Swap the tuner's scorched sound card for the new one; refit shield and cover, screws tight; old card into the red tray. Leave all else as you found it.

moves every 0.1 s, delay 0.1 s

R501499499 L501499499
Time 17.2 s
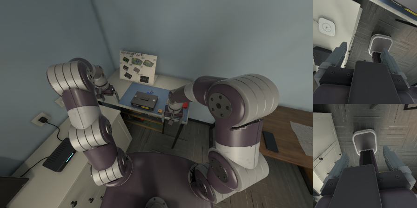C552 R521645327500600501599500488094e537540279 L418640362500600499599500488094e439548306

B503502498
B512509493
R500500500 B523518485
B534525478
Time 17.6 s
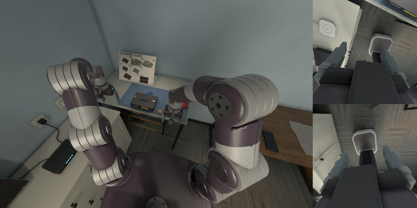C552 R520645328499600501599501488094e536540282 L418639363499600500599501488094e437548309

B542531473
B548535470
B550537469
B549536469
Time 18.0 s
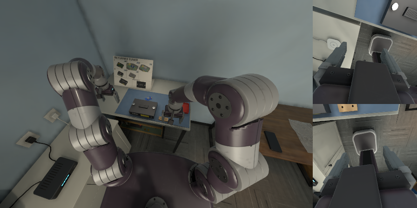C552 R521645327500600500599500488094e537540279 L418640362500600499599500488094e439548306

B545533471
B538528475
B529522481
B518513489
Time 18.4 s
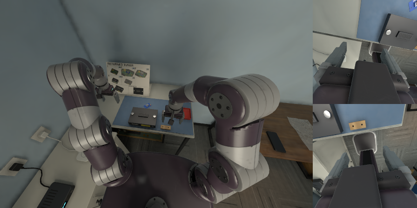C552 R521645326500600500599500488094e538540277 L419640361500600499599500488094e440548304

hold
hold
hold
hold
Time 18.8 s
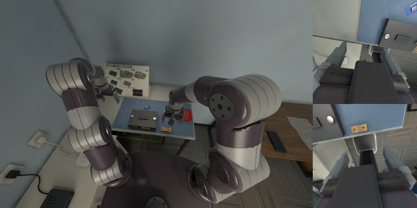C552 R521645326500600501599500488094e537540279 L418639362500600499599500488094e438548306

hold
hold
hold
hold
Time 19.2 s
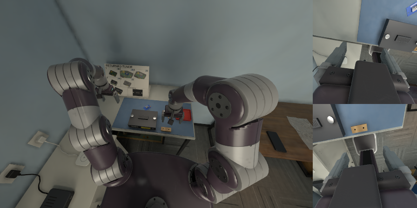C552 R521645326500600500599500488094e537540279 L418640362500600499599500488094e439548306

hold
hold
R493507507500514500460 L509508499501514500460
R485514515500529500460 L517518497501529500460
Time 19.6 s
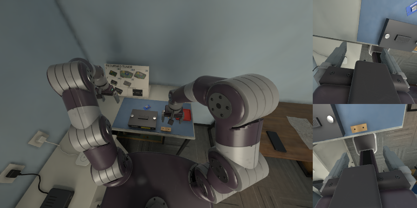C552 R519646328500600501598500480083e536541281 L419641363500600499598500480076e439548307

R480519520500539500462 L523524496501539500468
R477521522500543500500 L526526495500543500500
R476522523500545500500 L528528495500545500500
R476522523501546500500 L527528495501545500500
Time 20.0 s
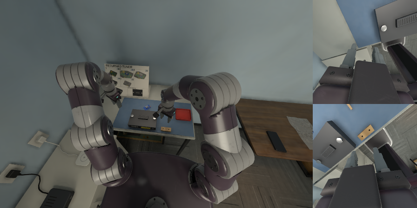C552 R510655337501600499569499428045e529549292 L430653361500600499569500427044e443550309

R476523523501547500500 L527528494501545500500
R476523523501546500500 L527527494501545500500
R477522523502544500500 L526526495500544500500
R478520522502542500500 L525524496500541500500
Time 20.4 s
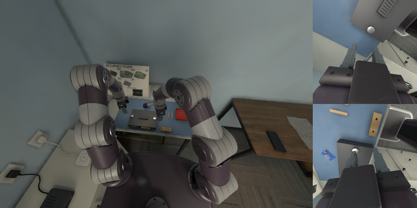C552 R501664346501600499518499402045e523557300 L440664359500600500517500402044e446553313

R482516518501535501500 L521521496501534500500
R486512513501526501500 L516515496501526500500
R492506506502515501500 L509507496500515500500
L503501498
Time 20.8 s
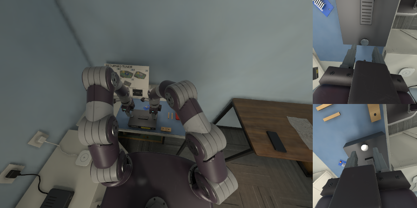C552 R494670353500600499471499404045e517567307 L447672358500600500470500405044e450558317

R501499499
hold
hold
hold
L501498499
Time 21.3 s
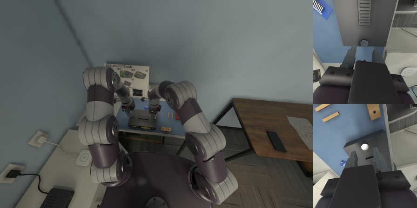C552 R494670354500600500470500405045e518567307 L447672358500600500470500405044e450558317

R501498498 L502498498
hold
hold
hold
R501506499 L501513500
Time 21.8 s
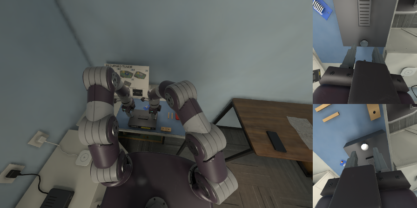C552 R494670353500600500470500405045e518567307 L448672358500600500470500405044e451558317

R501514499 L501526500
R501519500 L501525500501500500500
R501520500500500500500 L501515500
R501516498 L501508499
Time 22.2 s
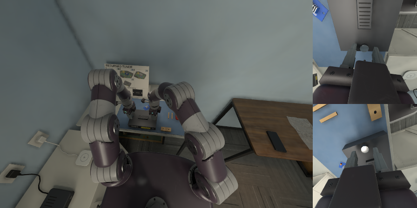C552 R494677353500600500470500405045e516571309 L448681358500600500470500405044e450564322

R501511498 L501505498
R501508498500500500500
R501506499
R501503499
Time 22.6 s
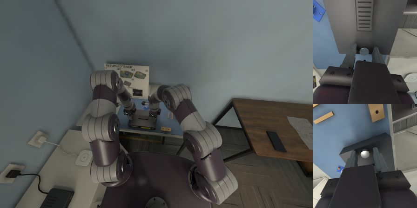C552 R494682353500600500470500405045e516574311 L448683358500600500470500405044e450565323

hold
R501499499
R501499499500500500470 L501499499500500500470
hold
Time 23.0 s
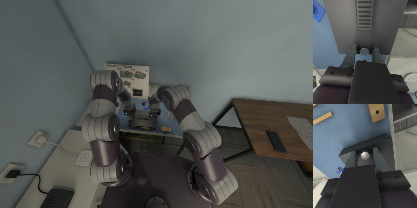C552 R494682353500600500470500405045e516574311 L448683358500600500470500405044e450565323

hold
hold
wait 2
R501499499500476500500 L500499499500476500500
R501499499500452501500 L500499499500452500500
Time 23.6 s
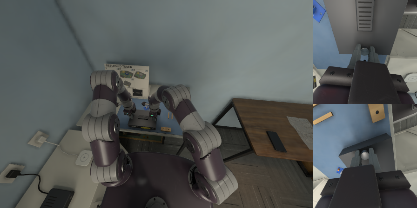C552 R494682353500600499474500404024e516574311 L448683358500600500474500404024e450565323

R501499499500443501500 L500499499500443500500
R501499499500443501500 L500499498500442499500
R501499499500442500500 L500499498500442499500
R501499498500442500500 L500499498499442499500
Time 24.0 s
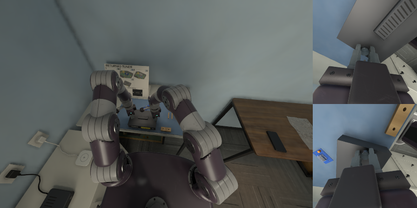C552 R494682353500600500554500416024e516574311 L448683358500600501554500416024e450565322

R501499498500442500500 L501499498499442500500
R501499498500442501500 L501499497499442499500
R501499498499442501500 L501499497500442499500
R501499498499442500500 L501499497499442499500
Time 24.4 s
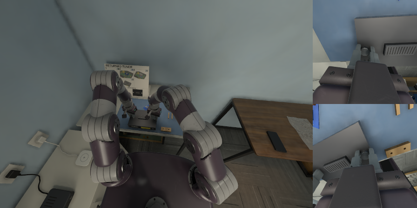C552 R494682353500600500599500485024e516574310 L448683358500600501599500485024e451565322

R502499498500442500500 L501500497499442499500
R502499498500442500500 L502500497500442499500
R502499498499442500500 L502500497500442499500
R502499498499442500500 L502500497500442498500
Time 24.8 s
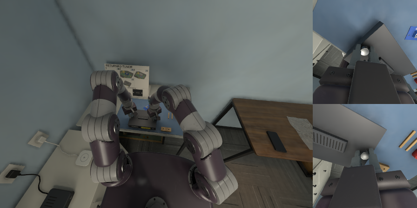C552 R494682353500600500576500565024e516574311 L448683358499600501576500565024e451565322

R502499498499442500500 L502500497500442498500
R503499498500442501500 L502500498500442499500
R503499499499442501500 L503499498500442499500
R503499499499442500500 L503499498500442499500
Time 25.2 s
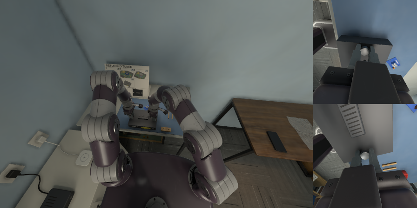C552 R494682353499600500501500600024e516574311 L448683358500600500501500600024e451565322

R503499499500442500500 L503499498500442499500
R503499499500442500500 L503499499500442499500
R503499499500442500500 L502499499500442499500
R502499500500445500500 L502499499500445499500
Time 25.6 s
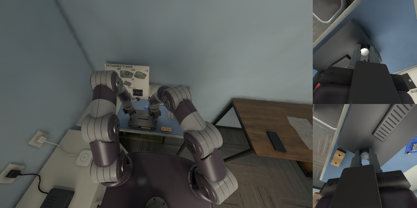C552 R494682353500600499426500567024e516575311 L448683358499600500425500567024e451565322

R502499500500459500500 L502499499500459499500
R502499500501476500510 L502500499500476499510
R502499500501490500500 L502500500500490499500
R502499500500497500500
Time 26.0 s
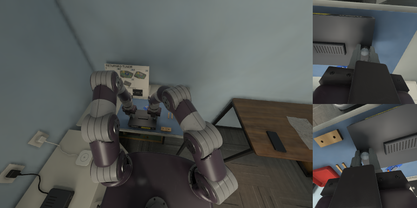C552 R494682353500600500402500521034e516575311 L448683358500600500402500521034e451565323

L501498499
R500499499500504500500 L500498498500504500500
R500499498501525500500 L500499498500524500500
R501499499501546500500 L501499499500546500500
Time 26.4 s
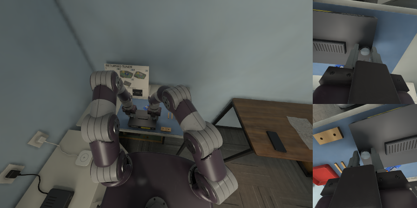C552 R494682353500600500403500526034e516575311 L448683358500600500404500526034e450565322

R501499499500557500500 L501499499501557501500
R501499499500559500500 L501499499501559501500
R501500499500559499500 L501499499500559501500
R500499499500559499500 L501499499500559500500
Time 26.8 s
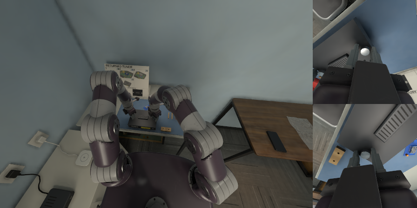C552 R494682353500600500454500589034e516575311 L448683358500600500454500589034e450565322

R500499499500559499500e499502501 L501499499500560500500e499499504
R501499499501559500500 L501499499500559500500
R501500499501559500500 L501499499500559501500
R501500498500560500500 L500499499501559501500
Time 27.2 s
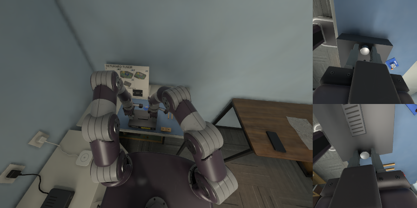C552 R494683353500600500538500593034e516576310 L448684358500600500538500593034e450566323

R501498499500560500500 L500498499501559500500
R501498499500559499500 L501499499500559501500
R501499499500559499500 L501499499500559501500
R501500499500559500500 L501499499500559501500
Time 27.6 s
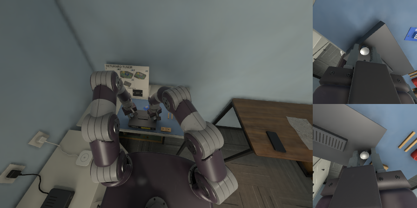C552 R494683353501600500595500530034e516576311 L448684358500600500595500530034e450566323

R501500499501559500500 L501499499500559501500
R501499499501559500500 L501499499500560501500
R501499498500559500500 L501499499500559500500
R501499499500559500500 L500499499500559500500
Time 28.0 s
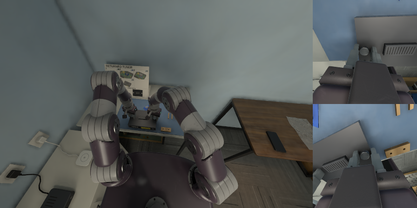C552 R494683353500600500584500446034e516576311 L448684358500600500584500446034e450566323

R500499499500559499500 L500499499501559501500
R500499499501559499500 L501499499501559501500
R501499499501559500500 L501499499501559501500
R501499499501559500500 L501498499500559501500
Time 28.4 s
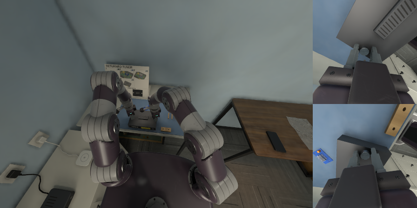C552 R494683353500600500514500401034e516576310 L448684358500600500514500401034e450566323

R501499499500559500500 L501498499500559501500
R501499498500556500500 L501499499500556500500
R501499498500541499500 L500499499501541500500
R501499499501524499481 L500499499501524500481
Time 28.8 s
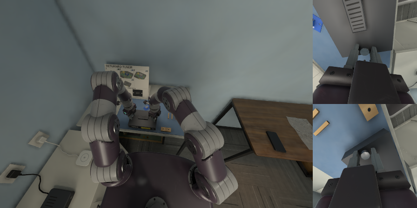C552 R494683353500600500443499418034e516576310 L448684358500600500443500418034e450566323

R500499499501510500500 L501499498500511500500
hold
R501499499500500500500
hold
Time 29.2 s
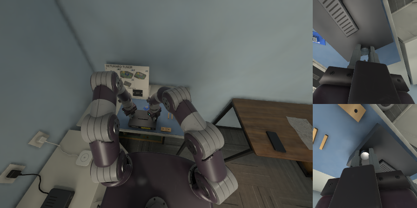C552 R494683353500600500426500433024e516576310 L448684358501600500426501433024e450566322

hold
R501499499500476500500 L501499499500475500500
R501499499500452501500 L501499499500451500500
R501499499500442501500 L501499499500441500500
R501499499499441501500 L501499499500441499500
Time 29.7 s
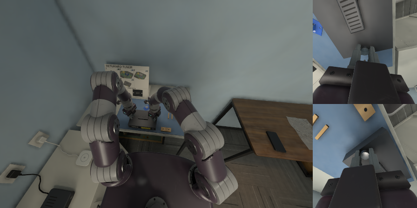C552 R494683353500600500463500407024e516576310 L448684358500600500463500407024e450566322

R501499499499441500500 L501499498500441499500
R501499499499441500500 L501499498499441499500
R501499499499441500500 L501499498499441499500
R501499498499441501500 L501499498499441499500
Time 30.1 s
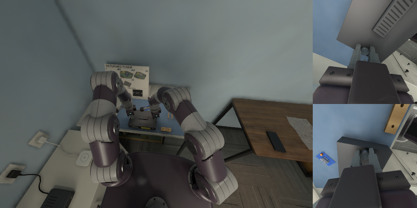C552 R494683353500600500547500412024e516576310 L448684358500600500547500412024e450566322

R501499498499440501500 L501499498499441499500
R501499498499440500500 L501499498500440499500
R501499498500441500500 L501499498500440499500
R501499498500441500500 L501499498500441499500
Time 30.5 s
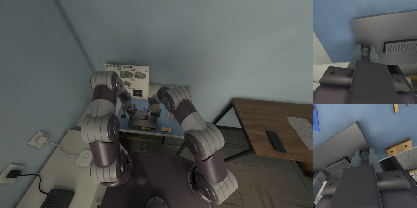C552 R494683353500600500598500479024e516576310 L448684358500600501598500479024e451566322

R502499498499441500500 L501499498499441499500
R502499498499441500500 L501499498500441498500
R502499498499441500500 L502499498500441499500
R502499498500441501500 L502499498500441499500
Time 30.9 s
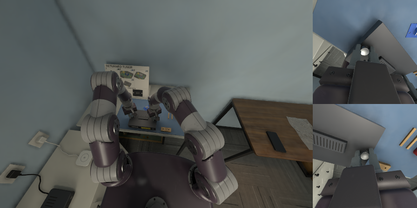C552 R494683353500600500585500552024e516576310 L448684358500600500585500552024e451566322

R502499498499441501500 L502499498500441499500
R502499498499441500500 L502499498500441499500
R502499499500440500500 L502499498500441499500
R502499499500440500500 L502499498500440499500
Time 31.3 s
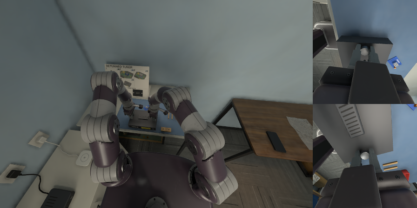C552 R494683353500600500504500600024e516576310 L448684358500600500504500600024e451566322

R502499499500441500500 L502499498500440499500
R502499499500441500500 L502499498500441499500
R502499499499441500500 L502499499500441499500
R502499499499444500500 L502499499500444499500
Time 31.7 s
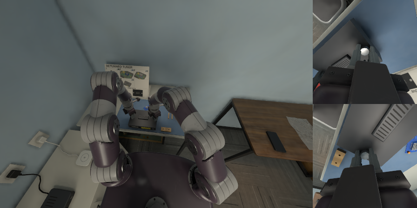C552 R494683353500600500434500575024e516576310 L448684358500600500434500575024e451566322

R502499499500459500500 L502499499500459499500
R502499500500476500510 L502499499500476499510
R502499500500489500500 L502499499500489499500
hold
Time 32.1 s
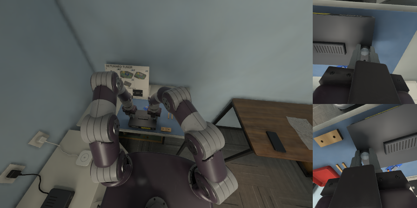C552 R494683353500600500402500521034e516576310 L448684358500600500402500521034e451566322

L500499499500500500500
R500499498500505500500 L500499499500505500500
R500499499500525500500 L500499499500525500500
R501499499501546500500 L501499499500546501500
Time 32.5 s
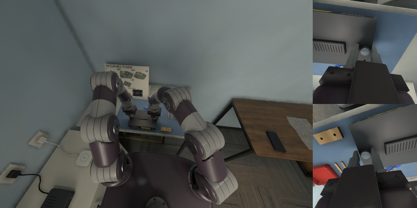C552 R494683353500600499404500526034e516576310 L448684358500600500404500526034e450566322

R501499499501557500500 L501499499500557501500
R501499499500559500500 L501499499501559500500
R501500499500559499500 L501499499501559500500
R501500499500559499500 L501499499500559501500
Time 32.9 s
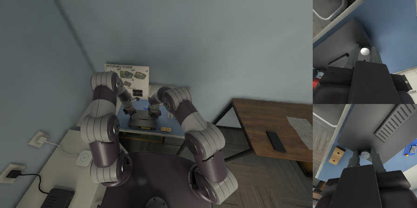C552 R494683354500600500454500589034e516576310 L448684358500600500454500589034e450566322

R500499498500559499500 L501499499500559501500
R501499499500559500500 L501499499500559500500
R501499499501559500500 L500498499500559500500
R501499499501560500500 L500498499500559501500
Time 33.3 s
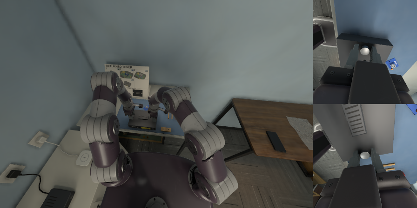C552 R494683353500600500538500593034e516576310 L448684358500600500538500593034e450566322

R501499499500559500500 L501499499500559501500
R501499499500559500500 L501499499500559501500
R501499499500559499500 L501499499500559500500
R500499498500559499500 L501499499501560500500
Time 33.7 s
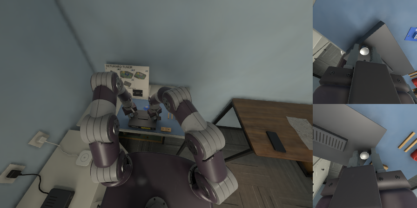C552 R494683353500600500595500530034e516576310 L448684358500600500595500531034e450566322

R500499499500559500500 L500499499501560501500
R501499499501559500500 L500499499500559501500
R501499499501559500500 L501499499500559501500
R501499499500559500500 L501499499500559501500
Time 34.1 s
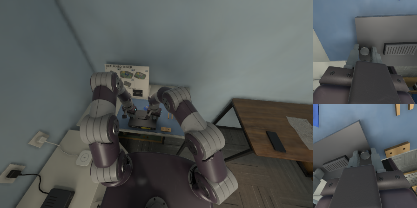C552 R494683353500600500585500447034e516576310 L448684358500600500585500447034e450566322

R501499499500559500500 L501499499500559501500
R501499499501559499500 L501499499500559501500
R500499499501559499500 L501499498501559500500
R500499499501560500500 L501499499501559500500
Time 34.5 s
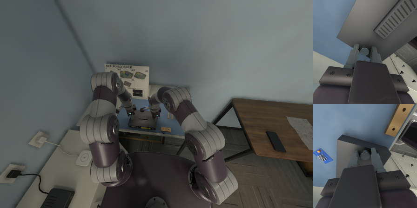C552 R494683353501600500514500401034e516576310 L448684358500600500513500401034e450566322

R501499499501560500500 L500499499500559501500
R501499499500556500500 L501499499500556501500
R501499499500541500500 L501499499500541500500
R501499499500524500481 L501499499501524500481
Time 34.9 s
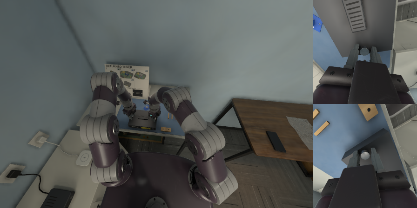C552 R494683353500600499436500423034e516576310 L448684358500600500436500423034e450567322

R501499499500510500500 L500498499501510500500
hold
L501498499500500500500
hold
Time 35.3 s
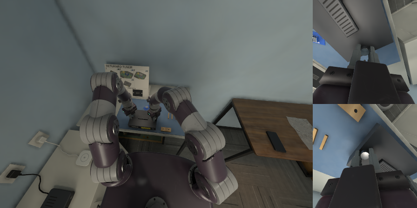C552 R494683353500600499426500433024e516576310 L448684358500600500426500433023e450567322

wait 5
R501499499501476500500 L501497499500476500500
R501499499500451500500 L501497499500452500500
R501499499500441500500 L501497499500441500500
R501499499500441501500 L501497498500441499500
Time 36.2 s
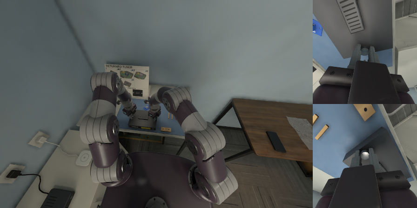C552 R494683353501600500463500407024e516576310 L448684358500600500463500407023e451566321

R501499499500441501500 L501497498500441499500
R501499499500441501500 L501497498500441499500
R501499499499441500500e500502501 L501497498499441500500e500498504
R501499498499441500500 L501497498499441499500
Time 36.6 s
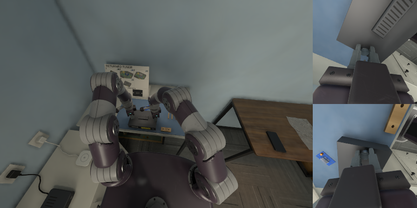C552 R494683353500600500537500407024e516576309 L448684358500600501537500407023e450566321

R501499498499441500500 L501497498500441499500
R501499498499441501500 L501497498500440499500
R501499498499441501500 L501497498499440499500
R501499498500441501500 L501498498499441499500
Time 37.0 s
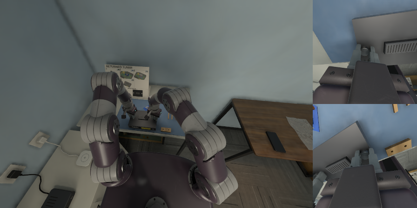C552 R494684353500600500598500479024e516577309 L448685358500600500598500479023e451567322

R501499498500441501500 L501498498500441499500
R501499498500441501500 L502498498500441499500
R501499498499440500500 L502497498500441499500
R502499498499440500500 L502497498500441499500
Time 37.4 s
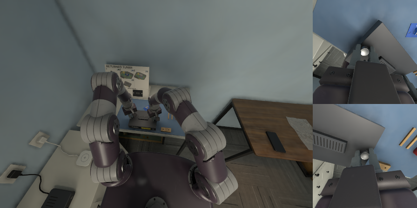C552 R494684353500600500579500561024e516577309 L448685358500600500579500561023e451567322

R502499498500441501500 L502498498500441499500
R502499498500441501500 L502498498500441499500
R502499498499441500500 L502498499500440499500
R502499499499441500500 L502498499500440499500
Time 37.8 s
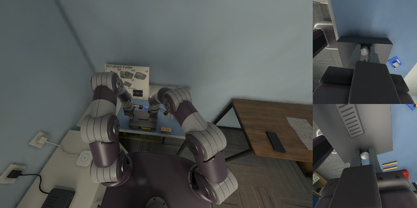C552 R494684353500600500504500600024e517577309 L448685358500600500504500600023e451567322

R502499499499441500500 L502498499500441499500
R502499499500441500500 L502498499500441499500
R502499499500441500500 L502498499500441499500
R502499499500444500500 L502498499500444499500
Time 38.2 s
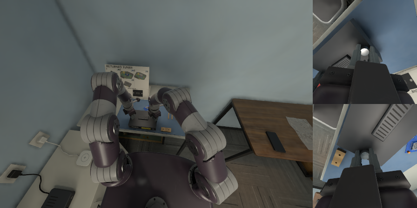C552 R494684353500600500426500567024e517577310 L448685358500600500426500567023e451567322

R502499499500459500500 L502498500500459499500
R502499499500476500510 L502498500500476499510
R501499499500489500500 L502498500500489499500
hold
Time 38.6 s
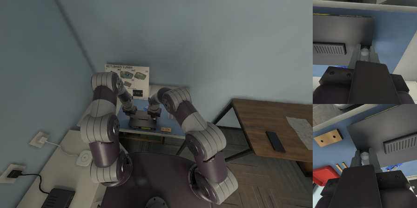C552 R494684353500600500402500521034e516577310 L448684358500600500402500521033e451567322

L501499498500500500500
R501499499500505500500 L500499498500505500500
R501499499500525500500 L500499499500525500500
R501499499500546500500 L501499499500546501500
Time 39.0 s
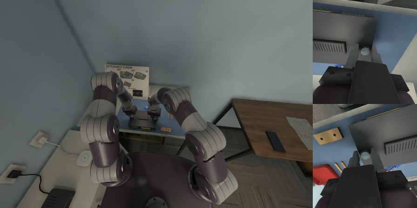C552 R494684353500600500403500522034e516577310 L448684358500600500403500522033e450567322

R501499500500557500500 L501499499501557501500
R501499499501559500500 L501498499501559500500
R500499499501559499500 L501498499500559500500
R500499499500559499500 L500499499500559501500
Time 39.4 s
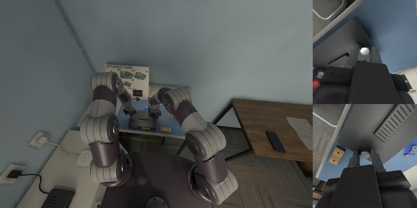C552 R494684353500600500445500583034e516577310 L448684358500600500444500583033e450567322

R501499499500559500500 L500499499500559501500
R501499499500559500500 L501499499500559501500
R501499499500559500500 L501499498500559500500
R501499499500559499500 L501499498500559500500
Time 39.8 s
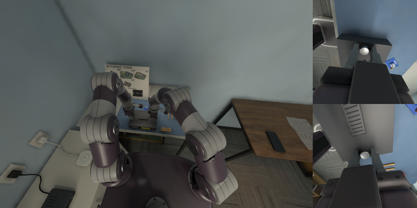C552 R494684353500600500538500592034e516577310 L448684358500600500538500592033e450567322

R501499499501559499500 L501499499500559501500
R500499499501559500500 L501499499501559501500
R501499499500559500500 L501499499500559500500
R501499499500560500500 L501499499500559500500
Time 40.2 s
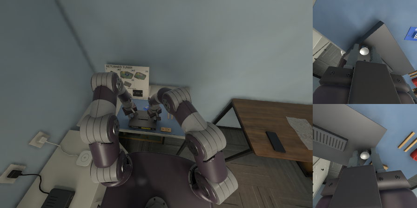C552 R494684353500600500595500531034e516577310 L448684358500600500595500531033e450567322

R501499499500560500500 L500499499500559501500
R500499499501559500500 L500499499501559501500
R501499499501559499500 L501498499501560501500
R501499498500559499500 L501498499500560501500
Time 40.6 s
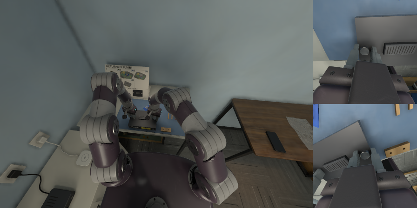C552 R494684353500600500584500446034e516577310 L448684358500600500585500447033e450567322

R501499499500559500500 L501499499500559501500
R501499499501559500500 L501500499500559501500
R501499499501559500500 L501499499500559501500
R500499499501559500500 L501499499500559500500
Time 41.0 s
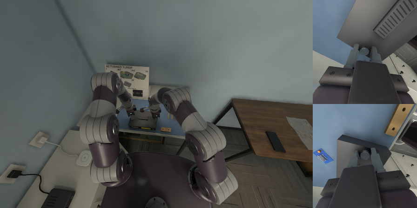C552 R494684353500600500513500401034e516577310 L448684358500600500513500401033e451567322

R500499499500559500500 L501499499501559500500
R501499499500556499500 L500499499501556500500
R501499499500541499500 L500498499501541501500
R501499499501524500481 L501499499500524501481
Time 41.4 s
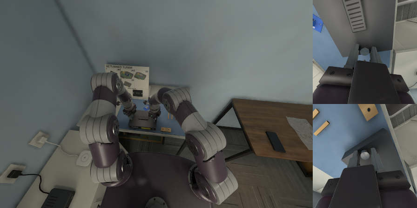C552 R494684353500600499436500423034e516577310 L448684358500600500436500423033e450567322

R501499499501510500500 L501499499500510500500
hold
R501499499500500500500
hold
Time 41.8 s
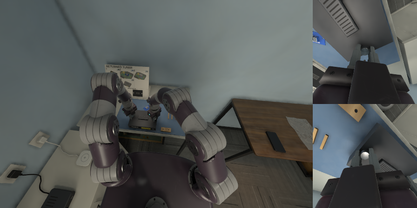C552 R494684353500600500426500433024e516577310 L448684358500600500426500433023e450567322

hold
R501499499500476500500 L501499499500476500500
R501499499500451500500 L501499499500452500500
R501499499500441501500 L501499499500442500500
R501499499500441501500 L501499499500441499500
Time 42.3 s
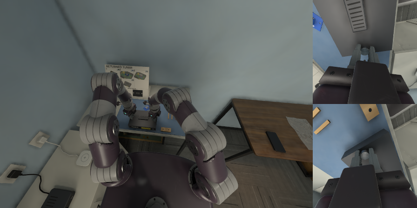C552 R494684353500600500473500404024e516577310 L448684358500600500473500404023e451567322

R501499499499441500500 L501499499500441499500
R501499499499441500500 L501499499500441499500
R501499499499441501500 L501499499500441500500
R501499498499441501500 L501499498500440500500
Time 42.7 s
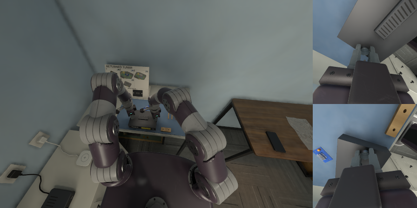C552 R494684354500600500556500417024e516577310 L448684358500600500556500417023e451567322

R501499498500441500500 L501499498500440499500
R501499498500441500500 L501499498500441499500
R501499498499441500500 L501499498500441499500
R501499498499441500500 L501499498499441499500
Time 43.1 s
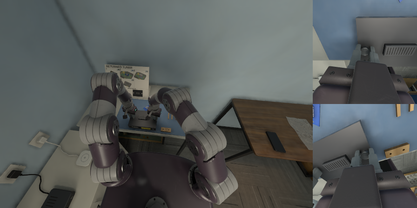C552 R494684353500600500599500490024e516577309 L448684358499600501599501490023e451567321

R501499498500441501500 L501499498500441499500
R501499498500440501500 L502499498500441499500
R501499498499440500500 L502499498500441498500
R501499498499441500500 L502499498500440498500
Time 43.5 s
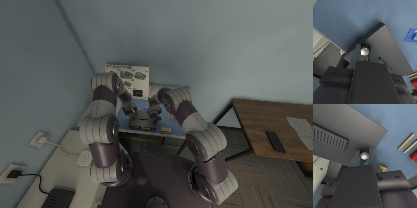C552 R494683353500600500572500570024e517577309 L448684358499600500572501569023e451567321

R501499498499441501500 L502499498500440499500
R502499498500441501500 L502499498500441499500
R502499499500441501500 L502499499501441499500
R502499499499441500500 L502499499501441499500
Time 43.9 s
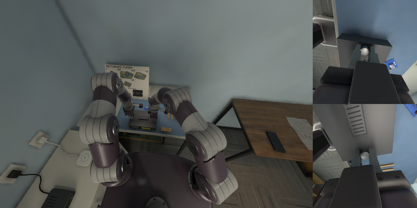C552 R494683353500600500493500600024e517577309 L448684358500600500493500600023e451567321

R502499499500441500500 L502499499500441499500
R502499499500441500500 L502499499500441499500
R502499499500441500500 L502499499500440499500
R501499499500444500500 L502499499500443499500
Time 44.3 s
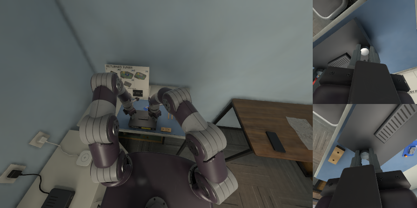C552 R494683353500600500419500559024e517577310 L448684358500600500419500559023e451567322

R501499499500459500500 L502499499500459500500
R501499499500476500510 L502499499500476500510
R501499499500489500500 L502499500500489499500
hold
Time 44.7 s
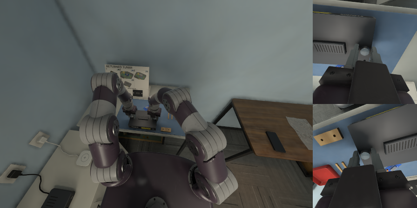C552 R494683353500600500402500520034e516577309 L448684358500600500402500520033e451567322

hold
R501499499500504500500 L500499499500505500500
R501499499500524500500 L500499498501525501500
R501499499500547500500 L501498499501546501500
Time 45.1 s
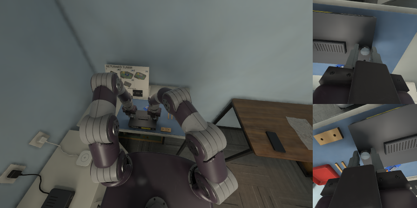C552 R494683353500600500406500533034e516577309 L448684358500600500406500534033e450567321

R501499499500558500500 L501498499500557501500
R501499499500559500500 L501499499500559500500
R501499499500559499500 L501499499500559500500
R500499499500559499500 L501499499500559501500
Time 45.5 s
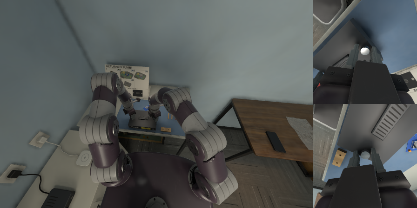C552 R494683353500600500464500593034e516577310 L448684358500600500464500593033e450567321

R500499499501559499500 L501499499500559501500
R501499499501559500500 L501499499500559500500
R501499499500559500500 L500499499500559500500
R501500499500559500500 L500499499501559500500
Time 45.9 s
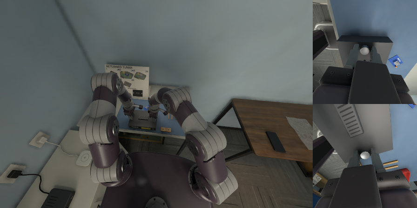C552 R494683353500600500548500588034e516577310 L448684358500600500548500588033e450567321

R501500499500559499500 L501499499501559501500
R501499499500559499500 L501498499500559501500
R501498499501559500500 L501498499500559501500
R501499499501559500500 L501499499500559501500
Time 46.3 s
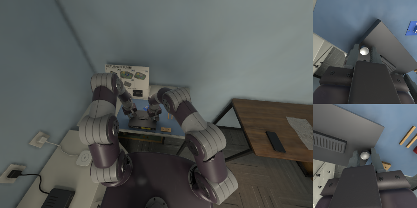C552 R494683353500600500598500520034e516577310 L448684358500600500598500520033e450567321

R501499499500559500500 L501499499500560501500
R500499499500560500500 L501499499500560500500
R500499499501560500500 L500499499500559500500
R501499498501559499500 L500499499501559501500
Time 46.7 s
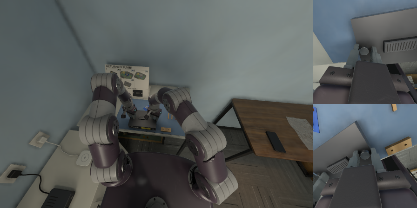C552 R494683353500600500578500437034e516577310 L448684358501600500578499438033e450567321

R501499498500559500500 L501499499501559501500
R501499499500559500500 L501499499500559501500
R501499500501559500500 L501499499500559501500
R501500499501559499500 L501499499501559501500
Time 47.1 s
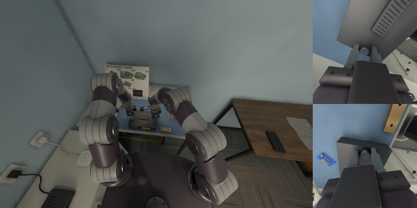C552 R494683354500600500502500400034e516577310 L448684358500600500503500400033e450567321

R500499499500559499500 L501499499501559500500
R500499499500556500500 L500499499500556500500
R501499499501541500500 L500499499500541501500
R501499499501524500481 L501499499501524501481
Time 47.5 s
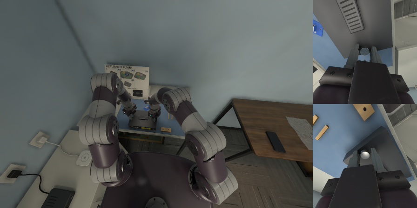C552 R494683353500600500432500426034e516577310 L448684358500600500433500426033e450567321

R501499499500510500500 L501498499500510500500
L501498499500503500500
R501499499500500500500
hold
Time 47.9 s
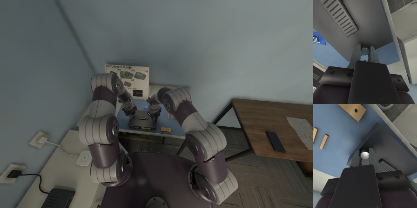C552 R494683353500600500426500433024e516577310 L448684358500600500426500433023e451567321

hold
R501499499500476500500 L501498499500476500500
R501499499500452500500 L501498499500452500500
R501499499500442501500 L501498499500442500500
R501499499500442501500 L501498499500442499500
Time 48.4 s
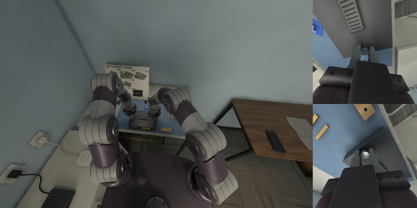C552 R494683353500600500462500407024e516577309 L448684358500600500462500407023e451567321

R501499499500442501500 L501498499500442499500
R501499499499442500500 L501498499500442499500
R501499499499442500500 L501498499500441500500
R501499499499442501500 L501498498500441499500
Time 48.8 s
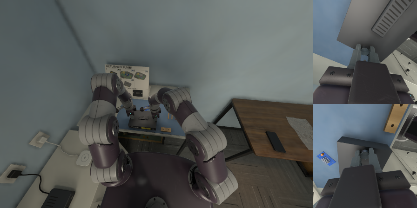C552 R494683353500600500545500411024e516577309 L448684358500600500545500411023e451567321

R501499499499442501500 L501498498500442499500
R501499499500442500500 L501498498499442499500
R501499499500441500500 L501498498499442499500
R501499499500441500500 L501498498500441499500
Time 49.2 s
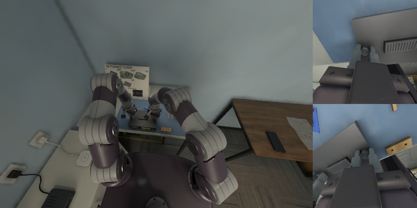C552 R494683353500600500597500476024e516577309 L448684358500600500597500476023e451567321

R501499499500442501500 L501498498500441499500
R501499499500442501500 L501498498500442499500
R501499499500442501500 L502498498500442498500
R501499499500442501500 L502499498500442498500
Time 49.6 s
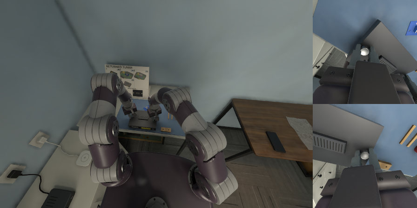C552 R494683353500600500582500558024e516577309 L448684358499600500582500558023e451567321

R501499499500442501500 L502499498500442499500
R501499499500441501500 L502499498500442499500
R501499499499441500500 L502499498500442499500
R501499499499442500500 L502498499500441499500
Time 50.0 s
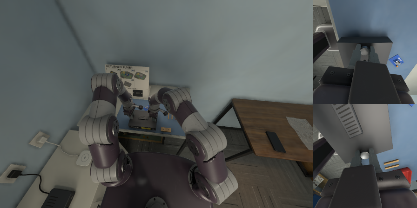C552 R494683353500600500509500600024e517577309 L448684358499600500510500600023e451567321

R501499499500442501500 L502499499500441499500
R501499499500442501500 L502499499500442499500
R501499499500442500500 L502499499500442499500
R501499499500444500500 L502498499501444499500
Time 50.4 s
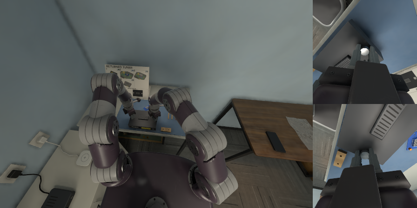C552 R494683354500600500431500573024e516577310 L448684358500600500431500572023e451567321

R501498499500459501500 L501498499501459500500
R501498498500477501500 L501497499500477500500
R501498499500490500500 L501497499500490500500
hold
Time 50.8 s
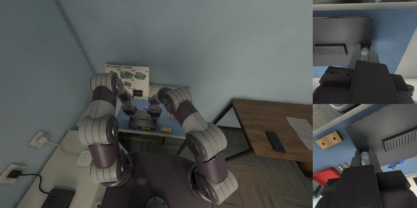C552 R494683353500600500404500529024e516577309 L448684358500600500404500529023e451567321

L501499499
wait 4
L501500499
hold
hold
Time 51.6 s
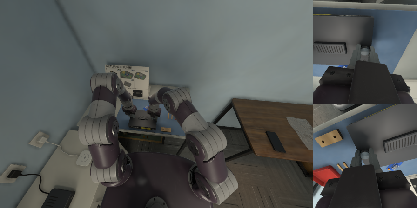C552 R494683354500600500404500528024e516577310 L448684358500600500404500528024e451567321

R501485499 L501499499
R504473497500503500500
R517471488500521500500
R532478478500541500500
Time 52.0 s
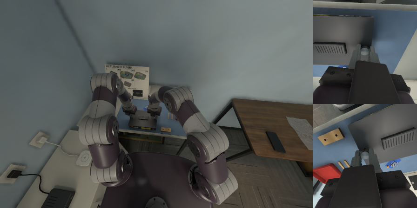C552 R495676353500600500406500533024e519570306 L448684358500600500404500528023e451567321

R543487471500552500500
R547496469499554499500
R545508470499554499500
R539519473499552499500
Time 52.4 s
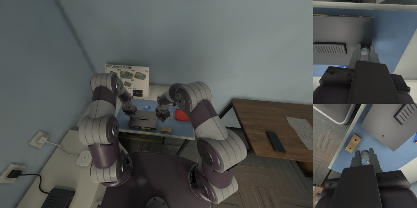C552 R510672343499600501444499583024e527562301 L448684358500600500404500528023e450567321

R527527481499545499500
R514528490500535499500
R506518495500520499500
hold
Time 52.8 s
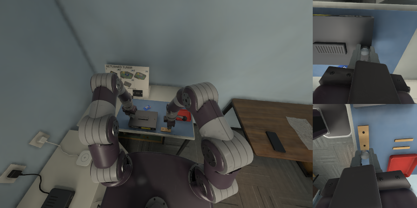C552 R521682335500600500507500600024e531564302 L448684358500600500404500528023e450567321

hold
hold
R500509500
R499518500
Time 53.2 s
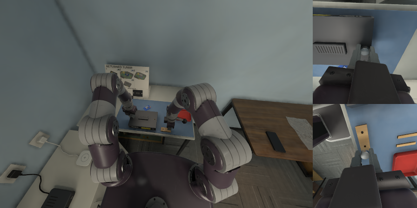C552 R522684335500600500513500599024e531565303 L448684358500600500404500528023e450567321

R500516499
R500508499
R501505498
R501505498
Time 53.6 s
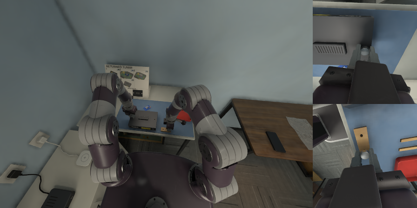C552 R522690335500600499513500599024e530570306 L448684358500600500404500528023e451567321

R501503499
hold
hold
hold
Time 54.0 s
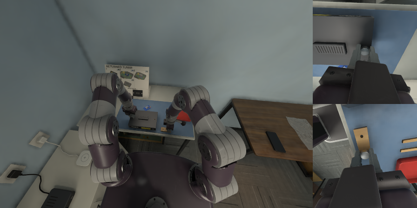C552 R522691335500600500513500599024e530571307 L448684358500600500404500528023e450567321

R501502499
R501505499
hold
hold
hold
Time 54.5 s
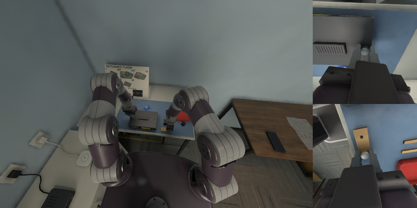C552 R522693335500600500513500599024e530572307 L448684358500600500404500528023e450567321

hold
R500500499501501500511
hold
R501500499500500501500
hold
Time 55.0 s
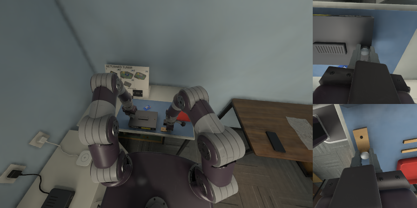C552 R522693335500600500513500599025e530572307 L448684358500600500404500528023e450567321

hold
hold
R500497499 L501496499
R500487499 L501485499
R501476499 L504473498500502500500
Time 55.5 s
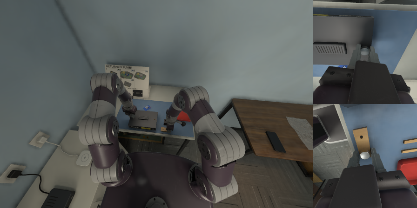C552 R522692335500600500513500599035e530571306 L448683358500600500404500528023e451565320

R501468499 L521471491500513500500
R503465498 L541476484500526500500
R519471497 L556486478499534500500
R536480495 L563494476499536500500
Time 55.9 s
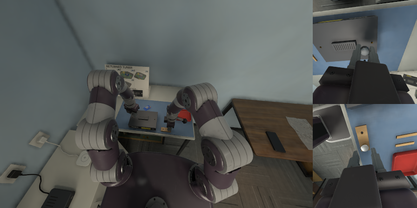C552 R522681335500600500513500599035e532563301 L456673355499600501411499546023e456559314

R548490493 L566499476499537499500
R553497493 L566500475499537499500
R550501493 L566500474500537499500
R544502493 L564502475500537499500
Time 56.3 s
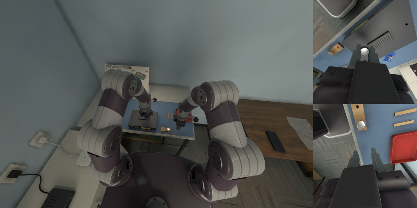C552 R540675333499600500513500599035e543558298 L482672346499600500447499585023e470556308

R534502494 L557511478499535499500
R525502495 L547521481499532499500
R514501497 L530528488499526498500
L514528494500519498500
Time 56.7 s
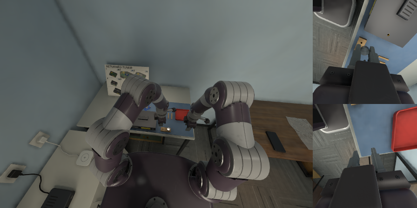C552 R555677331499600500513500599035e552558298 L508678336499600500499500600023e487563306

L504518497500511499500
hold
hold
L499500499
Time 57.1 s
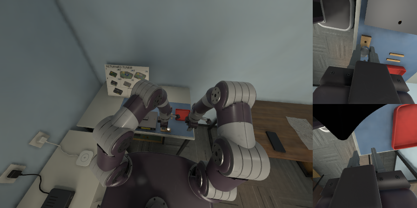C552 R556677330500600500513500599035e552558297 L510684335500600500513500599023e489566307

hold
hold
R499499500 L498500500
R498499500
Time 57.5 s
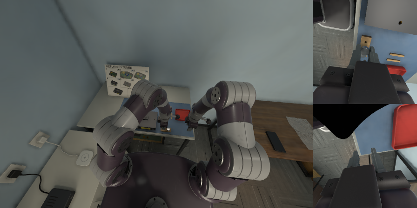C552 R556677330500600500513500599035e552558298 L510684335500600500513500599023e489566308

hold
hold
hold
L499509500
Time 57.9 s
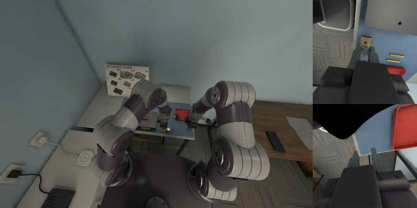C552 R556677331500600500513500599035e552558298 L510685335500600500513500599023e489566308

L498518501
L498516501
L499508500
L500505499
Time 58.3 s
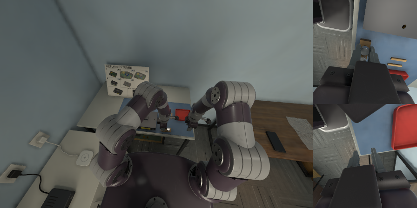C552 R556677330500600500513500599035e552558297 L509691336500600500513500599023e490571310

L500505499
hold
hold
hold
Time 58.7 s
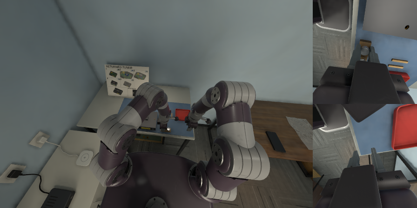C552 R556677331500600500513500599035e552558298 L509692336500600500513500599023e491572311

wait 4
L499499498
hold
hold
hold
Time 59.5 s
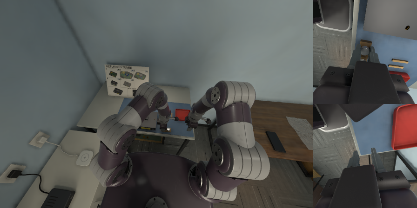C552 R556677331500600500513500599035e552558298 L509692336500600500513500599023e491572311

L500502500
L500504500
L499503499
hold
hold
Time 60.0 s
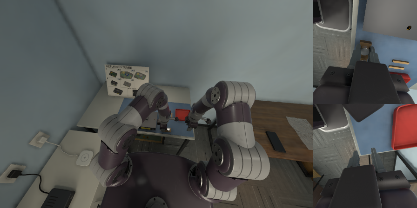C552 R556677331500600500513500599035e552558298 L509694336500600500513500599023e491573311

hold
hold
L500500499500500500511
hold
L499497499
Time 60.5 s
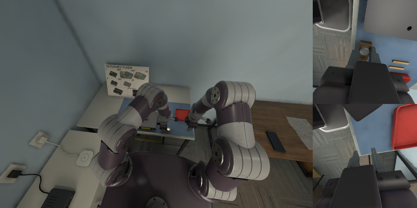C552 R556677331500600500513500599035e552558298 L509694336500600500513500599034e491573311

L499487499
L499476499
L500468499
L496465501500500500515
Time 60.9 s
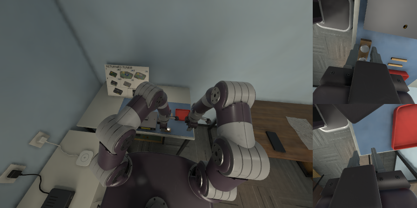C552 R556677330500600500513500599035e552558298 L509687335500600500513500599034e489567308

L480469510
L461477519
L447487526
L440495529
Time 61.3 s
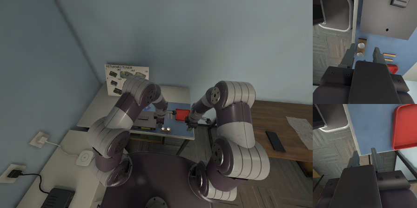C552 R556677331500600500513500599035e552558298 L499676341501600500513500599049e477560309

L442499528
L448500525
L458500519
L469500514
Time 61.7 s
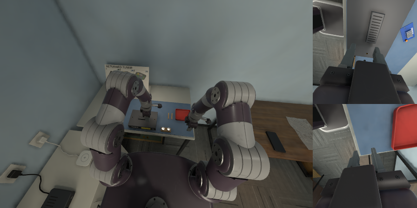C552 R556677330500600500513500599035e552558298 L476675352501600499513500599049e465560314

L483499508
L493499502501500501500
hold
L500500499
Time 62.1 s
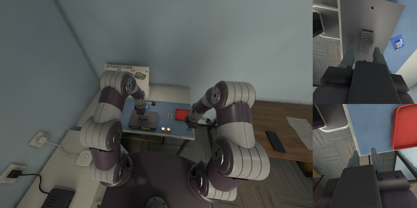C552 R556677330500600500513500599035e552558298 L470675355501600500513500599049e463561315

L500502500
L499512500
L499521500
L499520499
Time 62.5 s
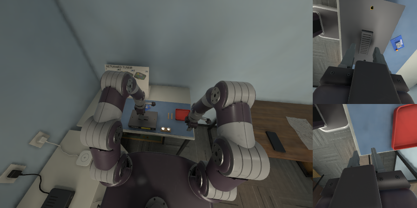C552 R556677331500600500513500599035e552558298 L470679356500600500513500599049e463564318

L500513499
L500508499
L500505499
L500503499
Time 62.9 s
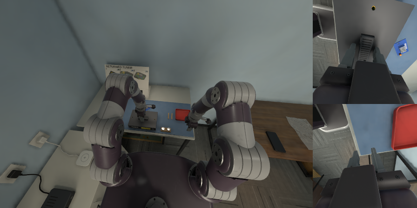C552 R556677330500600500513500599035e552558298 L470685356500600500513500599049e464567320

L500501499500499500500
hold
L500499499500500500471
hold
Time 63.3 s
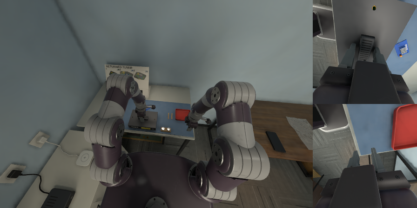C552 R556677330500600500513500599035e552558298 L470685355500600500512500599049e464568320

hold
hold
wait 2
R483500504500500500537 L500490499
R464500510 L496480499
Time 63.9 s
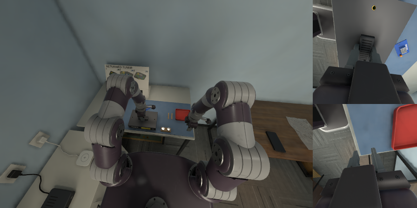C552 R555677331500600500513500599040e550558298 L470685355500600500512500599032e464567320

R448500515 L479476502
R439500518 L460479505
R435501519 L446486507
R435501519 L439494508500500501500
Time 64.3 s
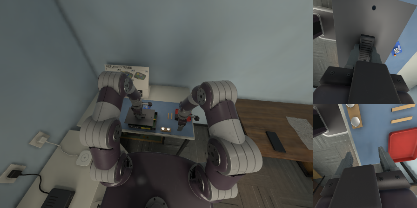C552 R533677338501600500513500599072e536562302 L459676357501600500512500599032e455562317

R435501519 L437498509
R435501520 L437499508
R435501520501500501500 L436499508
R436501519 L436498508
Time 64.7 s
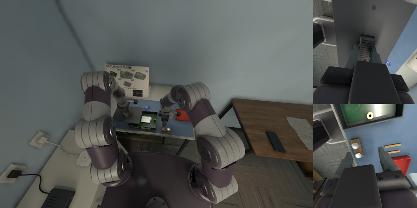C552 R506678346501600499513501599072e521569305 L433676361501600500513500599032e440564318

R440501517 L436498508
R447501515 L437499508
R458501512 L437498508
R470500509 L437499508
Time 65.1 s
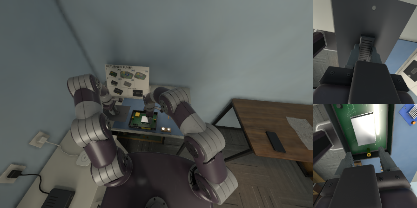C552 R485678353501600500513500599072e512577308 L410676364501600500512500599032e429569319

R484499505 L438504508
R494499501 L442511507501500502500
L457524505
L474535503
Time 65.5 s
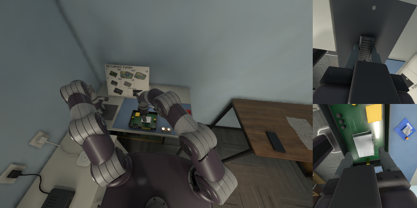C552 R476679356500600500513500599072e508581308 L382680368501600500512500599032e413584321

L488534501
L497524500
L500516499
L501512498
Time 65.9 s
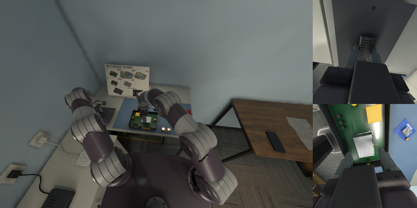C552 R476679356500600500513500599072e508581308 L377693368500600500512500599032e410594323

R501499499 L501508499
L501507499
hold
hold
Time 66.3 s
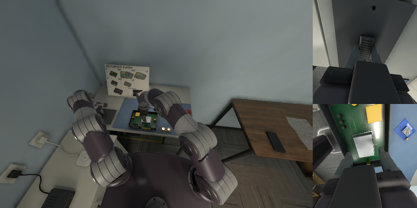C552 R476679356500600500513500599072e508581308 L377697368500600500512500599032e410596324

L501498499
hold
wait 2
R502499499 L502498499
hold
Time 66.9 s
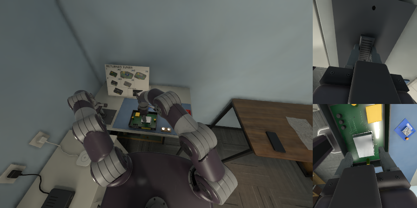C552 R477679356500600500513500599072e508581308 L377697369500600500512500599032e410596324

hold
hold
R501505498
R501513498500499500500
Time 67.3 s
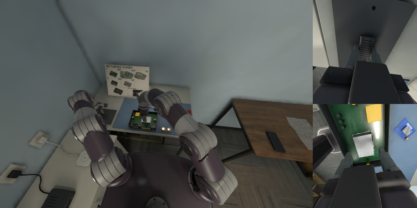C552 R477680356500600500513500599072e508582309 L377697369500600500512500599032e410596324

R501518498
R500519499
R501519498
R501517499
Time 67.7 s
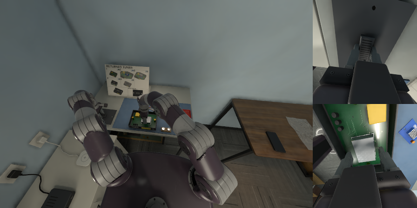C552 R477688356500600500512500599072e507587310 L377697369500600500512500599032e410596324

R501512499
R501507499
R501503499
hold
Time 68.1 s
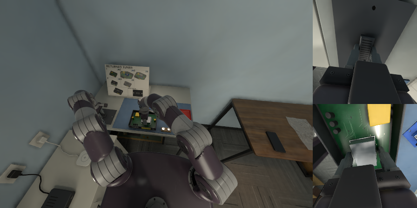C552 R477692356500600500512500599072e507590311 L377697369500600500512500599032e410596324

hold
R501498499500500500473
hold
hold
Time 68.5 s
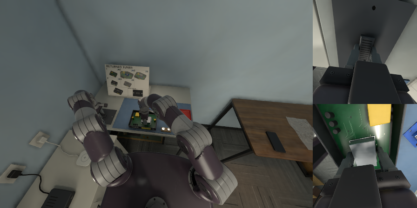C552 R477692356500600500512500599055e507590311 L377697369500600500512500599032e410596324

hold
R500499499
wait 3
L501499499500500500514
hold
hold
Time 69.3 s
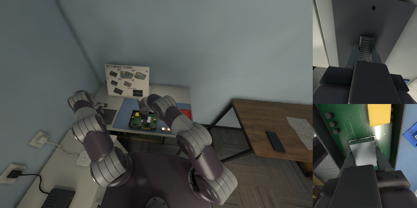C552 R476692356500600500512500599055e506591311 L377697369500600500512500599046e410597324

hold
R501498499 L501497498
R501489499 L501487498
R501479499 L501476499
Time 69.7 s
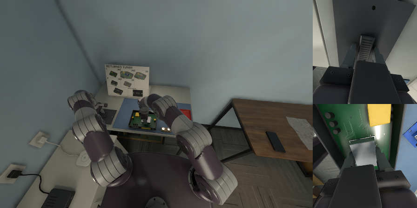C552 R477691356500600500512500599055e507589311 L377696368500600500512500599046e410595323

R501472499 L501467499
R504470497 L505464499500503500486
R519472493 L523469503500517500500
R537477489 L543478508500532500500
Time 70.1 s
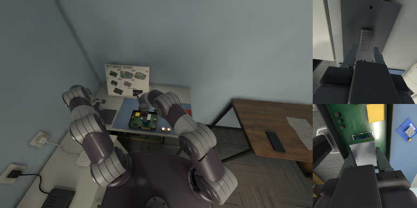C552 R480679355500600500512500599055e510579308 L381682369500600501522499597032e414584322

R552486486 L559488511499541500500
R559494483 L565496513499544500500
R561499482 L568501513500545500500
R561499482 L567502513500546500500
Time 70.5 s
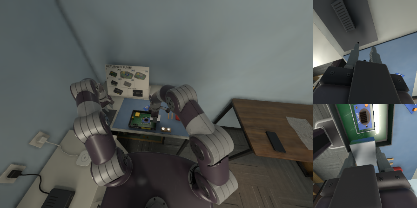C552 R499676349499600500513500599055e519570306 L402680374499600500569500572032e424578324

R561499481 L567502513500546500500
R561500481 L568502513500546500500
R561504482 L568502513500545499500
R558509483500501499500 L568502513500545499500
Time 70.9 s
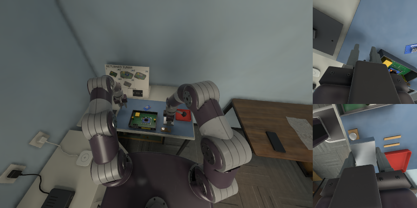C552 R527676341499600500512500599055e536562302 L434681381499600500600501505032e443577329

R545521486 L568502513500546500500
R529531490 L567502513500545500500
R515531495 L562503513500542499500
R505524498 L556503512500538499500
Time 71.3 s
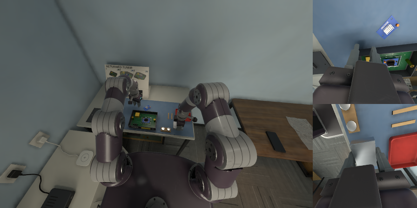C552 R540687337500600500513500599055e542567306 L461682386499600500583501444032e458581332

R501518498 L545501509501531499500
R500513498 L533500506501522499500
R500510498 L518500502501512499500
R500508499 L506500500
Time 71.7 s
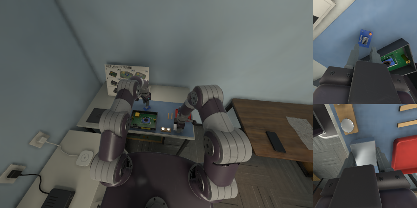C552 R540694337500600500513500599055e542572309 L475683389500600500559500419032e466585333

hold
hold
L500499499500500500500
hold
L500501499
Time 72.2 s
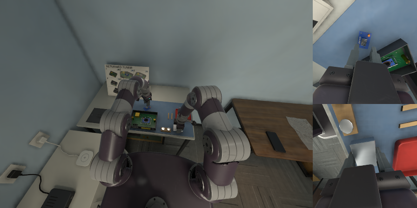C552 R540695337500600500513500599055e542573310 L476683389500600500559500419032e466585333

L499508500
L498516500
L498523500
L499524500
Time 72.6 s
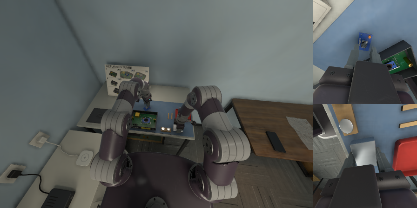C552 R540695337500600500513500599055e542573310 L475689390500600500559500419032e466590335

L499520499
L500513499
L500509498
L500506499
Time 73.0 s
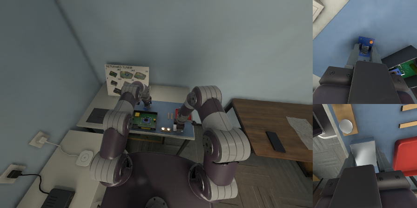C552 R540695337500600500513500599055e542573310 L475696390500600500559500419032e466594336

L500503499
hold
hold
L500499499500500500477
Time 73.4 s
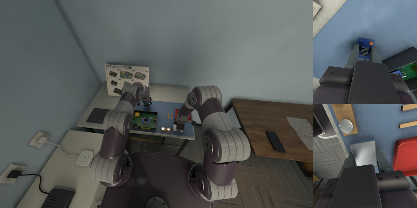C552 R540695337500600500513500599055e542573310 L475697390500600500559500419032e466595336

hold
hold
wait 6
L499499499
hold
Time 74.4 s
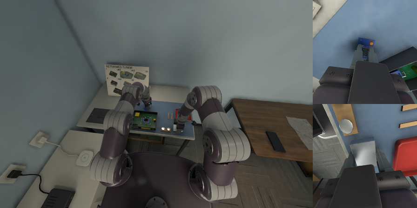C552 R540695337500600500513500599055e542573310 L475697390500600500559500419017e466596336

hold
hold
R500500499
R500501499500500500513
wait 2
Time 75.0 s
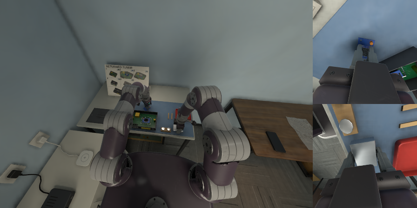C552 R540695337500600500513500599068e542574310 L475697390500600500559500419017e466596336

hold
R500497499 L500497499
R500488499 L500486499
R500479499 L500474499
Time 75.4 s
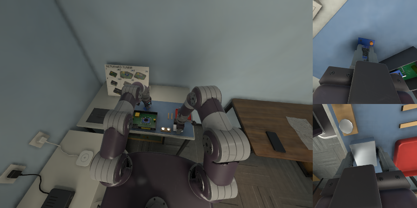C552 R540693337500600500513500599068e542572309 L475695390500600500559500419017e466594336

R500471499 L500465498
R496469500500500500464 L497463499
R480473505 L481470501
R462480510 L463481504
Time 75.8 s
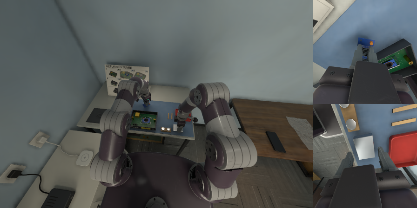C552 R539683338500600501513499599054e542565305 L473683390500600501558501419017e465586334

R447489514 L453492506
R440498516 L454498505
R438502517 L463501504
R439503516500499501500 L473500502
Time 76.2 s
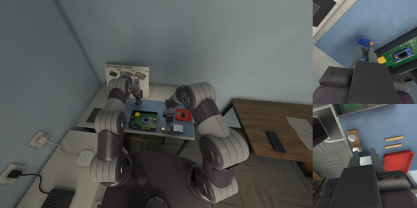C552 R514679345501600500513500599032e528567305 L454680393501600500559499419017e454584334

R439503515 L486498500
R440503515 L496498499
R444502515
R451502513
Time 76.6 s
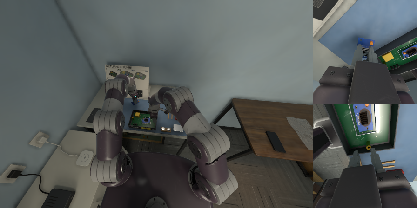C552 R489680352501600499512500599032e514576308 L450680393500600500559500419017e452584334

R461502510
R471502507
R484501503
R495500500
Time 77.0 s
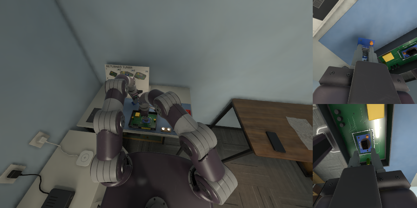C552 R476681355501600499513500599032e507583309 L450680393500600500559500419017e452584334

hold
hold
hold
R501512499
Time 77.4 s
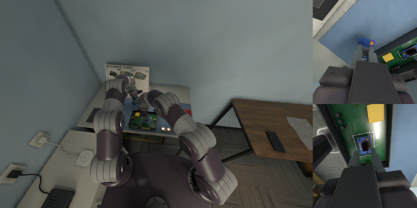C552 R476681355500600500513500599032e507583309 L450680393500600500559500419017e452584334

R501524499
R501524499
R500515499
R501509499
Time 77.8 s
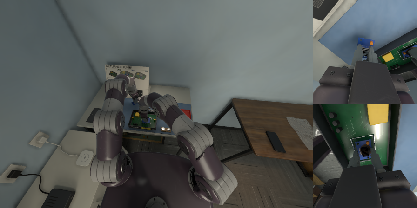C552 R476690356500600500512500599032e506588310 L450680393500600500559500419017e452584334

R501506499
R501503499
hold
hold
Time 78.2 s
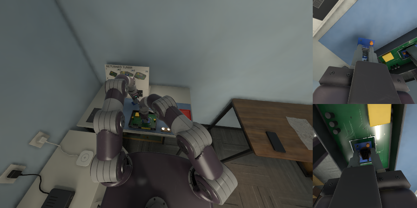C552 R476692356500600500512500599032e506591311 L450680393500600500559500419017e452584334

R501499499500500500476
hold
hold
hold
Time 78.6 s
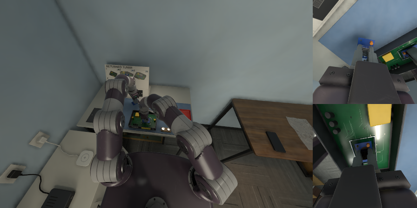C552 R476692356500600500512500599017e506591311 L450680393500600500559500419017e452584334

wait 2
R501490499
R500481499 L502499498500498500500
R500475499 L507498490500485500500
R504474499 L513498481500470500500
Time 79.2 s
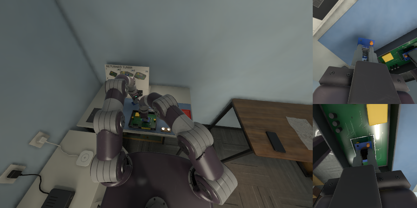C552 R476686355500600500513500599017e507586310 L451680391500600500566500424017e453583333

R521474501 L517497474500459500500
R540477504 L519497471500453500500
R555486507 L520497470499451499500
R562495508 L520497470499451499500
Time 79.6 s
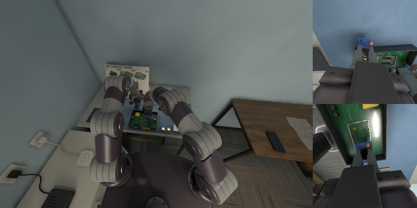C552 R490677358499600500512500599017e516576310 L458679381500600501598500480017e457575328

R565499508 L520497470499451499500
R565499508 L519498470499450499500
R565499507 L519498470499450499500
R565499507 L519498470500451499500
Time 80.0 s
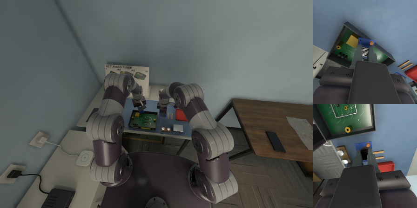C552 R517677361499600500512500599017e530572312 L466679368500600500586500551017e461568322

R565500508 L519500470500451500500
R564500508 L519504471499451499500
R559502507 L516510477499454499500
R551505506 L511515483500460499500
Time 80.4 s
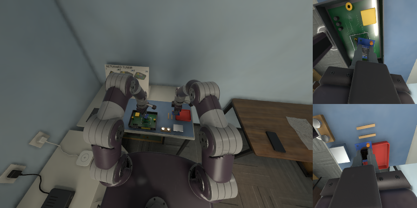C552 R543677365499600500512500599017e544572314 L474681357500600500533500594017e466566318

R537510505 L505517490500476500500
R524513503 L501516496
R512510501 L500512499
L499509499500500499500
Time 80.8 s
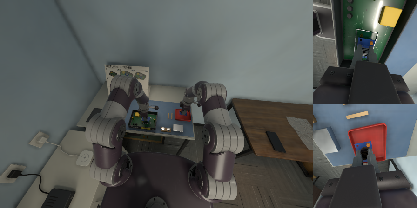C552 R554682366500600500513500599017e551576316 L475688355499600500512500599017e467570320

hold
hold
L500499499
hold
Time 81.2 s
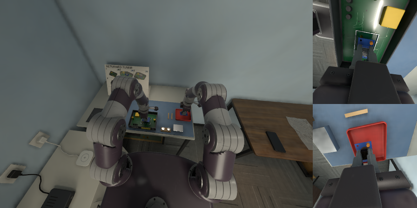C552 R555682366500600500513500599017e551576316 L475689355500600500512500599017e467571321

R500500500
R501504503 L499501499
R503510505 L499503499
R504515506 L499505499
R503517506 L500506499500500501500
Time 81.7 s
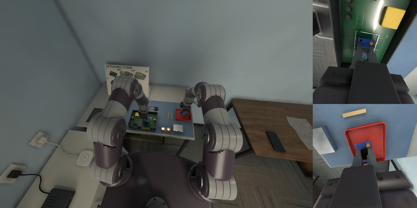C552 R555685368500600499512500599017e552580319 L475690355500600500512500599017e467572322

R501519503 L500507499
R500520500 L500506500
R500515499
R500508499 L500500499
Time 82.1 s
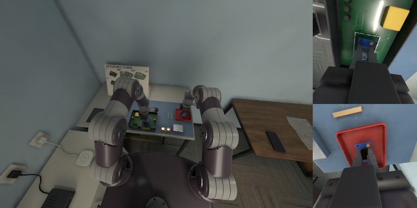C552 R556694369500600499512501599017e552587321 L475693355499600500512500599017e468574322

R500502499
hold
hold
hold
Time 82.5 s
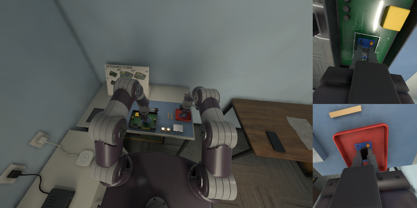C552 R556695369500600500513500599017e552587321 L475693355499600500512500599017e468574322

hold
R500500499 L499500499
R500500499500500501512 L499500499500500500512
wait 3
R500498499 L500498499
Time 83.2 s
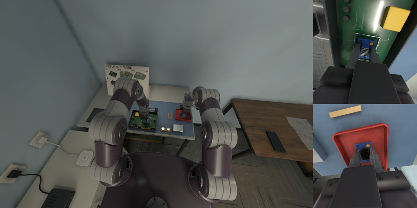C552 R556695369500600500512500599029e552588321 L475693355499600500512501599029e468574323

R500489499 L500491499
R500478499 L500483499
R499469499 L500477499
R498468496500500500540 L497475499500500500520
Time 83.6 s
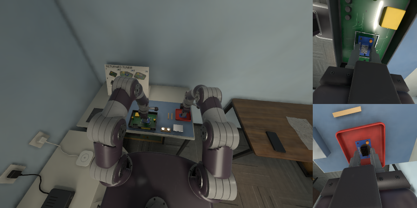C552 R556690369500600500513500599029e552584320 L475689355499600500512500599029e468572321

R492471482500500500540 L478476502
R484478466500500500534 L457479506500500500500
R477486453 L441487507
R475494448 L434494508
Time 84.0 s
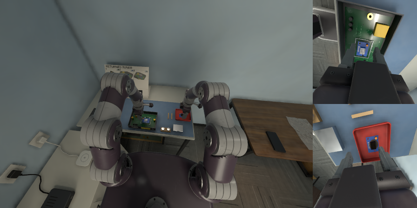C552 R550679357500600501513499599072e548569311 L459679357500600500512500599049e457564318

R477501450 L431499509
R481506456 L431500509
R486511468 L431499509
R491514479499500500500 L431499509
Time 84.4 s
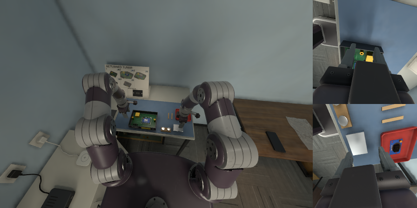C552 R542681340500600501513499599072e544564304 L431679361501600500512500599049e441566320

R496510489 L431500509
L432500509
L432499509
L432499509
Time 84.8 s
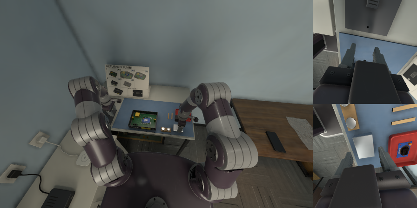C552 R541683337500600500513500599072e543565304 L402679365501600500512500599049e425573320

L436502508
L444506507
L460513504
R501500499 L476517502
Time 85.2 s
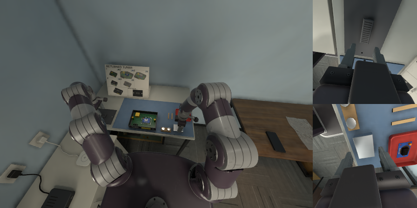C552 R541683337500600500513500599072e544565304 L380682368501600499512501599049e413585322

L489512501
hold
hold
L501499499
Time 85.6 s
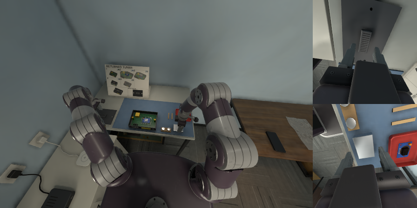C552 R541684337500600500513500599072e543565304 L376685369500600500512500599049e411589322

hold
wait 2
L502499499
hold
L501499499
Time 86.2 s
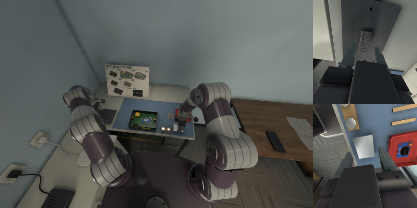C552 R541684337500600500513500599072e543565304 L377685369500600500512500599049e411589322

hold
hold
R501510499500501500500 L501506499
R501521498 L501513499
R500524499 L501519499
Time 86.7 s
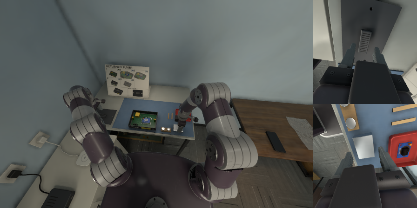C552 R541687338500600500513500599072e543568307 L377687369500600500512500599049e410591323

R500519499 L501520499
R501513499 L501516498
R501508498500500500473 L501510498
L501506498
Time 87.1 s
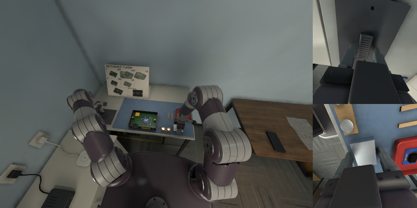C552 R541694337500600500513500599072e543573309 L377695369500600499512501599049e410595324

L501505499
hold
hold
L501499499501500500471
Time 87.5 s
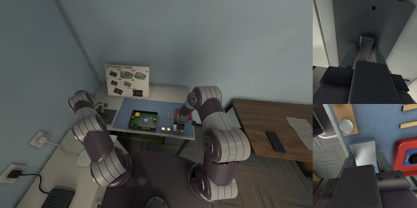C552 R541695337500600500513500599055e543574310 L377697369500600500512500599049e410597324

hold
hold
hold
hold
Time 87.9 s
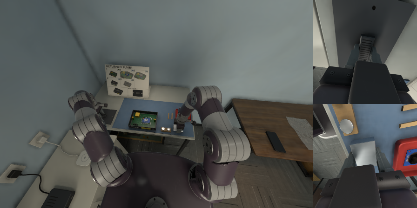C552 R541695337500600500513500599055e543574310 L377697369500600500512500599032e410597324

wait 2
R501487499
R501474499
R501466500
R498464500
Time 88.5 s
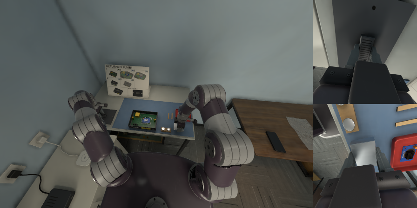C552 R541686337500600500513500599055e543567305 L377697369500600500512500599032e409597324

R482469504
R464477509
R450487514
R443494516
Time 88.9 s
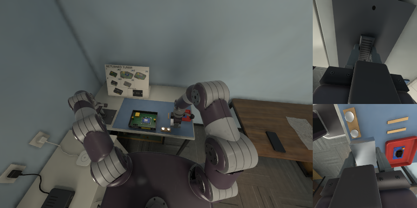C552 R528676341501600500514500599055e536562302 L377697369500600500512500599032e409597324

R440499516
R440500516
R440499516501499501500
R440499516
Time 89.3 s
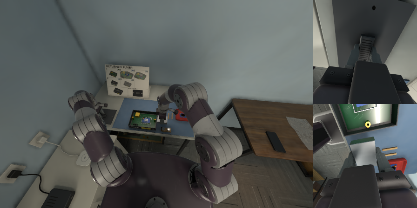C552 R503676348501600499513500599055e522568305 L377697369500600500512500599032e410597324

R442501515
R446504514
R456510511
R469515507
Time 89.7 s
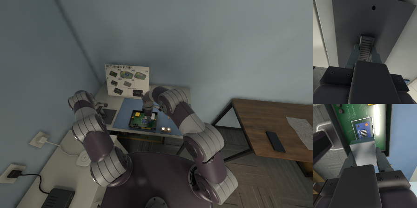C552 R481678355501600499513501599055e510579308 L377697369500600500512500599032e410597324

R484516503
R495514501
R500510499
R500508499
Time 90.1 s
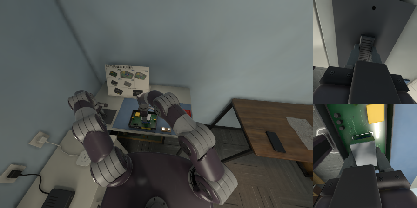C552 R476684356500600500513500599055e507585309 L377697369500600500512500599032e410597324

R500504499
hold
hold
R502506498500499500500
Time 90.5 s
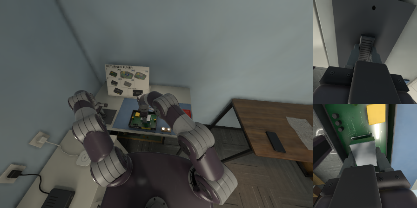C552 R476685356500600500513500599055e507586310 L377697369500600500512500599032e410597324

R503513498
R502513498
R501508499
R501506498
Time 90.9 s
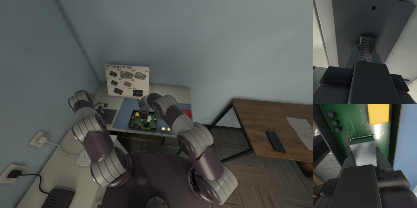C552 R477690356500600500512500599055e507589311 L377697369500600500512500599032e410597324

R501505499
R501502499
R501500499
hold
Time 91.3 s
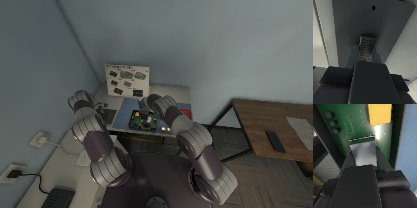C552 R477692356500600500512500599055e507590311 L377697369500600500512500599032e410597324

hold
R501499499
R501500499500500500513
hold
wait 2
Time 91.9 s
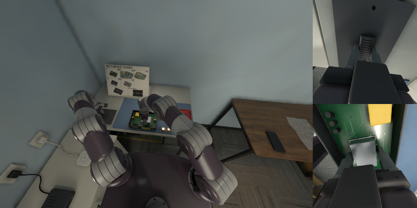C552 R477692356500600500512500599068e506590311 L377697369500600500512500599032e410597324

R501498499 L501497499
R501492499 L501490499
R501484499 L501481499
R501478498 L501473499
R504476496500500500469 L501470498
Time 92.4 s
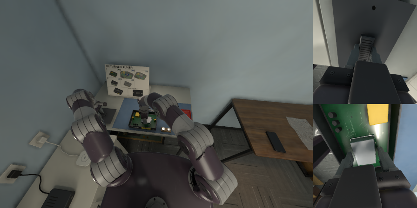C552 R477688356500600500512500599068e507588310 L377693369500600500512500599032e411594323

R519476491 L501468499
R536478484 L504470498
R550486478 L521473496
R556494474 L541479493
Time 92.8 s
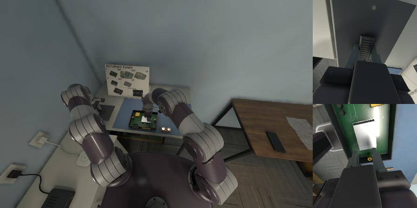C552 R490679350500600500512500599037e516573306 L381680368500600501512499599032e414582321

R559498473 L556487491
R558500473 L563496490
R553503476 L564501490
R545506479 L564502490
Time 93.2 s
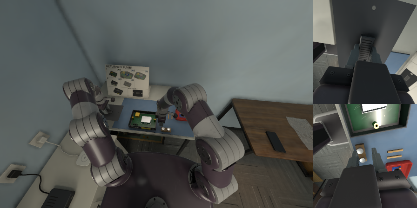C552 R512679340499600500512500599037e527565302 L404677365499600501512499599032e427571320

R533511484 L564501490
R521514490500500500500 L565501489
R511510494 L565502489
L565502490
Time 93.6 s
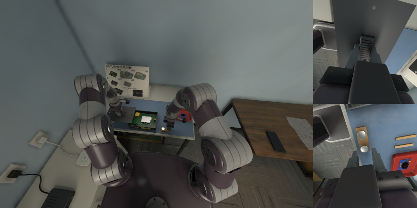C552 R522684335499600500512500599037e532565303 L431678361499600501512499599032e441566319

L565502490
L564501490
L559501490
L552501491
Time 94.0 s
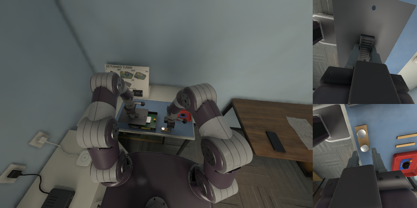C552 R522684335500600500512500599037e531565303 L457679357499600501512500599032e456564318

L542501493
L531500495
L517500497
hold
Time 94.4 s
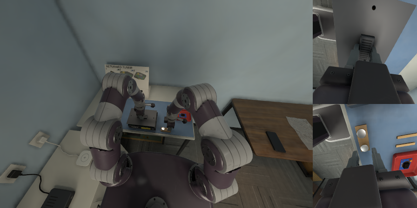C552 R522684335500600500512500599037e531565303 L470680355499600501512500599032e464564317

L501499499
hold
R501501499 L501499499
R500511499 L501503500
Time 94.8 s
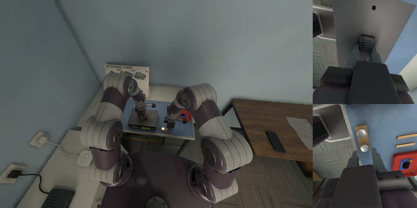C552 R522684335500600500512500599037e531566303 L470680355499600501512499599032e464564317

R499520499 L500507500
R499518499 L500509499
R500512499 L500507498
R500508499 L500505498
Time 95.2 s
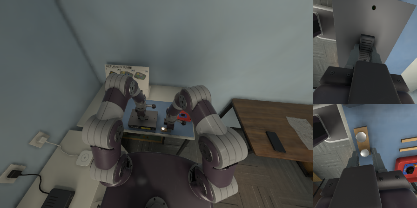C552 R522691335500600500512500599037e530571306 L470684355499600500512500599032e464567318

R500506499 L500504499
L500503499
R501500499
hold
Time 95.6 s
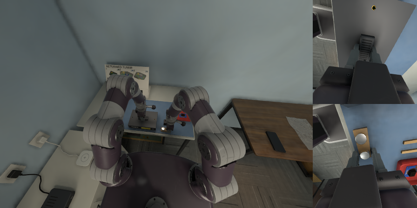C552 R522693335500600500512500599037e530572307 L470685355500600501512499599032e464568319

R500499499500500500475
R500499499
hold
hold
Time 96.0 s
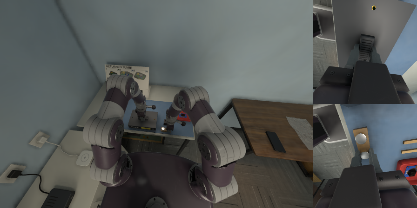C552 R522693335500600500512500599024e530572307 L470685355500600501512499599032e464568319

hold
hold
L501500499499500500514
hold
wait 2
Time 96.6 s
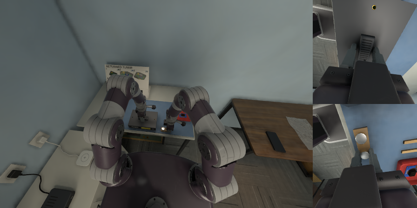C552 R522693335500600500512500599024e530572307 L470686355499600500512501599046e464568320

R500495499
R500487499 L500498499
R500478499 L500493499
R500472499 L500483499
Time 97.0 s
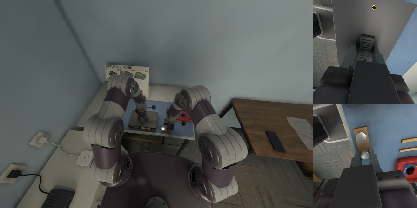C552 R522688335500600500512500599024e531569305 L470685355500600500512500599046e464568319

R500470499 L509477494501500500492
R501470499 L524477486
R510473498 L539483479
R527477496 L549491475499501500500
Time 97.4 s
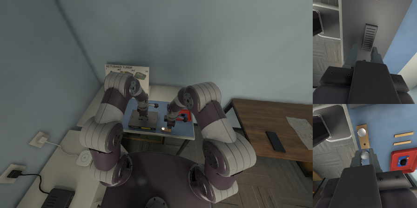C552 R522677335500600501512500599024e532562300 L477677352499600501512499599038e467562314

R542486494 L553498473
R552495493 L554501472
R552500493 L549505474
R547501493 L542511477
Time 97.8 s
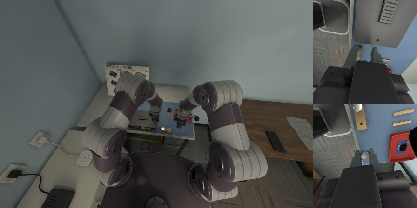C552 R542673332499600500512500599024e544556296 L500676340498600501513500599038e481561307

R538502494 L531517483
R530502496 L518522489
R519501497 L508518495
R508500499 L502509498
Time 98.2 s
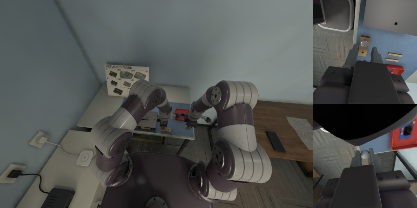C552 R555673331499600500512500599024e551556296 L509684336499600500513500599038e488567307

R501499499
L499499499500500499500
hold
hold
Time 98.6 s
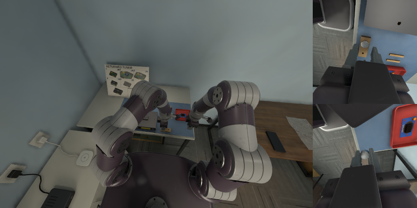C552 R556673331500600500512500599024e552556296 L510685336500600500513500599038e489567307

hold
L499500499
R498499499 L498500499
hold
hold
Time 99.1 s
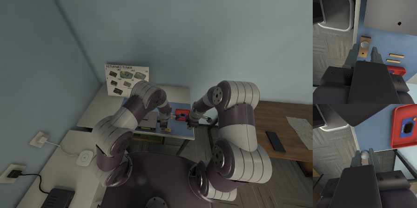C552 R556674330500600500512500599024e552556296 L509685336500600500513500599038e488567307

hold
L500510499
L500520499
L499519499
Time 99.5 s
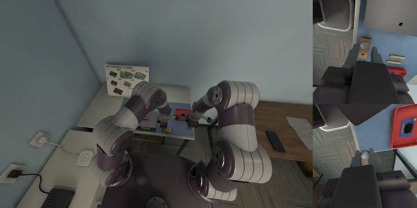C552 R556673331500600500512500599024e552556296 L510688336500600500513500599038e489568308

L499512499
L499507499
R499499499 L499506499
hold
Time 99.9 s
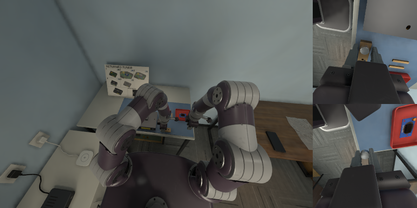C552 R556674331500600500512500599024e552556296 L509694336500600500513500599038e491574311

hold
hold
L500499499500500500475
hold
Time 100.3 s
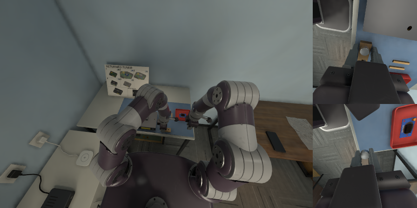C552 R556674331500600500512500599024e552556296 L509694336500600500513500599024e491574311

hold
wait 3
L499491499
L499482499
L499474499
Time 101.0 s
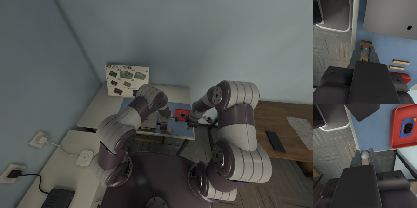C552 R556674330500600500512500599024e552556295 L509691335500600500513500599023e490571309

L500471499
L499470499500500500500
R497499500500498500500 L496471500500498500500
R484500505500489500500 L481474506500485500500
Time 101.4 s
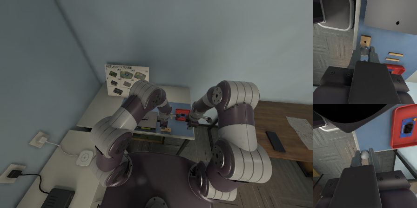C552 R556674331500600500512500599024e551556296 L509680336500600500513500599023e486562305

R467500511500478500500 L463480513500472500500
R451500517500468500500 L448490518499464500500
R442500521501462500500 L440499521499461500500
R438501522501459501500 L439503522500459501500
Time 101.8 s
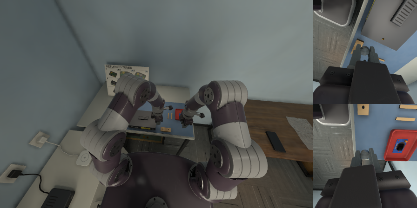C552 R541674336501600499476501597024e541559300 L493673342501600499472501596023e473558307

R438501521500458502500 L439503521501459502500
R439501520500458502500 L440503520500460502500
R439500521500458502500 L441503520500461501500
R443500519500461501500 L445503519501464501500
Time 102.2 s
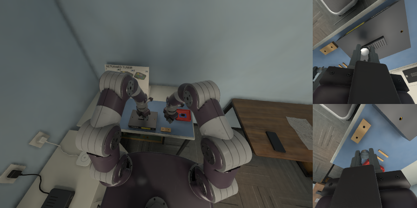C552 R515675346501600500425501566024e527565304 L468674351501600499423501564023e460559313

R450501517501466501500 L451502517501468501500
R461501513501473502500 L462501513500474501500
R472500509500480502500 L473501509500481501500
R485499505500489501500 L486500504500489501500
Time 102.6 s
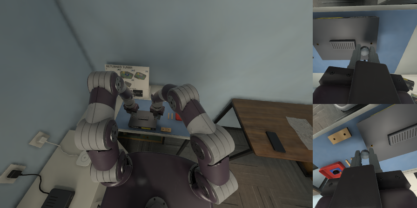C552 R496675353501600500403501526024e519572307 L450675357501600500403501526023e451562316

L495499501
L500499499
hold
hold
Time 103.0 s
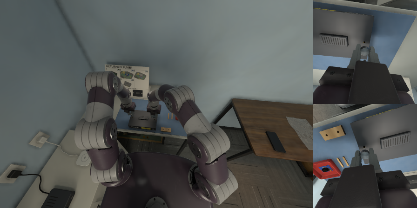C552 R493675354500600500402500520024e517572307 L447676358500600500402500520023e450562316

hold
L501499499
R502499499 L502499499
hold
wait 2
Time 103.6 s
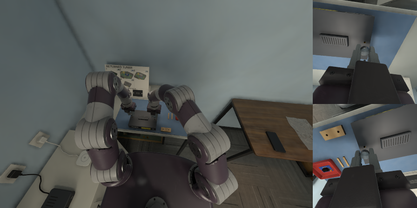C552 R494675354500600500402500520024e518572307 L448676358500600500402500520023e450562317

R501509499 L501509498
R502518499 L501518498
R502516500 L501516498
R501508500 L501508499501500501500
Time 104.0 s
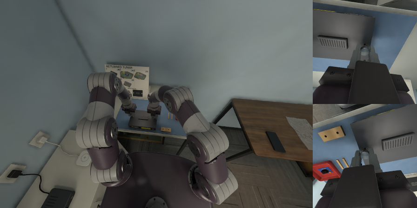C552 R494680354500600499402500520024e517576309 L448681358500600499402501520023e450566319

R501505499 L501505499
R501506498 L501505498
L501504499
hold
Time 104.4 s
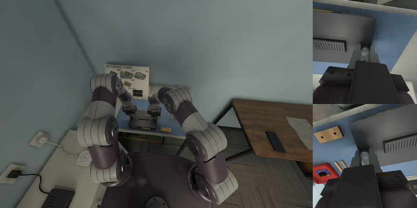C552 R494683354500600500402500520024e516577310 L448684358500600500402500520023e451568320

hold
R501499499
hold
R501500499 L501499499
R501501499501504500500 L501500499500504500500
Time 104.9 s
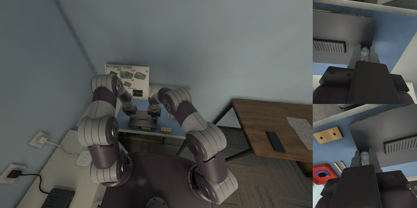C552 R494683354500600500402500520024e517577310 L448684358499600500402499520023e451568320

R501501499501524500500 L501501499500524500500
R501501499501546500500 L501501499500546500500
R501501499500557500500 L501501499500557500500
R500501499500559500500 L501501499500559500500
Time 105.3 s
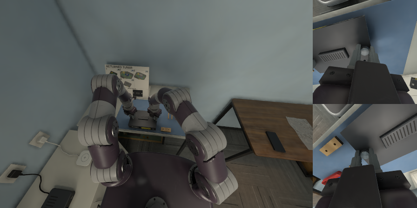C552 R494683354500600500427500568024e516577310 L448684358500600500427500569023e450568321

R500501500500560500500 L501501499500560501500
R500501500500560500500 L501501499500560501500
R500501500501560500500 L501501499500560500500
R500501500501560500500 L501501499500560500500
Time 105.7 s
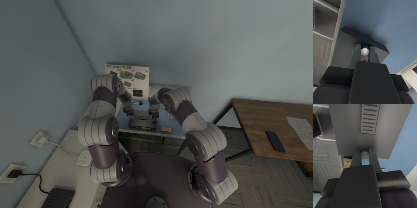C552 R494683354500600500506500600024e516577310 L448684359500600500506500600023e450568321

R500501500500560500500 L501501499500560501500
R500501500500560500500 L501501499500560501500
R500501501501560500500 L501501499500560500500
R500501501501560500500 L501501499500559500500
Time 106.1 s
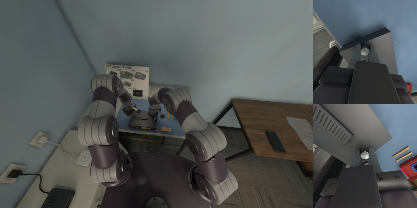C552 R494683354500600500580500560024e517578310 L448684359500600500580500559023e450568321

R500501501501560499500 L501501499500559501500
R501501501501559499500 L501501499500560501500
R501501501501559500500 L501501499500560501500
R501501501501560500500 L501501499500560501500
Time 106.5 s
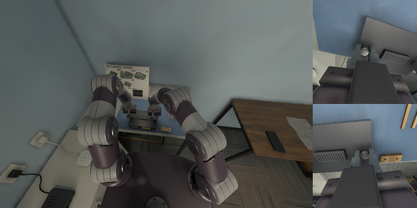C552 R494684354500600500597500478024e517578310 L448684359501600500597500477023e451568321

R501501501501560500500 L501501499500560501500
R501501501501560499500 L500501499501560501500
R501501501501560499500e499503500 L500501499501560501500e501498503
R502501501501560499500 L500501499501560502500
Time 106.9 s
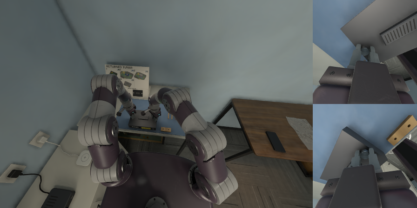C552 R494684354500600500545500411024e516578310 L448685359501600500545500410023e450568322

R502501501501560500500 L501500499501559502500
R502501500501560500500 L501500499501559501500
R502501500500560499500 L501500499501560501500
R502501500500557499500 L500500499501557501500
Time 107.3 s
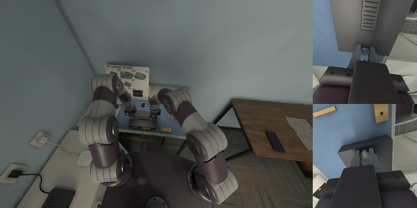C552 R494684354500600500461500408024e517578310 L448685358500600500460500408023e451568322

R502501500501542499500 L500500499501541501500
R502501500501524499510 L501500499500523500510
R502501500500511500500 L501500499500510500500
hold
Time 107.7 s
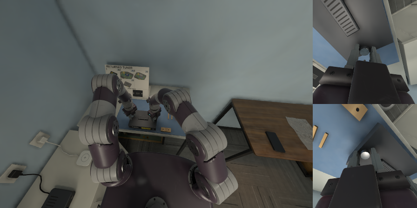C552 R494685354500600500426499432034e517579310 L448685358500600500426500433033e450568321

L500499499
R500499498501496499500 L500499498500496500500
R500499498501475500500 L501499499500476500500
R501499499500454500500 L501499499500454500500
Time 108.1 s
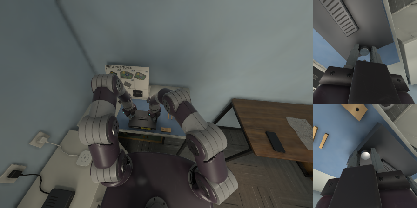C552 R494685354500600500430500428034e516579310 L448685358500600500430500429033e450568321

R501499499500443500500 L501499499500443500500
R501499499500441501500 L501499499500441500500
R501499499500441501500 L501499499500440500500
R501499499500441500500 L501499499500441500500
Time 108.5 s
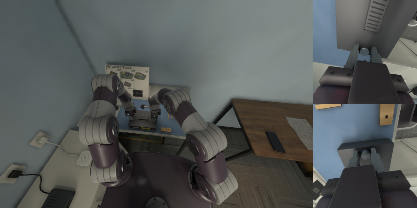C552 R494685354500600500516500401034e517578310 L448685358500600500516500401033e451568321

R501499499500441500500 L501498499500441499500
R501499499499441500500 L500498499500441499500
R501499499499441500500 L500499499500441500500
R500499499500441501500 L501499499500441500500
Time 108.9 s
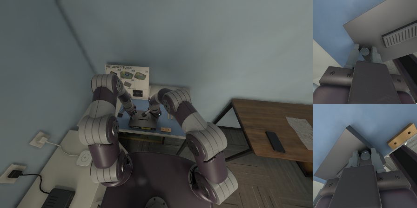C552 R494684354500600500586500449034e517579310 L448685358500600500586500448033e450568321

R501499499500441501500 L501499499500441499500
R501499499500441500500 L501499499500441499500
R501499499500441500500 L501499499500441500500
R501499499500440500500 L501499499500441500500
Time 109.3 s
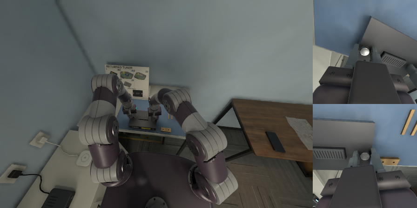C552 R494684354500600500595500533034e517578310 L448685358500600500595500532033e451568321

R501499499500441500500 L501499499500440499500
R501499498500441500500 L501499499500440499500
R500499498500441500500 L501499499500441500500
R501499499500441500500 L501498499500441500500
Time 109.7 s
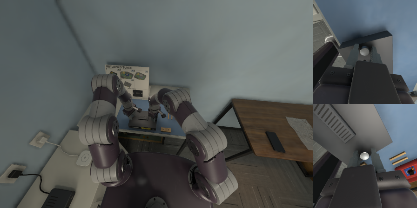C552 R494684354500600500536500593034e516578309 L448685358500600500536500593033e451568321

R501499499500441500500 L501498499501441500500
R501499499500441501500 L500499499501441500500
R501499499500441501500 L501499499500441499500
R501499499500441500500 L501499499500441499500
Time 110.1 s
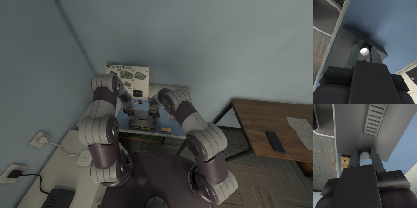C552 R494684354500600500452500587034e517578310 L448685358500600500452500587033e450568321

R501499499500441500500 L501499499500441500500
R500499499500444500500 L501499499500444500500
R501499499500459500500 L501499499500459500500
R501499499500476500481 L500499499501476500481
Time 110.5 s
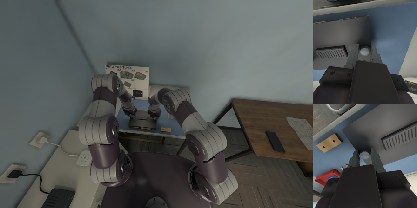C552 R494684354500600500404500529034e516578310 L448685358500600500404500529033e450568321

R501499499500489500500 L500499499501490500500
L501499499500497500500
hold
hold
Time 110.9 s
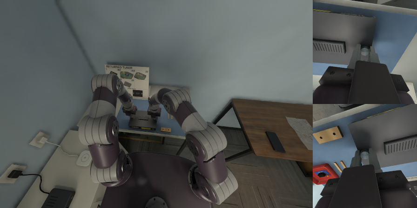C552 R494684354500600500402500520024e516578310 L448685358500600500402500520023e450568321

hold
R501500499500525500500 L501499499500525500500
R501500499500549500500 L501499499500549500500
R501500499501558500500 L501499499500558501500
R500500499501559500500 L501499499500559501500
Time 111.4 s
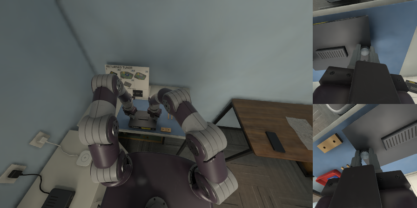C552 R494684354500600500421500561024e517578310 L448685358500600500421500561023e450568321

R500500499500559500500 L501499499500559501500
R500500500500559500500 L501499499501559500500
R500500500501559500500 L501499499501559500500
R500500500501559500500 L501499499500559501500
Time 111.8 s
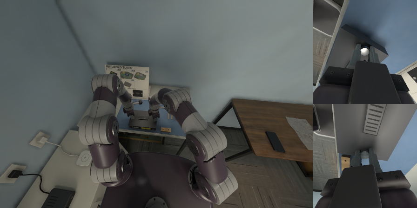C552 R494684354500600500495500600024e517578310 L448685358500600500496500600023e450568321

R500500500500559500500 L500499499500559501500
R500500500501560500500 L501499499500559501500
R500500501501560500500 L501499499500559501500
R500500501501559500500 L501499499500560500500
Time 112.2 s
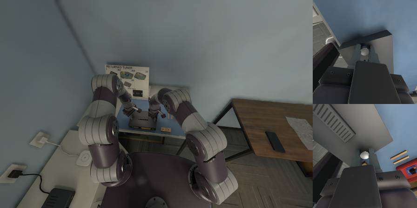C552 R494684354500600500574500568024e517578310 L448685358500600500574500568023e451568321

R500500501501559500500 L501499499500560501500
R500500501501559500500 L501499499500559501500
R501500501501559499500 L501499499500559501500
R501500501501559499500 L501499499500559501500
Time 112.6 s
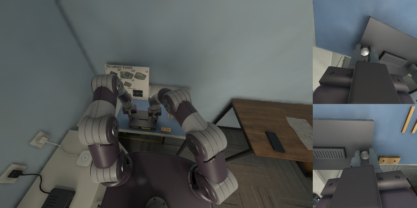C552 R494684354500600500600500498024e517578310 L448685358500600501600500498023e451568322

R501499501501559499500 L501499499500559501500
R501499501501559500500 L501499499500559502500
R501499501501559500500 L501499499501559502500
R502499501501559499500 L501499499501560501500
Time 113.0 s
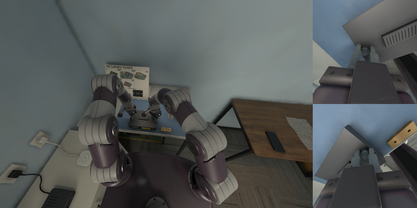C552 R494684354500600500554500416024e517578310 L448685358500600500554500416023e451568321

R502499501501559499500 L501499499501559501500
R502499500501559499500 L501499499500559501500
R502499500501560500500 L501499499500559501500
R502499500501557499500 L501499499501556501500
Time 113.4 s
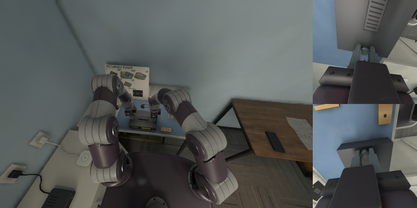C552 R494684354500600500471500404024e517578310 L448685358500600500470500405023e451568321

R502499500501541499500 L501499499501541500500
R502499500501523499510 L501499499500524500510
R502499499501510500500 L501498499500511500500
hold
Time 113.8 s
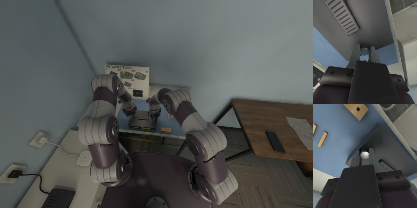C552 R494684354500600500427500432034e517578310 L448685358500600500426500432033e451568321

hold
R500499499500496499500 L500499499500495500500
R500499499500476500500 L500499499500475500500
R501500499500454500500 L501499499500454500500
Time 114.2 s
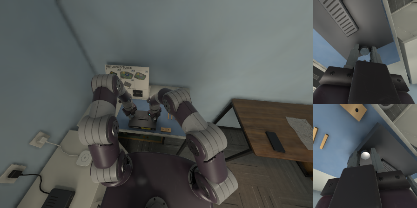C552 R494684354500600500430500428034e516578310 L448685358500600500430500428033e450568321

R501500499500443500500 L501499499500443500500
R501499499500441500500 L501499499500441499500
R501499499500441501500 L501499499500441499500
R501499499499441501500 L501499499500441500500
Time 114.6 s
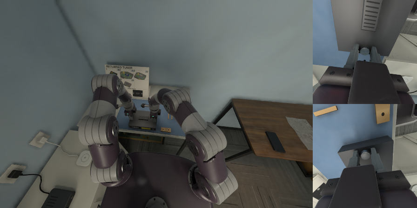C552 R494685354500600501505501400034e516578310 L448685358500600500505500400033e450568321

R501499499499441500500 L501499499500441500500
R501499499500441500500 L501499499500441500500
R500499499500440501500 L500499499500441500500
R500499499500440501500 L500499499500441499500
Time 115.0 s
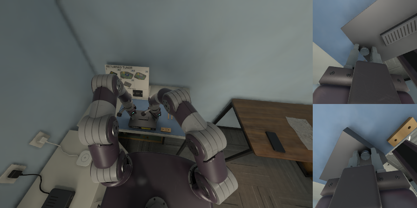C552 R494685354500600500580500440034e516578310 L448685358500600500580500439033e451568321

R501499499500441500500 L501499499500441499500
R501499499500441500500 L501499499500440500500
R501499499500441500500 L501499499500441500500
R501499499500441500500 L501499499500441499500
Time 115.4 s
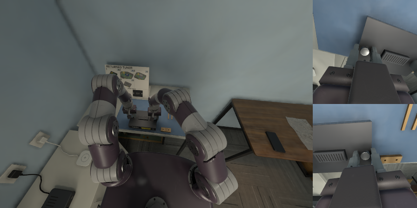C552 R494684354500600500597500523034e516578310 L448685358499600500597501522033e451568321

R501499499500441500500 L501499499500441499500
R501499499500441500500 L501499498500441500500
R501499499500441500500 L501499498500441500500
R501499499500441500500 L501499499501441500500
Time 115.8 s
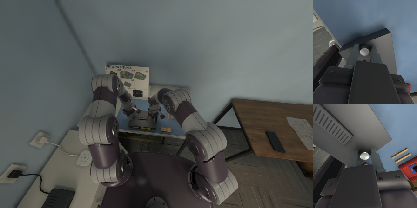C552 R494684354500600500545500589034e516578310 L448685358500600500546501589033e451568321

R501499499499441500500 L501499499501441499500
R501499499499441500500 L501499499500441499500
R500499499500441501500 L500499499500441499500
R501499499500441501500 L500499499500441500500
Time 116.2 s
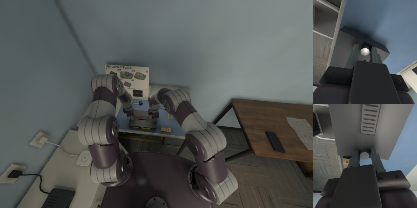C552 R494684354500600500461500592034e516578310 L448685358500600500462500592033e450568321

R501499499500441501500 L501498499500441500500
R501499499500444501500 L501498499500444500500
R501499499500459500500 L501499499500459500500
R501499499501476500481 L501499499500476500481
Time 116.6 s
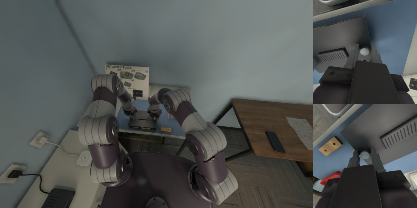C552 R494684354500600500406500534034e516578310 L448685358500600500406500535033e450568321

R500499499501490500500 L501499499500489500500
R501499499500497500500
hold
hold
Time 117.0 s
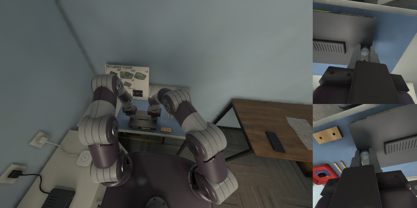C552 R494684354500600500402500520024e516578310 L448685358500600500402500520024e450568321

hold
R501499499500525500500 L501499499501525500500
R501500499500549500500 L501499499501549501500
R500500499500558500500 L501499499500558501500
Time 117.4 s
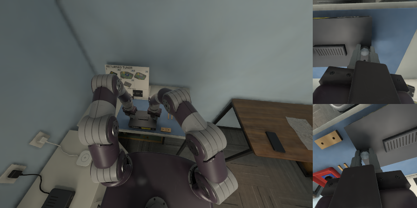C552 R494684354500600500415500552024e517578310 L448685358500600500415500553024e451568321

R500499499500559500500 L501499499500559501500
R500500499501559500500 L501499499500559501500
R500500499500559499500 L501499499500559500500
R499499500500559500500 L501499499500559500500
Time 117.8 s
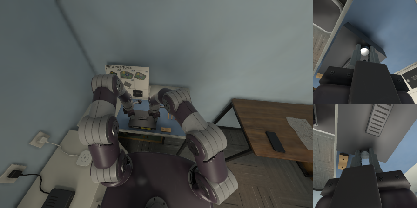C552 R494684354500600500485500599024e517578310 L448685358500600500485500599024e450568321

R499499500500559500500 L501499499500559501500
R499499500501559500500 L501499499500559501500
R499499501501559500500 L501499499500559500500
R500499501501559500500 L501499499500560500500
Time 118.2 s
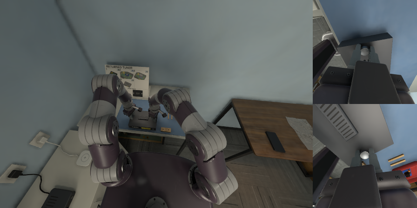C552 R494685354500600499566500576024e516578310 L448685358500600500566500575024e450568321

R500499501501560500500 L501499499500560501500
R500499501501560500500 L501499498500559501500
R500499501501559500500 L501499498500559501500
R501499502501559499500 L501499498500559501500
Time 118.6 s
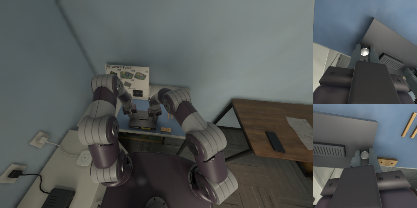C552 R494685353499600499600501498024e517578310 L448685358500600501600500498024e450568321

R501499502501559499500 L501499498500559501500
R501499502502559499500 L500499498500559502500
R501499501502559499500 L500499498500559502500
R502499501501559499500 L500499499500560502500
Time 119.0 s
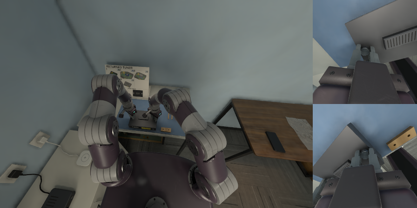C552 R494685354500600500563500422024e516578310 L448685358501600500563500422024e450568321

R502499501501559499500 L500499499500560501500
R502499501501559499500 L500499499501559501500
R502499500501559499500 L500499499501559501500
R502499500501559499500 L500499499501559501500
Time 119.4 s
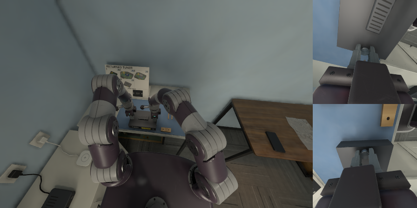C552 R494685354500600500481500402024e517578310 L448685358501600500481500402024e450569321

R502499500501556499500 L500499499501556501500
R502499500501541500500 L500499499501541501500
R502499499501524500510 L500499499501524501510
R502499499500511499500 L500499499501511501500
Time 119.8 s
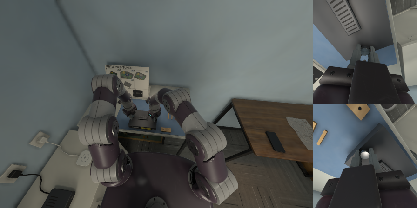C552 R494685354499600500428500431034e517578310 L448685358500600500428500431034e450568321

hold
L501499499500500500500
R500499499501496500500 L501499499500496500500
R501499499500475501500 L501499499500476500500
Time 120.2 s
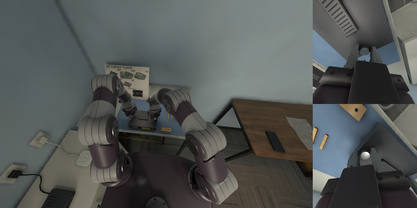C552 R494685354500600500427500432034e516578310 L448685358500600500427500432034e450568321

R501499499500453501500 L501499499500454500500
R501499499500443500500 L501499499500443499500
R501499499500441500500 L501499499500441499500
R501499499500441500500 L500499499500440500500
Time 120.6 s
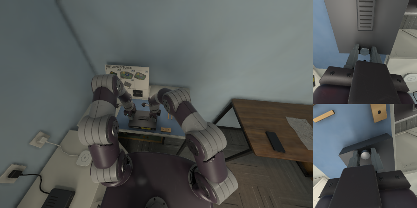C552 R494685354500600500484500401034e516578310 L448685358500600500483500401034e450568321

R501499499500441501500 L501499499500440500500
R501499499500441501500 L501499499500441500500
R501500499500441500500 L501499499500441499500
R500500499500441500500 L501499499500441499500
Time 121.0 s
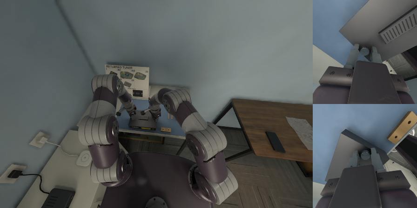C552 R494685354500600501573501432034e516578310 L448685358500600500573500431034e450569321

R500499499499441500500 L501499499500441499500
R501499499499441500500 L501499499500441500500
R501499499500441500500 L501499499500441500500
R501499499500441501500 L501498499500441499500
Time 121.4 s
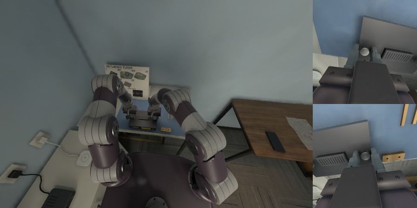C552 R494685354500600500599500512034e516578310 L448686358499600500599500511034e451569321

R501499499500441501500 L500498499500441499500
R501499499500441500500 L500499499500441499500
R501499499500441500500 L501499499500441500500
R501499499500441500500 L501499499500440500500
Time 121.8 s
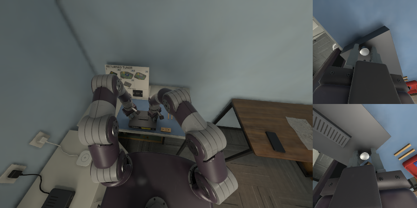C552 R494685354500600500555500583034e516578310 L448685358500600500555500583034e450568321

R501499499500441500500 L501499499500440499500
R500499499500440500500 L501499498500441499500
R500499499500440501500 L501499498500441500500
R501499499500441501500 L501499499500441500500
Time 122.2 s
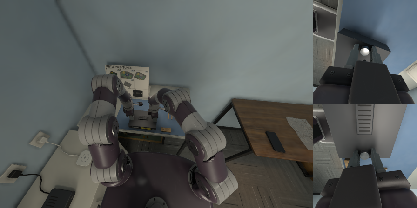C552 R494685354500600500471500596034e516578310 L448685358500600500471500596034e450568321

R502499499500441500500 L501499500501441500500
R501499499500441500500 L501499499501441500500
R500499499500444501500 L501499499500444500500
R501499499500459501500 L500499499500459499500
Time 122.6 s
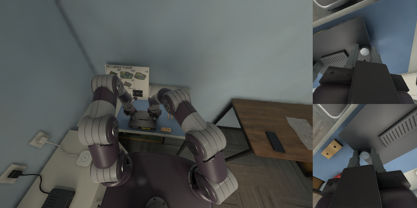C552 R494685354500600500409500541034e516578310 L448685358500600500409500541034e451568321

R501499499500476500481 L501499499500476500481
R501499499500490500500 L501499499500490500500
hold
hold
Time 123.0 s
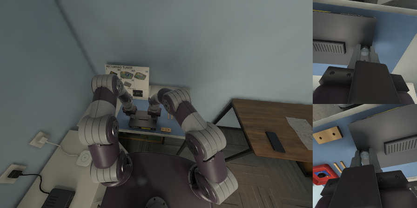C552 R494685354500600500402500520024e516578310 L448686358500600500402500521023e450569321

hold
hold
R501499499501524500500 L501499499500524500500
R501499499501548500500 L501499499500548501500
R500499499500559500500 L501499499501558501500
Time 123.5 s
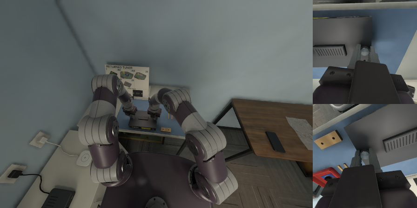C552 R494685354500600500414500552024e517578310 L448686358500600500415500552023e451569321

R500499499500559500500 L501499499501559501500
R500499499500559500500 L501499499500559501500
R500499499500559500500 L501499499500559501500
R500499500500559500500 L501499499500560500500
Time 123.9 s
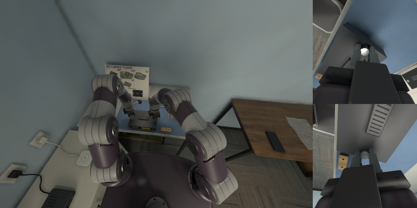C552 R494685354500600500485500599024e517578310 L448686358499600500485500599023e451569321

R499499500500559500500 L501499499500560500500
R499499500500559499500 L501499499500559500500
R500499500500559500500 L501499499500559501500
R500499501501560500500 L501499499500559501500
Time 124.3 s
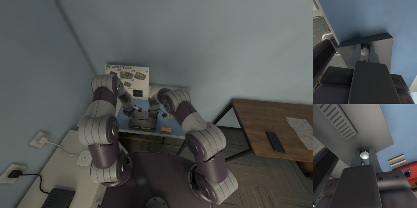C552 R494685354500600499565500576024e516578310 L448686358500600500566500575023e450569321

R500499501501560500500 L501499499500559501500
R500499501501559500500 L501499499500559501500
R500499501501559500500 L501499499500559501500
R501499502501559499500 L501499498500559501500
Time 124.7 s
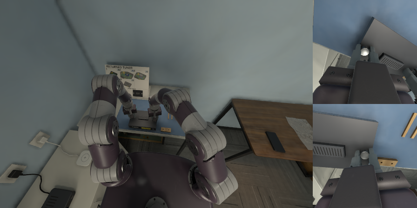C552 R494685354499600499600501498024e517578310 L448686358501600500600499498023e450569321

R501499502501559499500 L501499498500560501500
R501499502501559499500 L500499499500560502500
R501499501501559499500 L500499499500559502500
R502499501501559499500 L500499499501559502500
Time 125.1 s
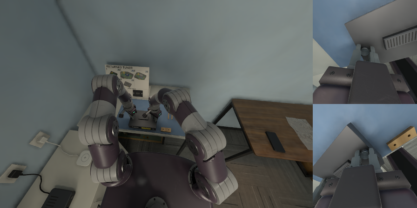C552 R494685354499600499571500430024e517578310 L448686358501600500571500429023e450569322

R502499501501559499500 L500499499501559501500
R502499501501559498500 L500499499501559501500
R502499500501559498500 L500499499501559501500
R502499500501559499500 L500499499501559501500
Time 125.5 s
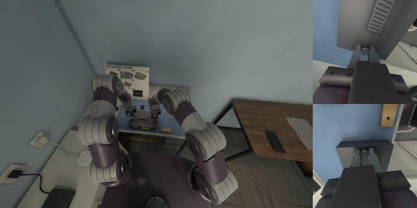C552 R494685354500600500481500402024e516578310 L448686358501600500481500402024e451569321

R502499500501556500500 L500499499501557501500
R502499500501541500500 L500499499501542501500
R502499499500524499510 L500499499501524501510
R502499499500511499500 L501499499501510501500
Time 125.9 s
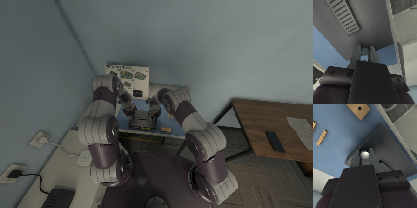C552 R494685354500600500428500431024e516578310 L448686358500600500427500431034e450569321

hold
L501498499500500500500
hold
hold
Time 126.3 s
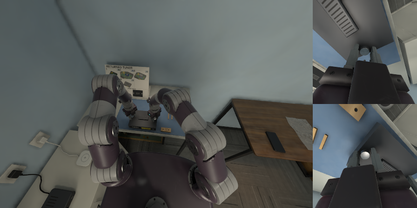C552 R494685354500600500426500433034e516578310 L448685358500600500426500433034e450569321

R500499499500496500500 L501500499500496500500
R500499499500476500500 L501500499500476500500
R501499499500454501500 L501499499500454500500
R501499499500443501500 L501498499500443499500
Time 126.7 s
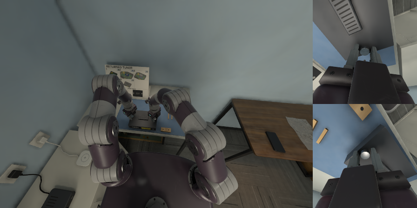C552 R494685354500600500453500412034e516578310 L448686358500600500452500412034e451569321

R501499499500441501500 L501498499500441499500
R501499499500440500500 L500499499500440500500
R501499499500440500500 L500499499500440500500
R501499499500441501500 L501499499500441500500
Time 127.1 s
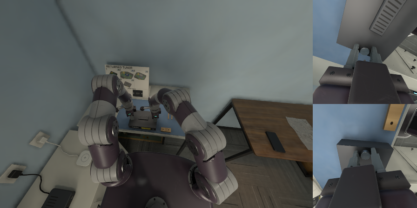C552 R494685354500600500527500404034e516578310 L448686358500600500527500404034e450569321

R501499499500441501500 L501499499500441499500
R501500499500441500500 L501499499500441499500
R501500499500441500500 L501499499500441500500
R501499499500441500500 L501499499500441500500
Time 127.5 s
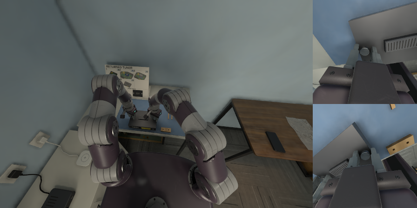C552 R494685354500600500595500469034e516578310 L448686358500600500595500468034e451569321

R501499499500441500500 L501499499500441499500
R500499499499441500500 L501499498500441499500
R500499499499441500500 L500499498500441499500
R501499499500441501500 L500499499500441500500
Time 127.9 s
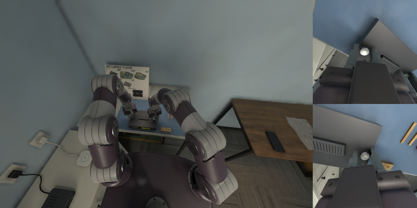C552 R494685354500600500585500553034e516579310 L448686358500600500585500552034e450569321

R501499499500441501500 L501499499500441500500
R501499499500441500500 L502499499500441499500
R501499499500441500500 L501499499500441499500
R501499499500441500500 L500499499500441500500
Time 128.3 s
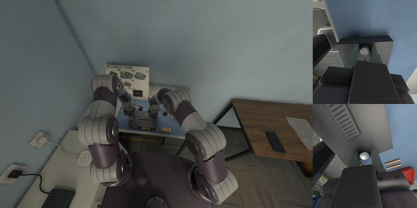C552 R494685354500600500515500599034e516579310 L448686358500600500515500599034e450569321

R501499499500441501500 L500499499500441500500
R501499499500441501500 L501499499501440500500
R501499499500441500500 L501499499501440500500
R501499499500440500500 L501498499500441499500
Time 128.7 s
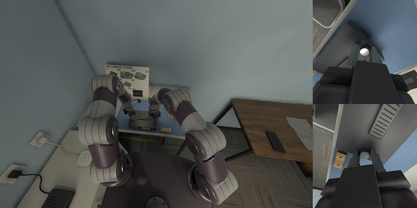C552 R494685354500600500434500575034e516579310 L448686358500600500434500575034e450569321

R500499499500443501500 L501498499500444499500
R501499499500459501500 L501499499500459500500
R501499498501477500481 L501499499500477500481
R501499499501490500500 L501499499500490500500
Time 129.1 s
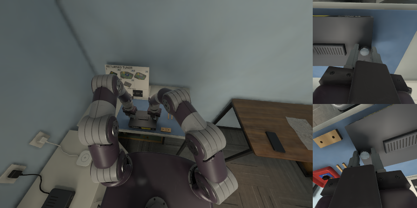C552 R494685354500600500403500523024e516578310 L448686358500600500403500523025e450569321

hold
hold
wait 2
R501499499500525500500 L501499499500524501500
R501499499500549500500 L501499499500549501500
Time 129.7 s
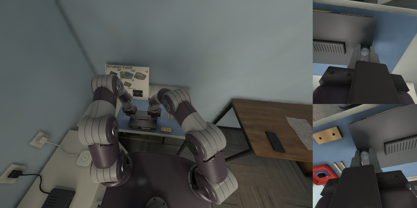C552 R494685354500600500403500524024e516578310 L448686358500600500403500524023e450569321

R500499499500559500500 L501499499501559501500
R500499499500559500500 L501499499501560501500
R500499499500560500500 L501499499500560501500
R500499499500560500500 L501499499500560501500
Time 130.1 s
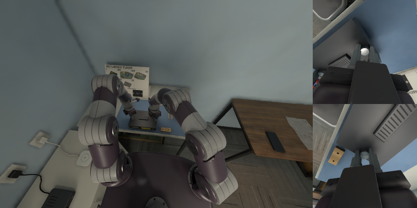C552 R494685354500600500454500589024e516578310 L448686358500600500455500589023e450569321

R500499500500560500500 L501499499500560500500
R500499500500559500500 L501499499500560500500
R500499500500559500500 L501499499500559500500
R500499500500560499500 L501499499500559501500
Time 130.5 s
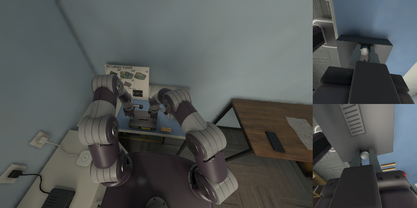C552 R494685354500600500539500592024e517578310 L448686358500600500540500592023e450569321

R500499501501560499500 L501499499500560501500
R500499501501560500500 L501499499500560501500
R500499501501560500500 L501499499500560501500
R500499501501560500500 L501499499500560501500
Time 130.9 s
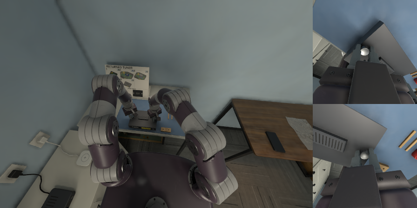C552 R494685354500600499596500528024e517579310 L448686358500600500596500528023e451569321

R501499501501559499500 L501499499500560501500
R501499501501559499500 L501499499500560501500
R501499501501560499500 L500499499500560502500
R501499501501560499500 L500499499501560502500
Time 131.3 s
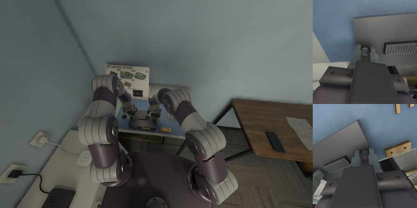C552 R494685354500600499583500444024e517578310 L448686358501600500582499443023e451569322

R502499501501560499500 L500499499501560501500
R502499501501560499500 L501499499501559501500
R502499501501560499500 L501499499501559501500
R502499500501556499500 L501499499501557501500
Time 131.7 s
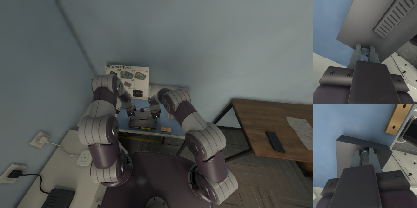C552 R494685354499600500509500400024e517578310 L448686358500600500509500400023e451569321

R502499500501539499500 L500499499501540501500
R501499500500521500500 L500499499500521501500
R500499500500511500500 L501499499500510500500
R500499500501507500500 L501499499500507500500
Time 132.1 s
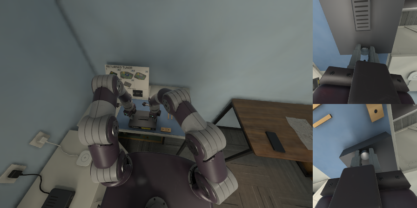C552 R494685354500600499461499408024e516578310 L448686358500600500461500408024e450569321

hold
R501499500
hold
hold
R501499500500515500500 L501499499500515500500
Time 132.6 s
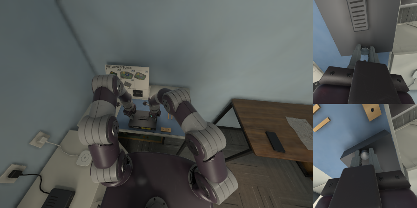C552 R494685354500600500457500410024e516578310 L448686358500600500457500410023e451569321

R501499500500527500500 L501499499500528500500
R501499500501525500500 L501499499500525500500
R501499500501516500500 L500499499501515500500
R501499500500509500500 L501499499501509500500
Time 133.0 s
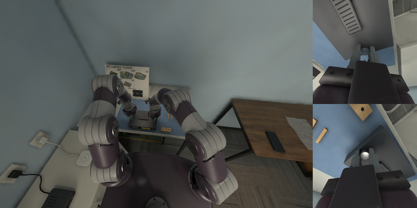C552 R494685354500600500435500424024e516578310 L448686358500600500435500424024e450569321

R501499500500506500500 L501499499500507501500
R501499500501504500500
L501499499500502500500
hold
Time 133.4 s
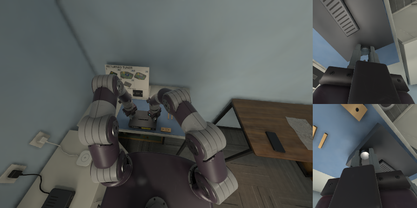C552 R494685354500600500428500431024e516578310 L448686358500600500428500431023e451569321

hold
R501499500500500500517 L501499499500500500517
hold
hold
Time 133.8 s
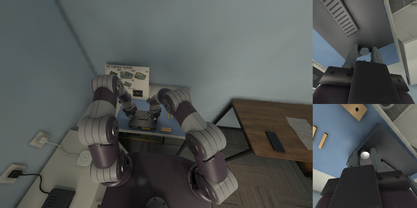C552 R494685354500600500428500431041e516578310 L448686358500600500427500431040e451569321

hold
R501498498 L500497498
R501490498 L500489498
R502479497 L500479498
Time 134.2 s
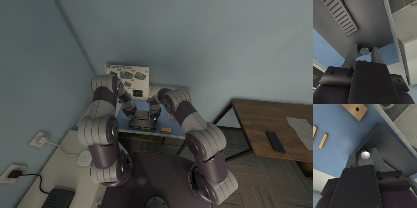C552 R494683354500600500428500431041e517577309 L448684358500600500427500431040e451568320

R507467490 L493467492
R513459482 L485459486
R516458478 L482458482
R515461478 L482462482
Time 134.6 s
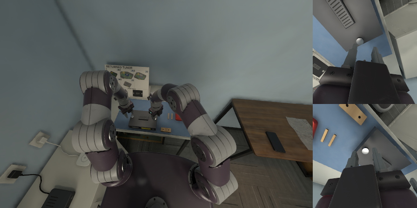C552 R498668348499600501428500431041e521564302 L442669353500600501427501431040e448556310

R513469482 L484469486
R510478487 L488477491
R506488493 L494487495
R503495497
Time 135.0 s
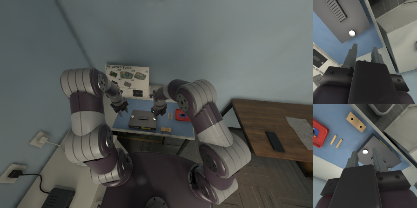C552 R502659343499600501428500431041e525557296 L437659350500600500427500431040e446551304

hold
hold
hold
hold
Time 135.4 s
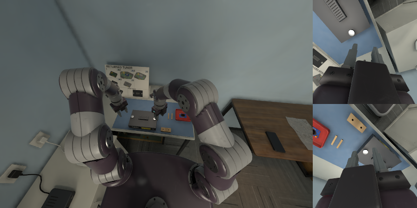C552 R502658343500600500428500431041e525556295 L437659349500600500427500431040e446550303

hold
hold
hold
hold
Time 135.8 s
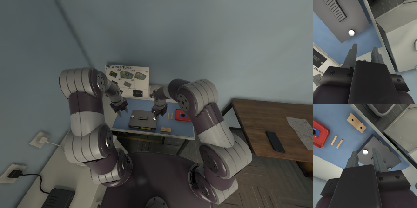C552 R502658343500600500428500431041e525556295 L437659349500600500427500431040e446550303

hold
hold
hold
hold
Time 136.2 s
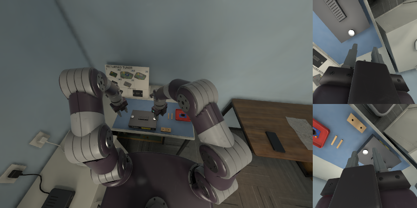C552 R502658343500600500428500431041e525556295 L437659349500600500427500431040e446550303

done
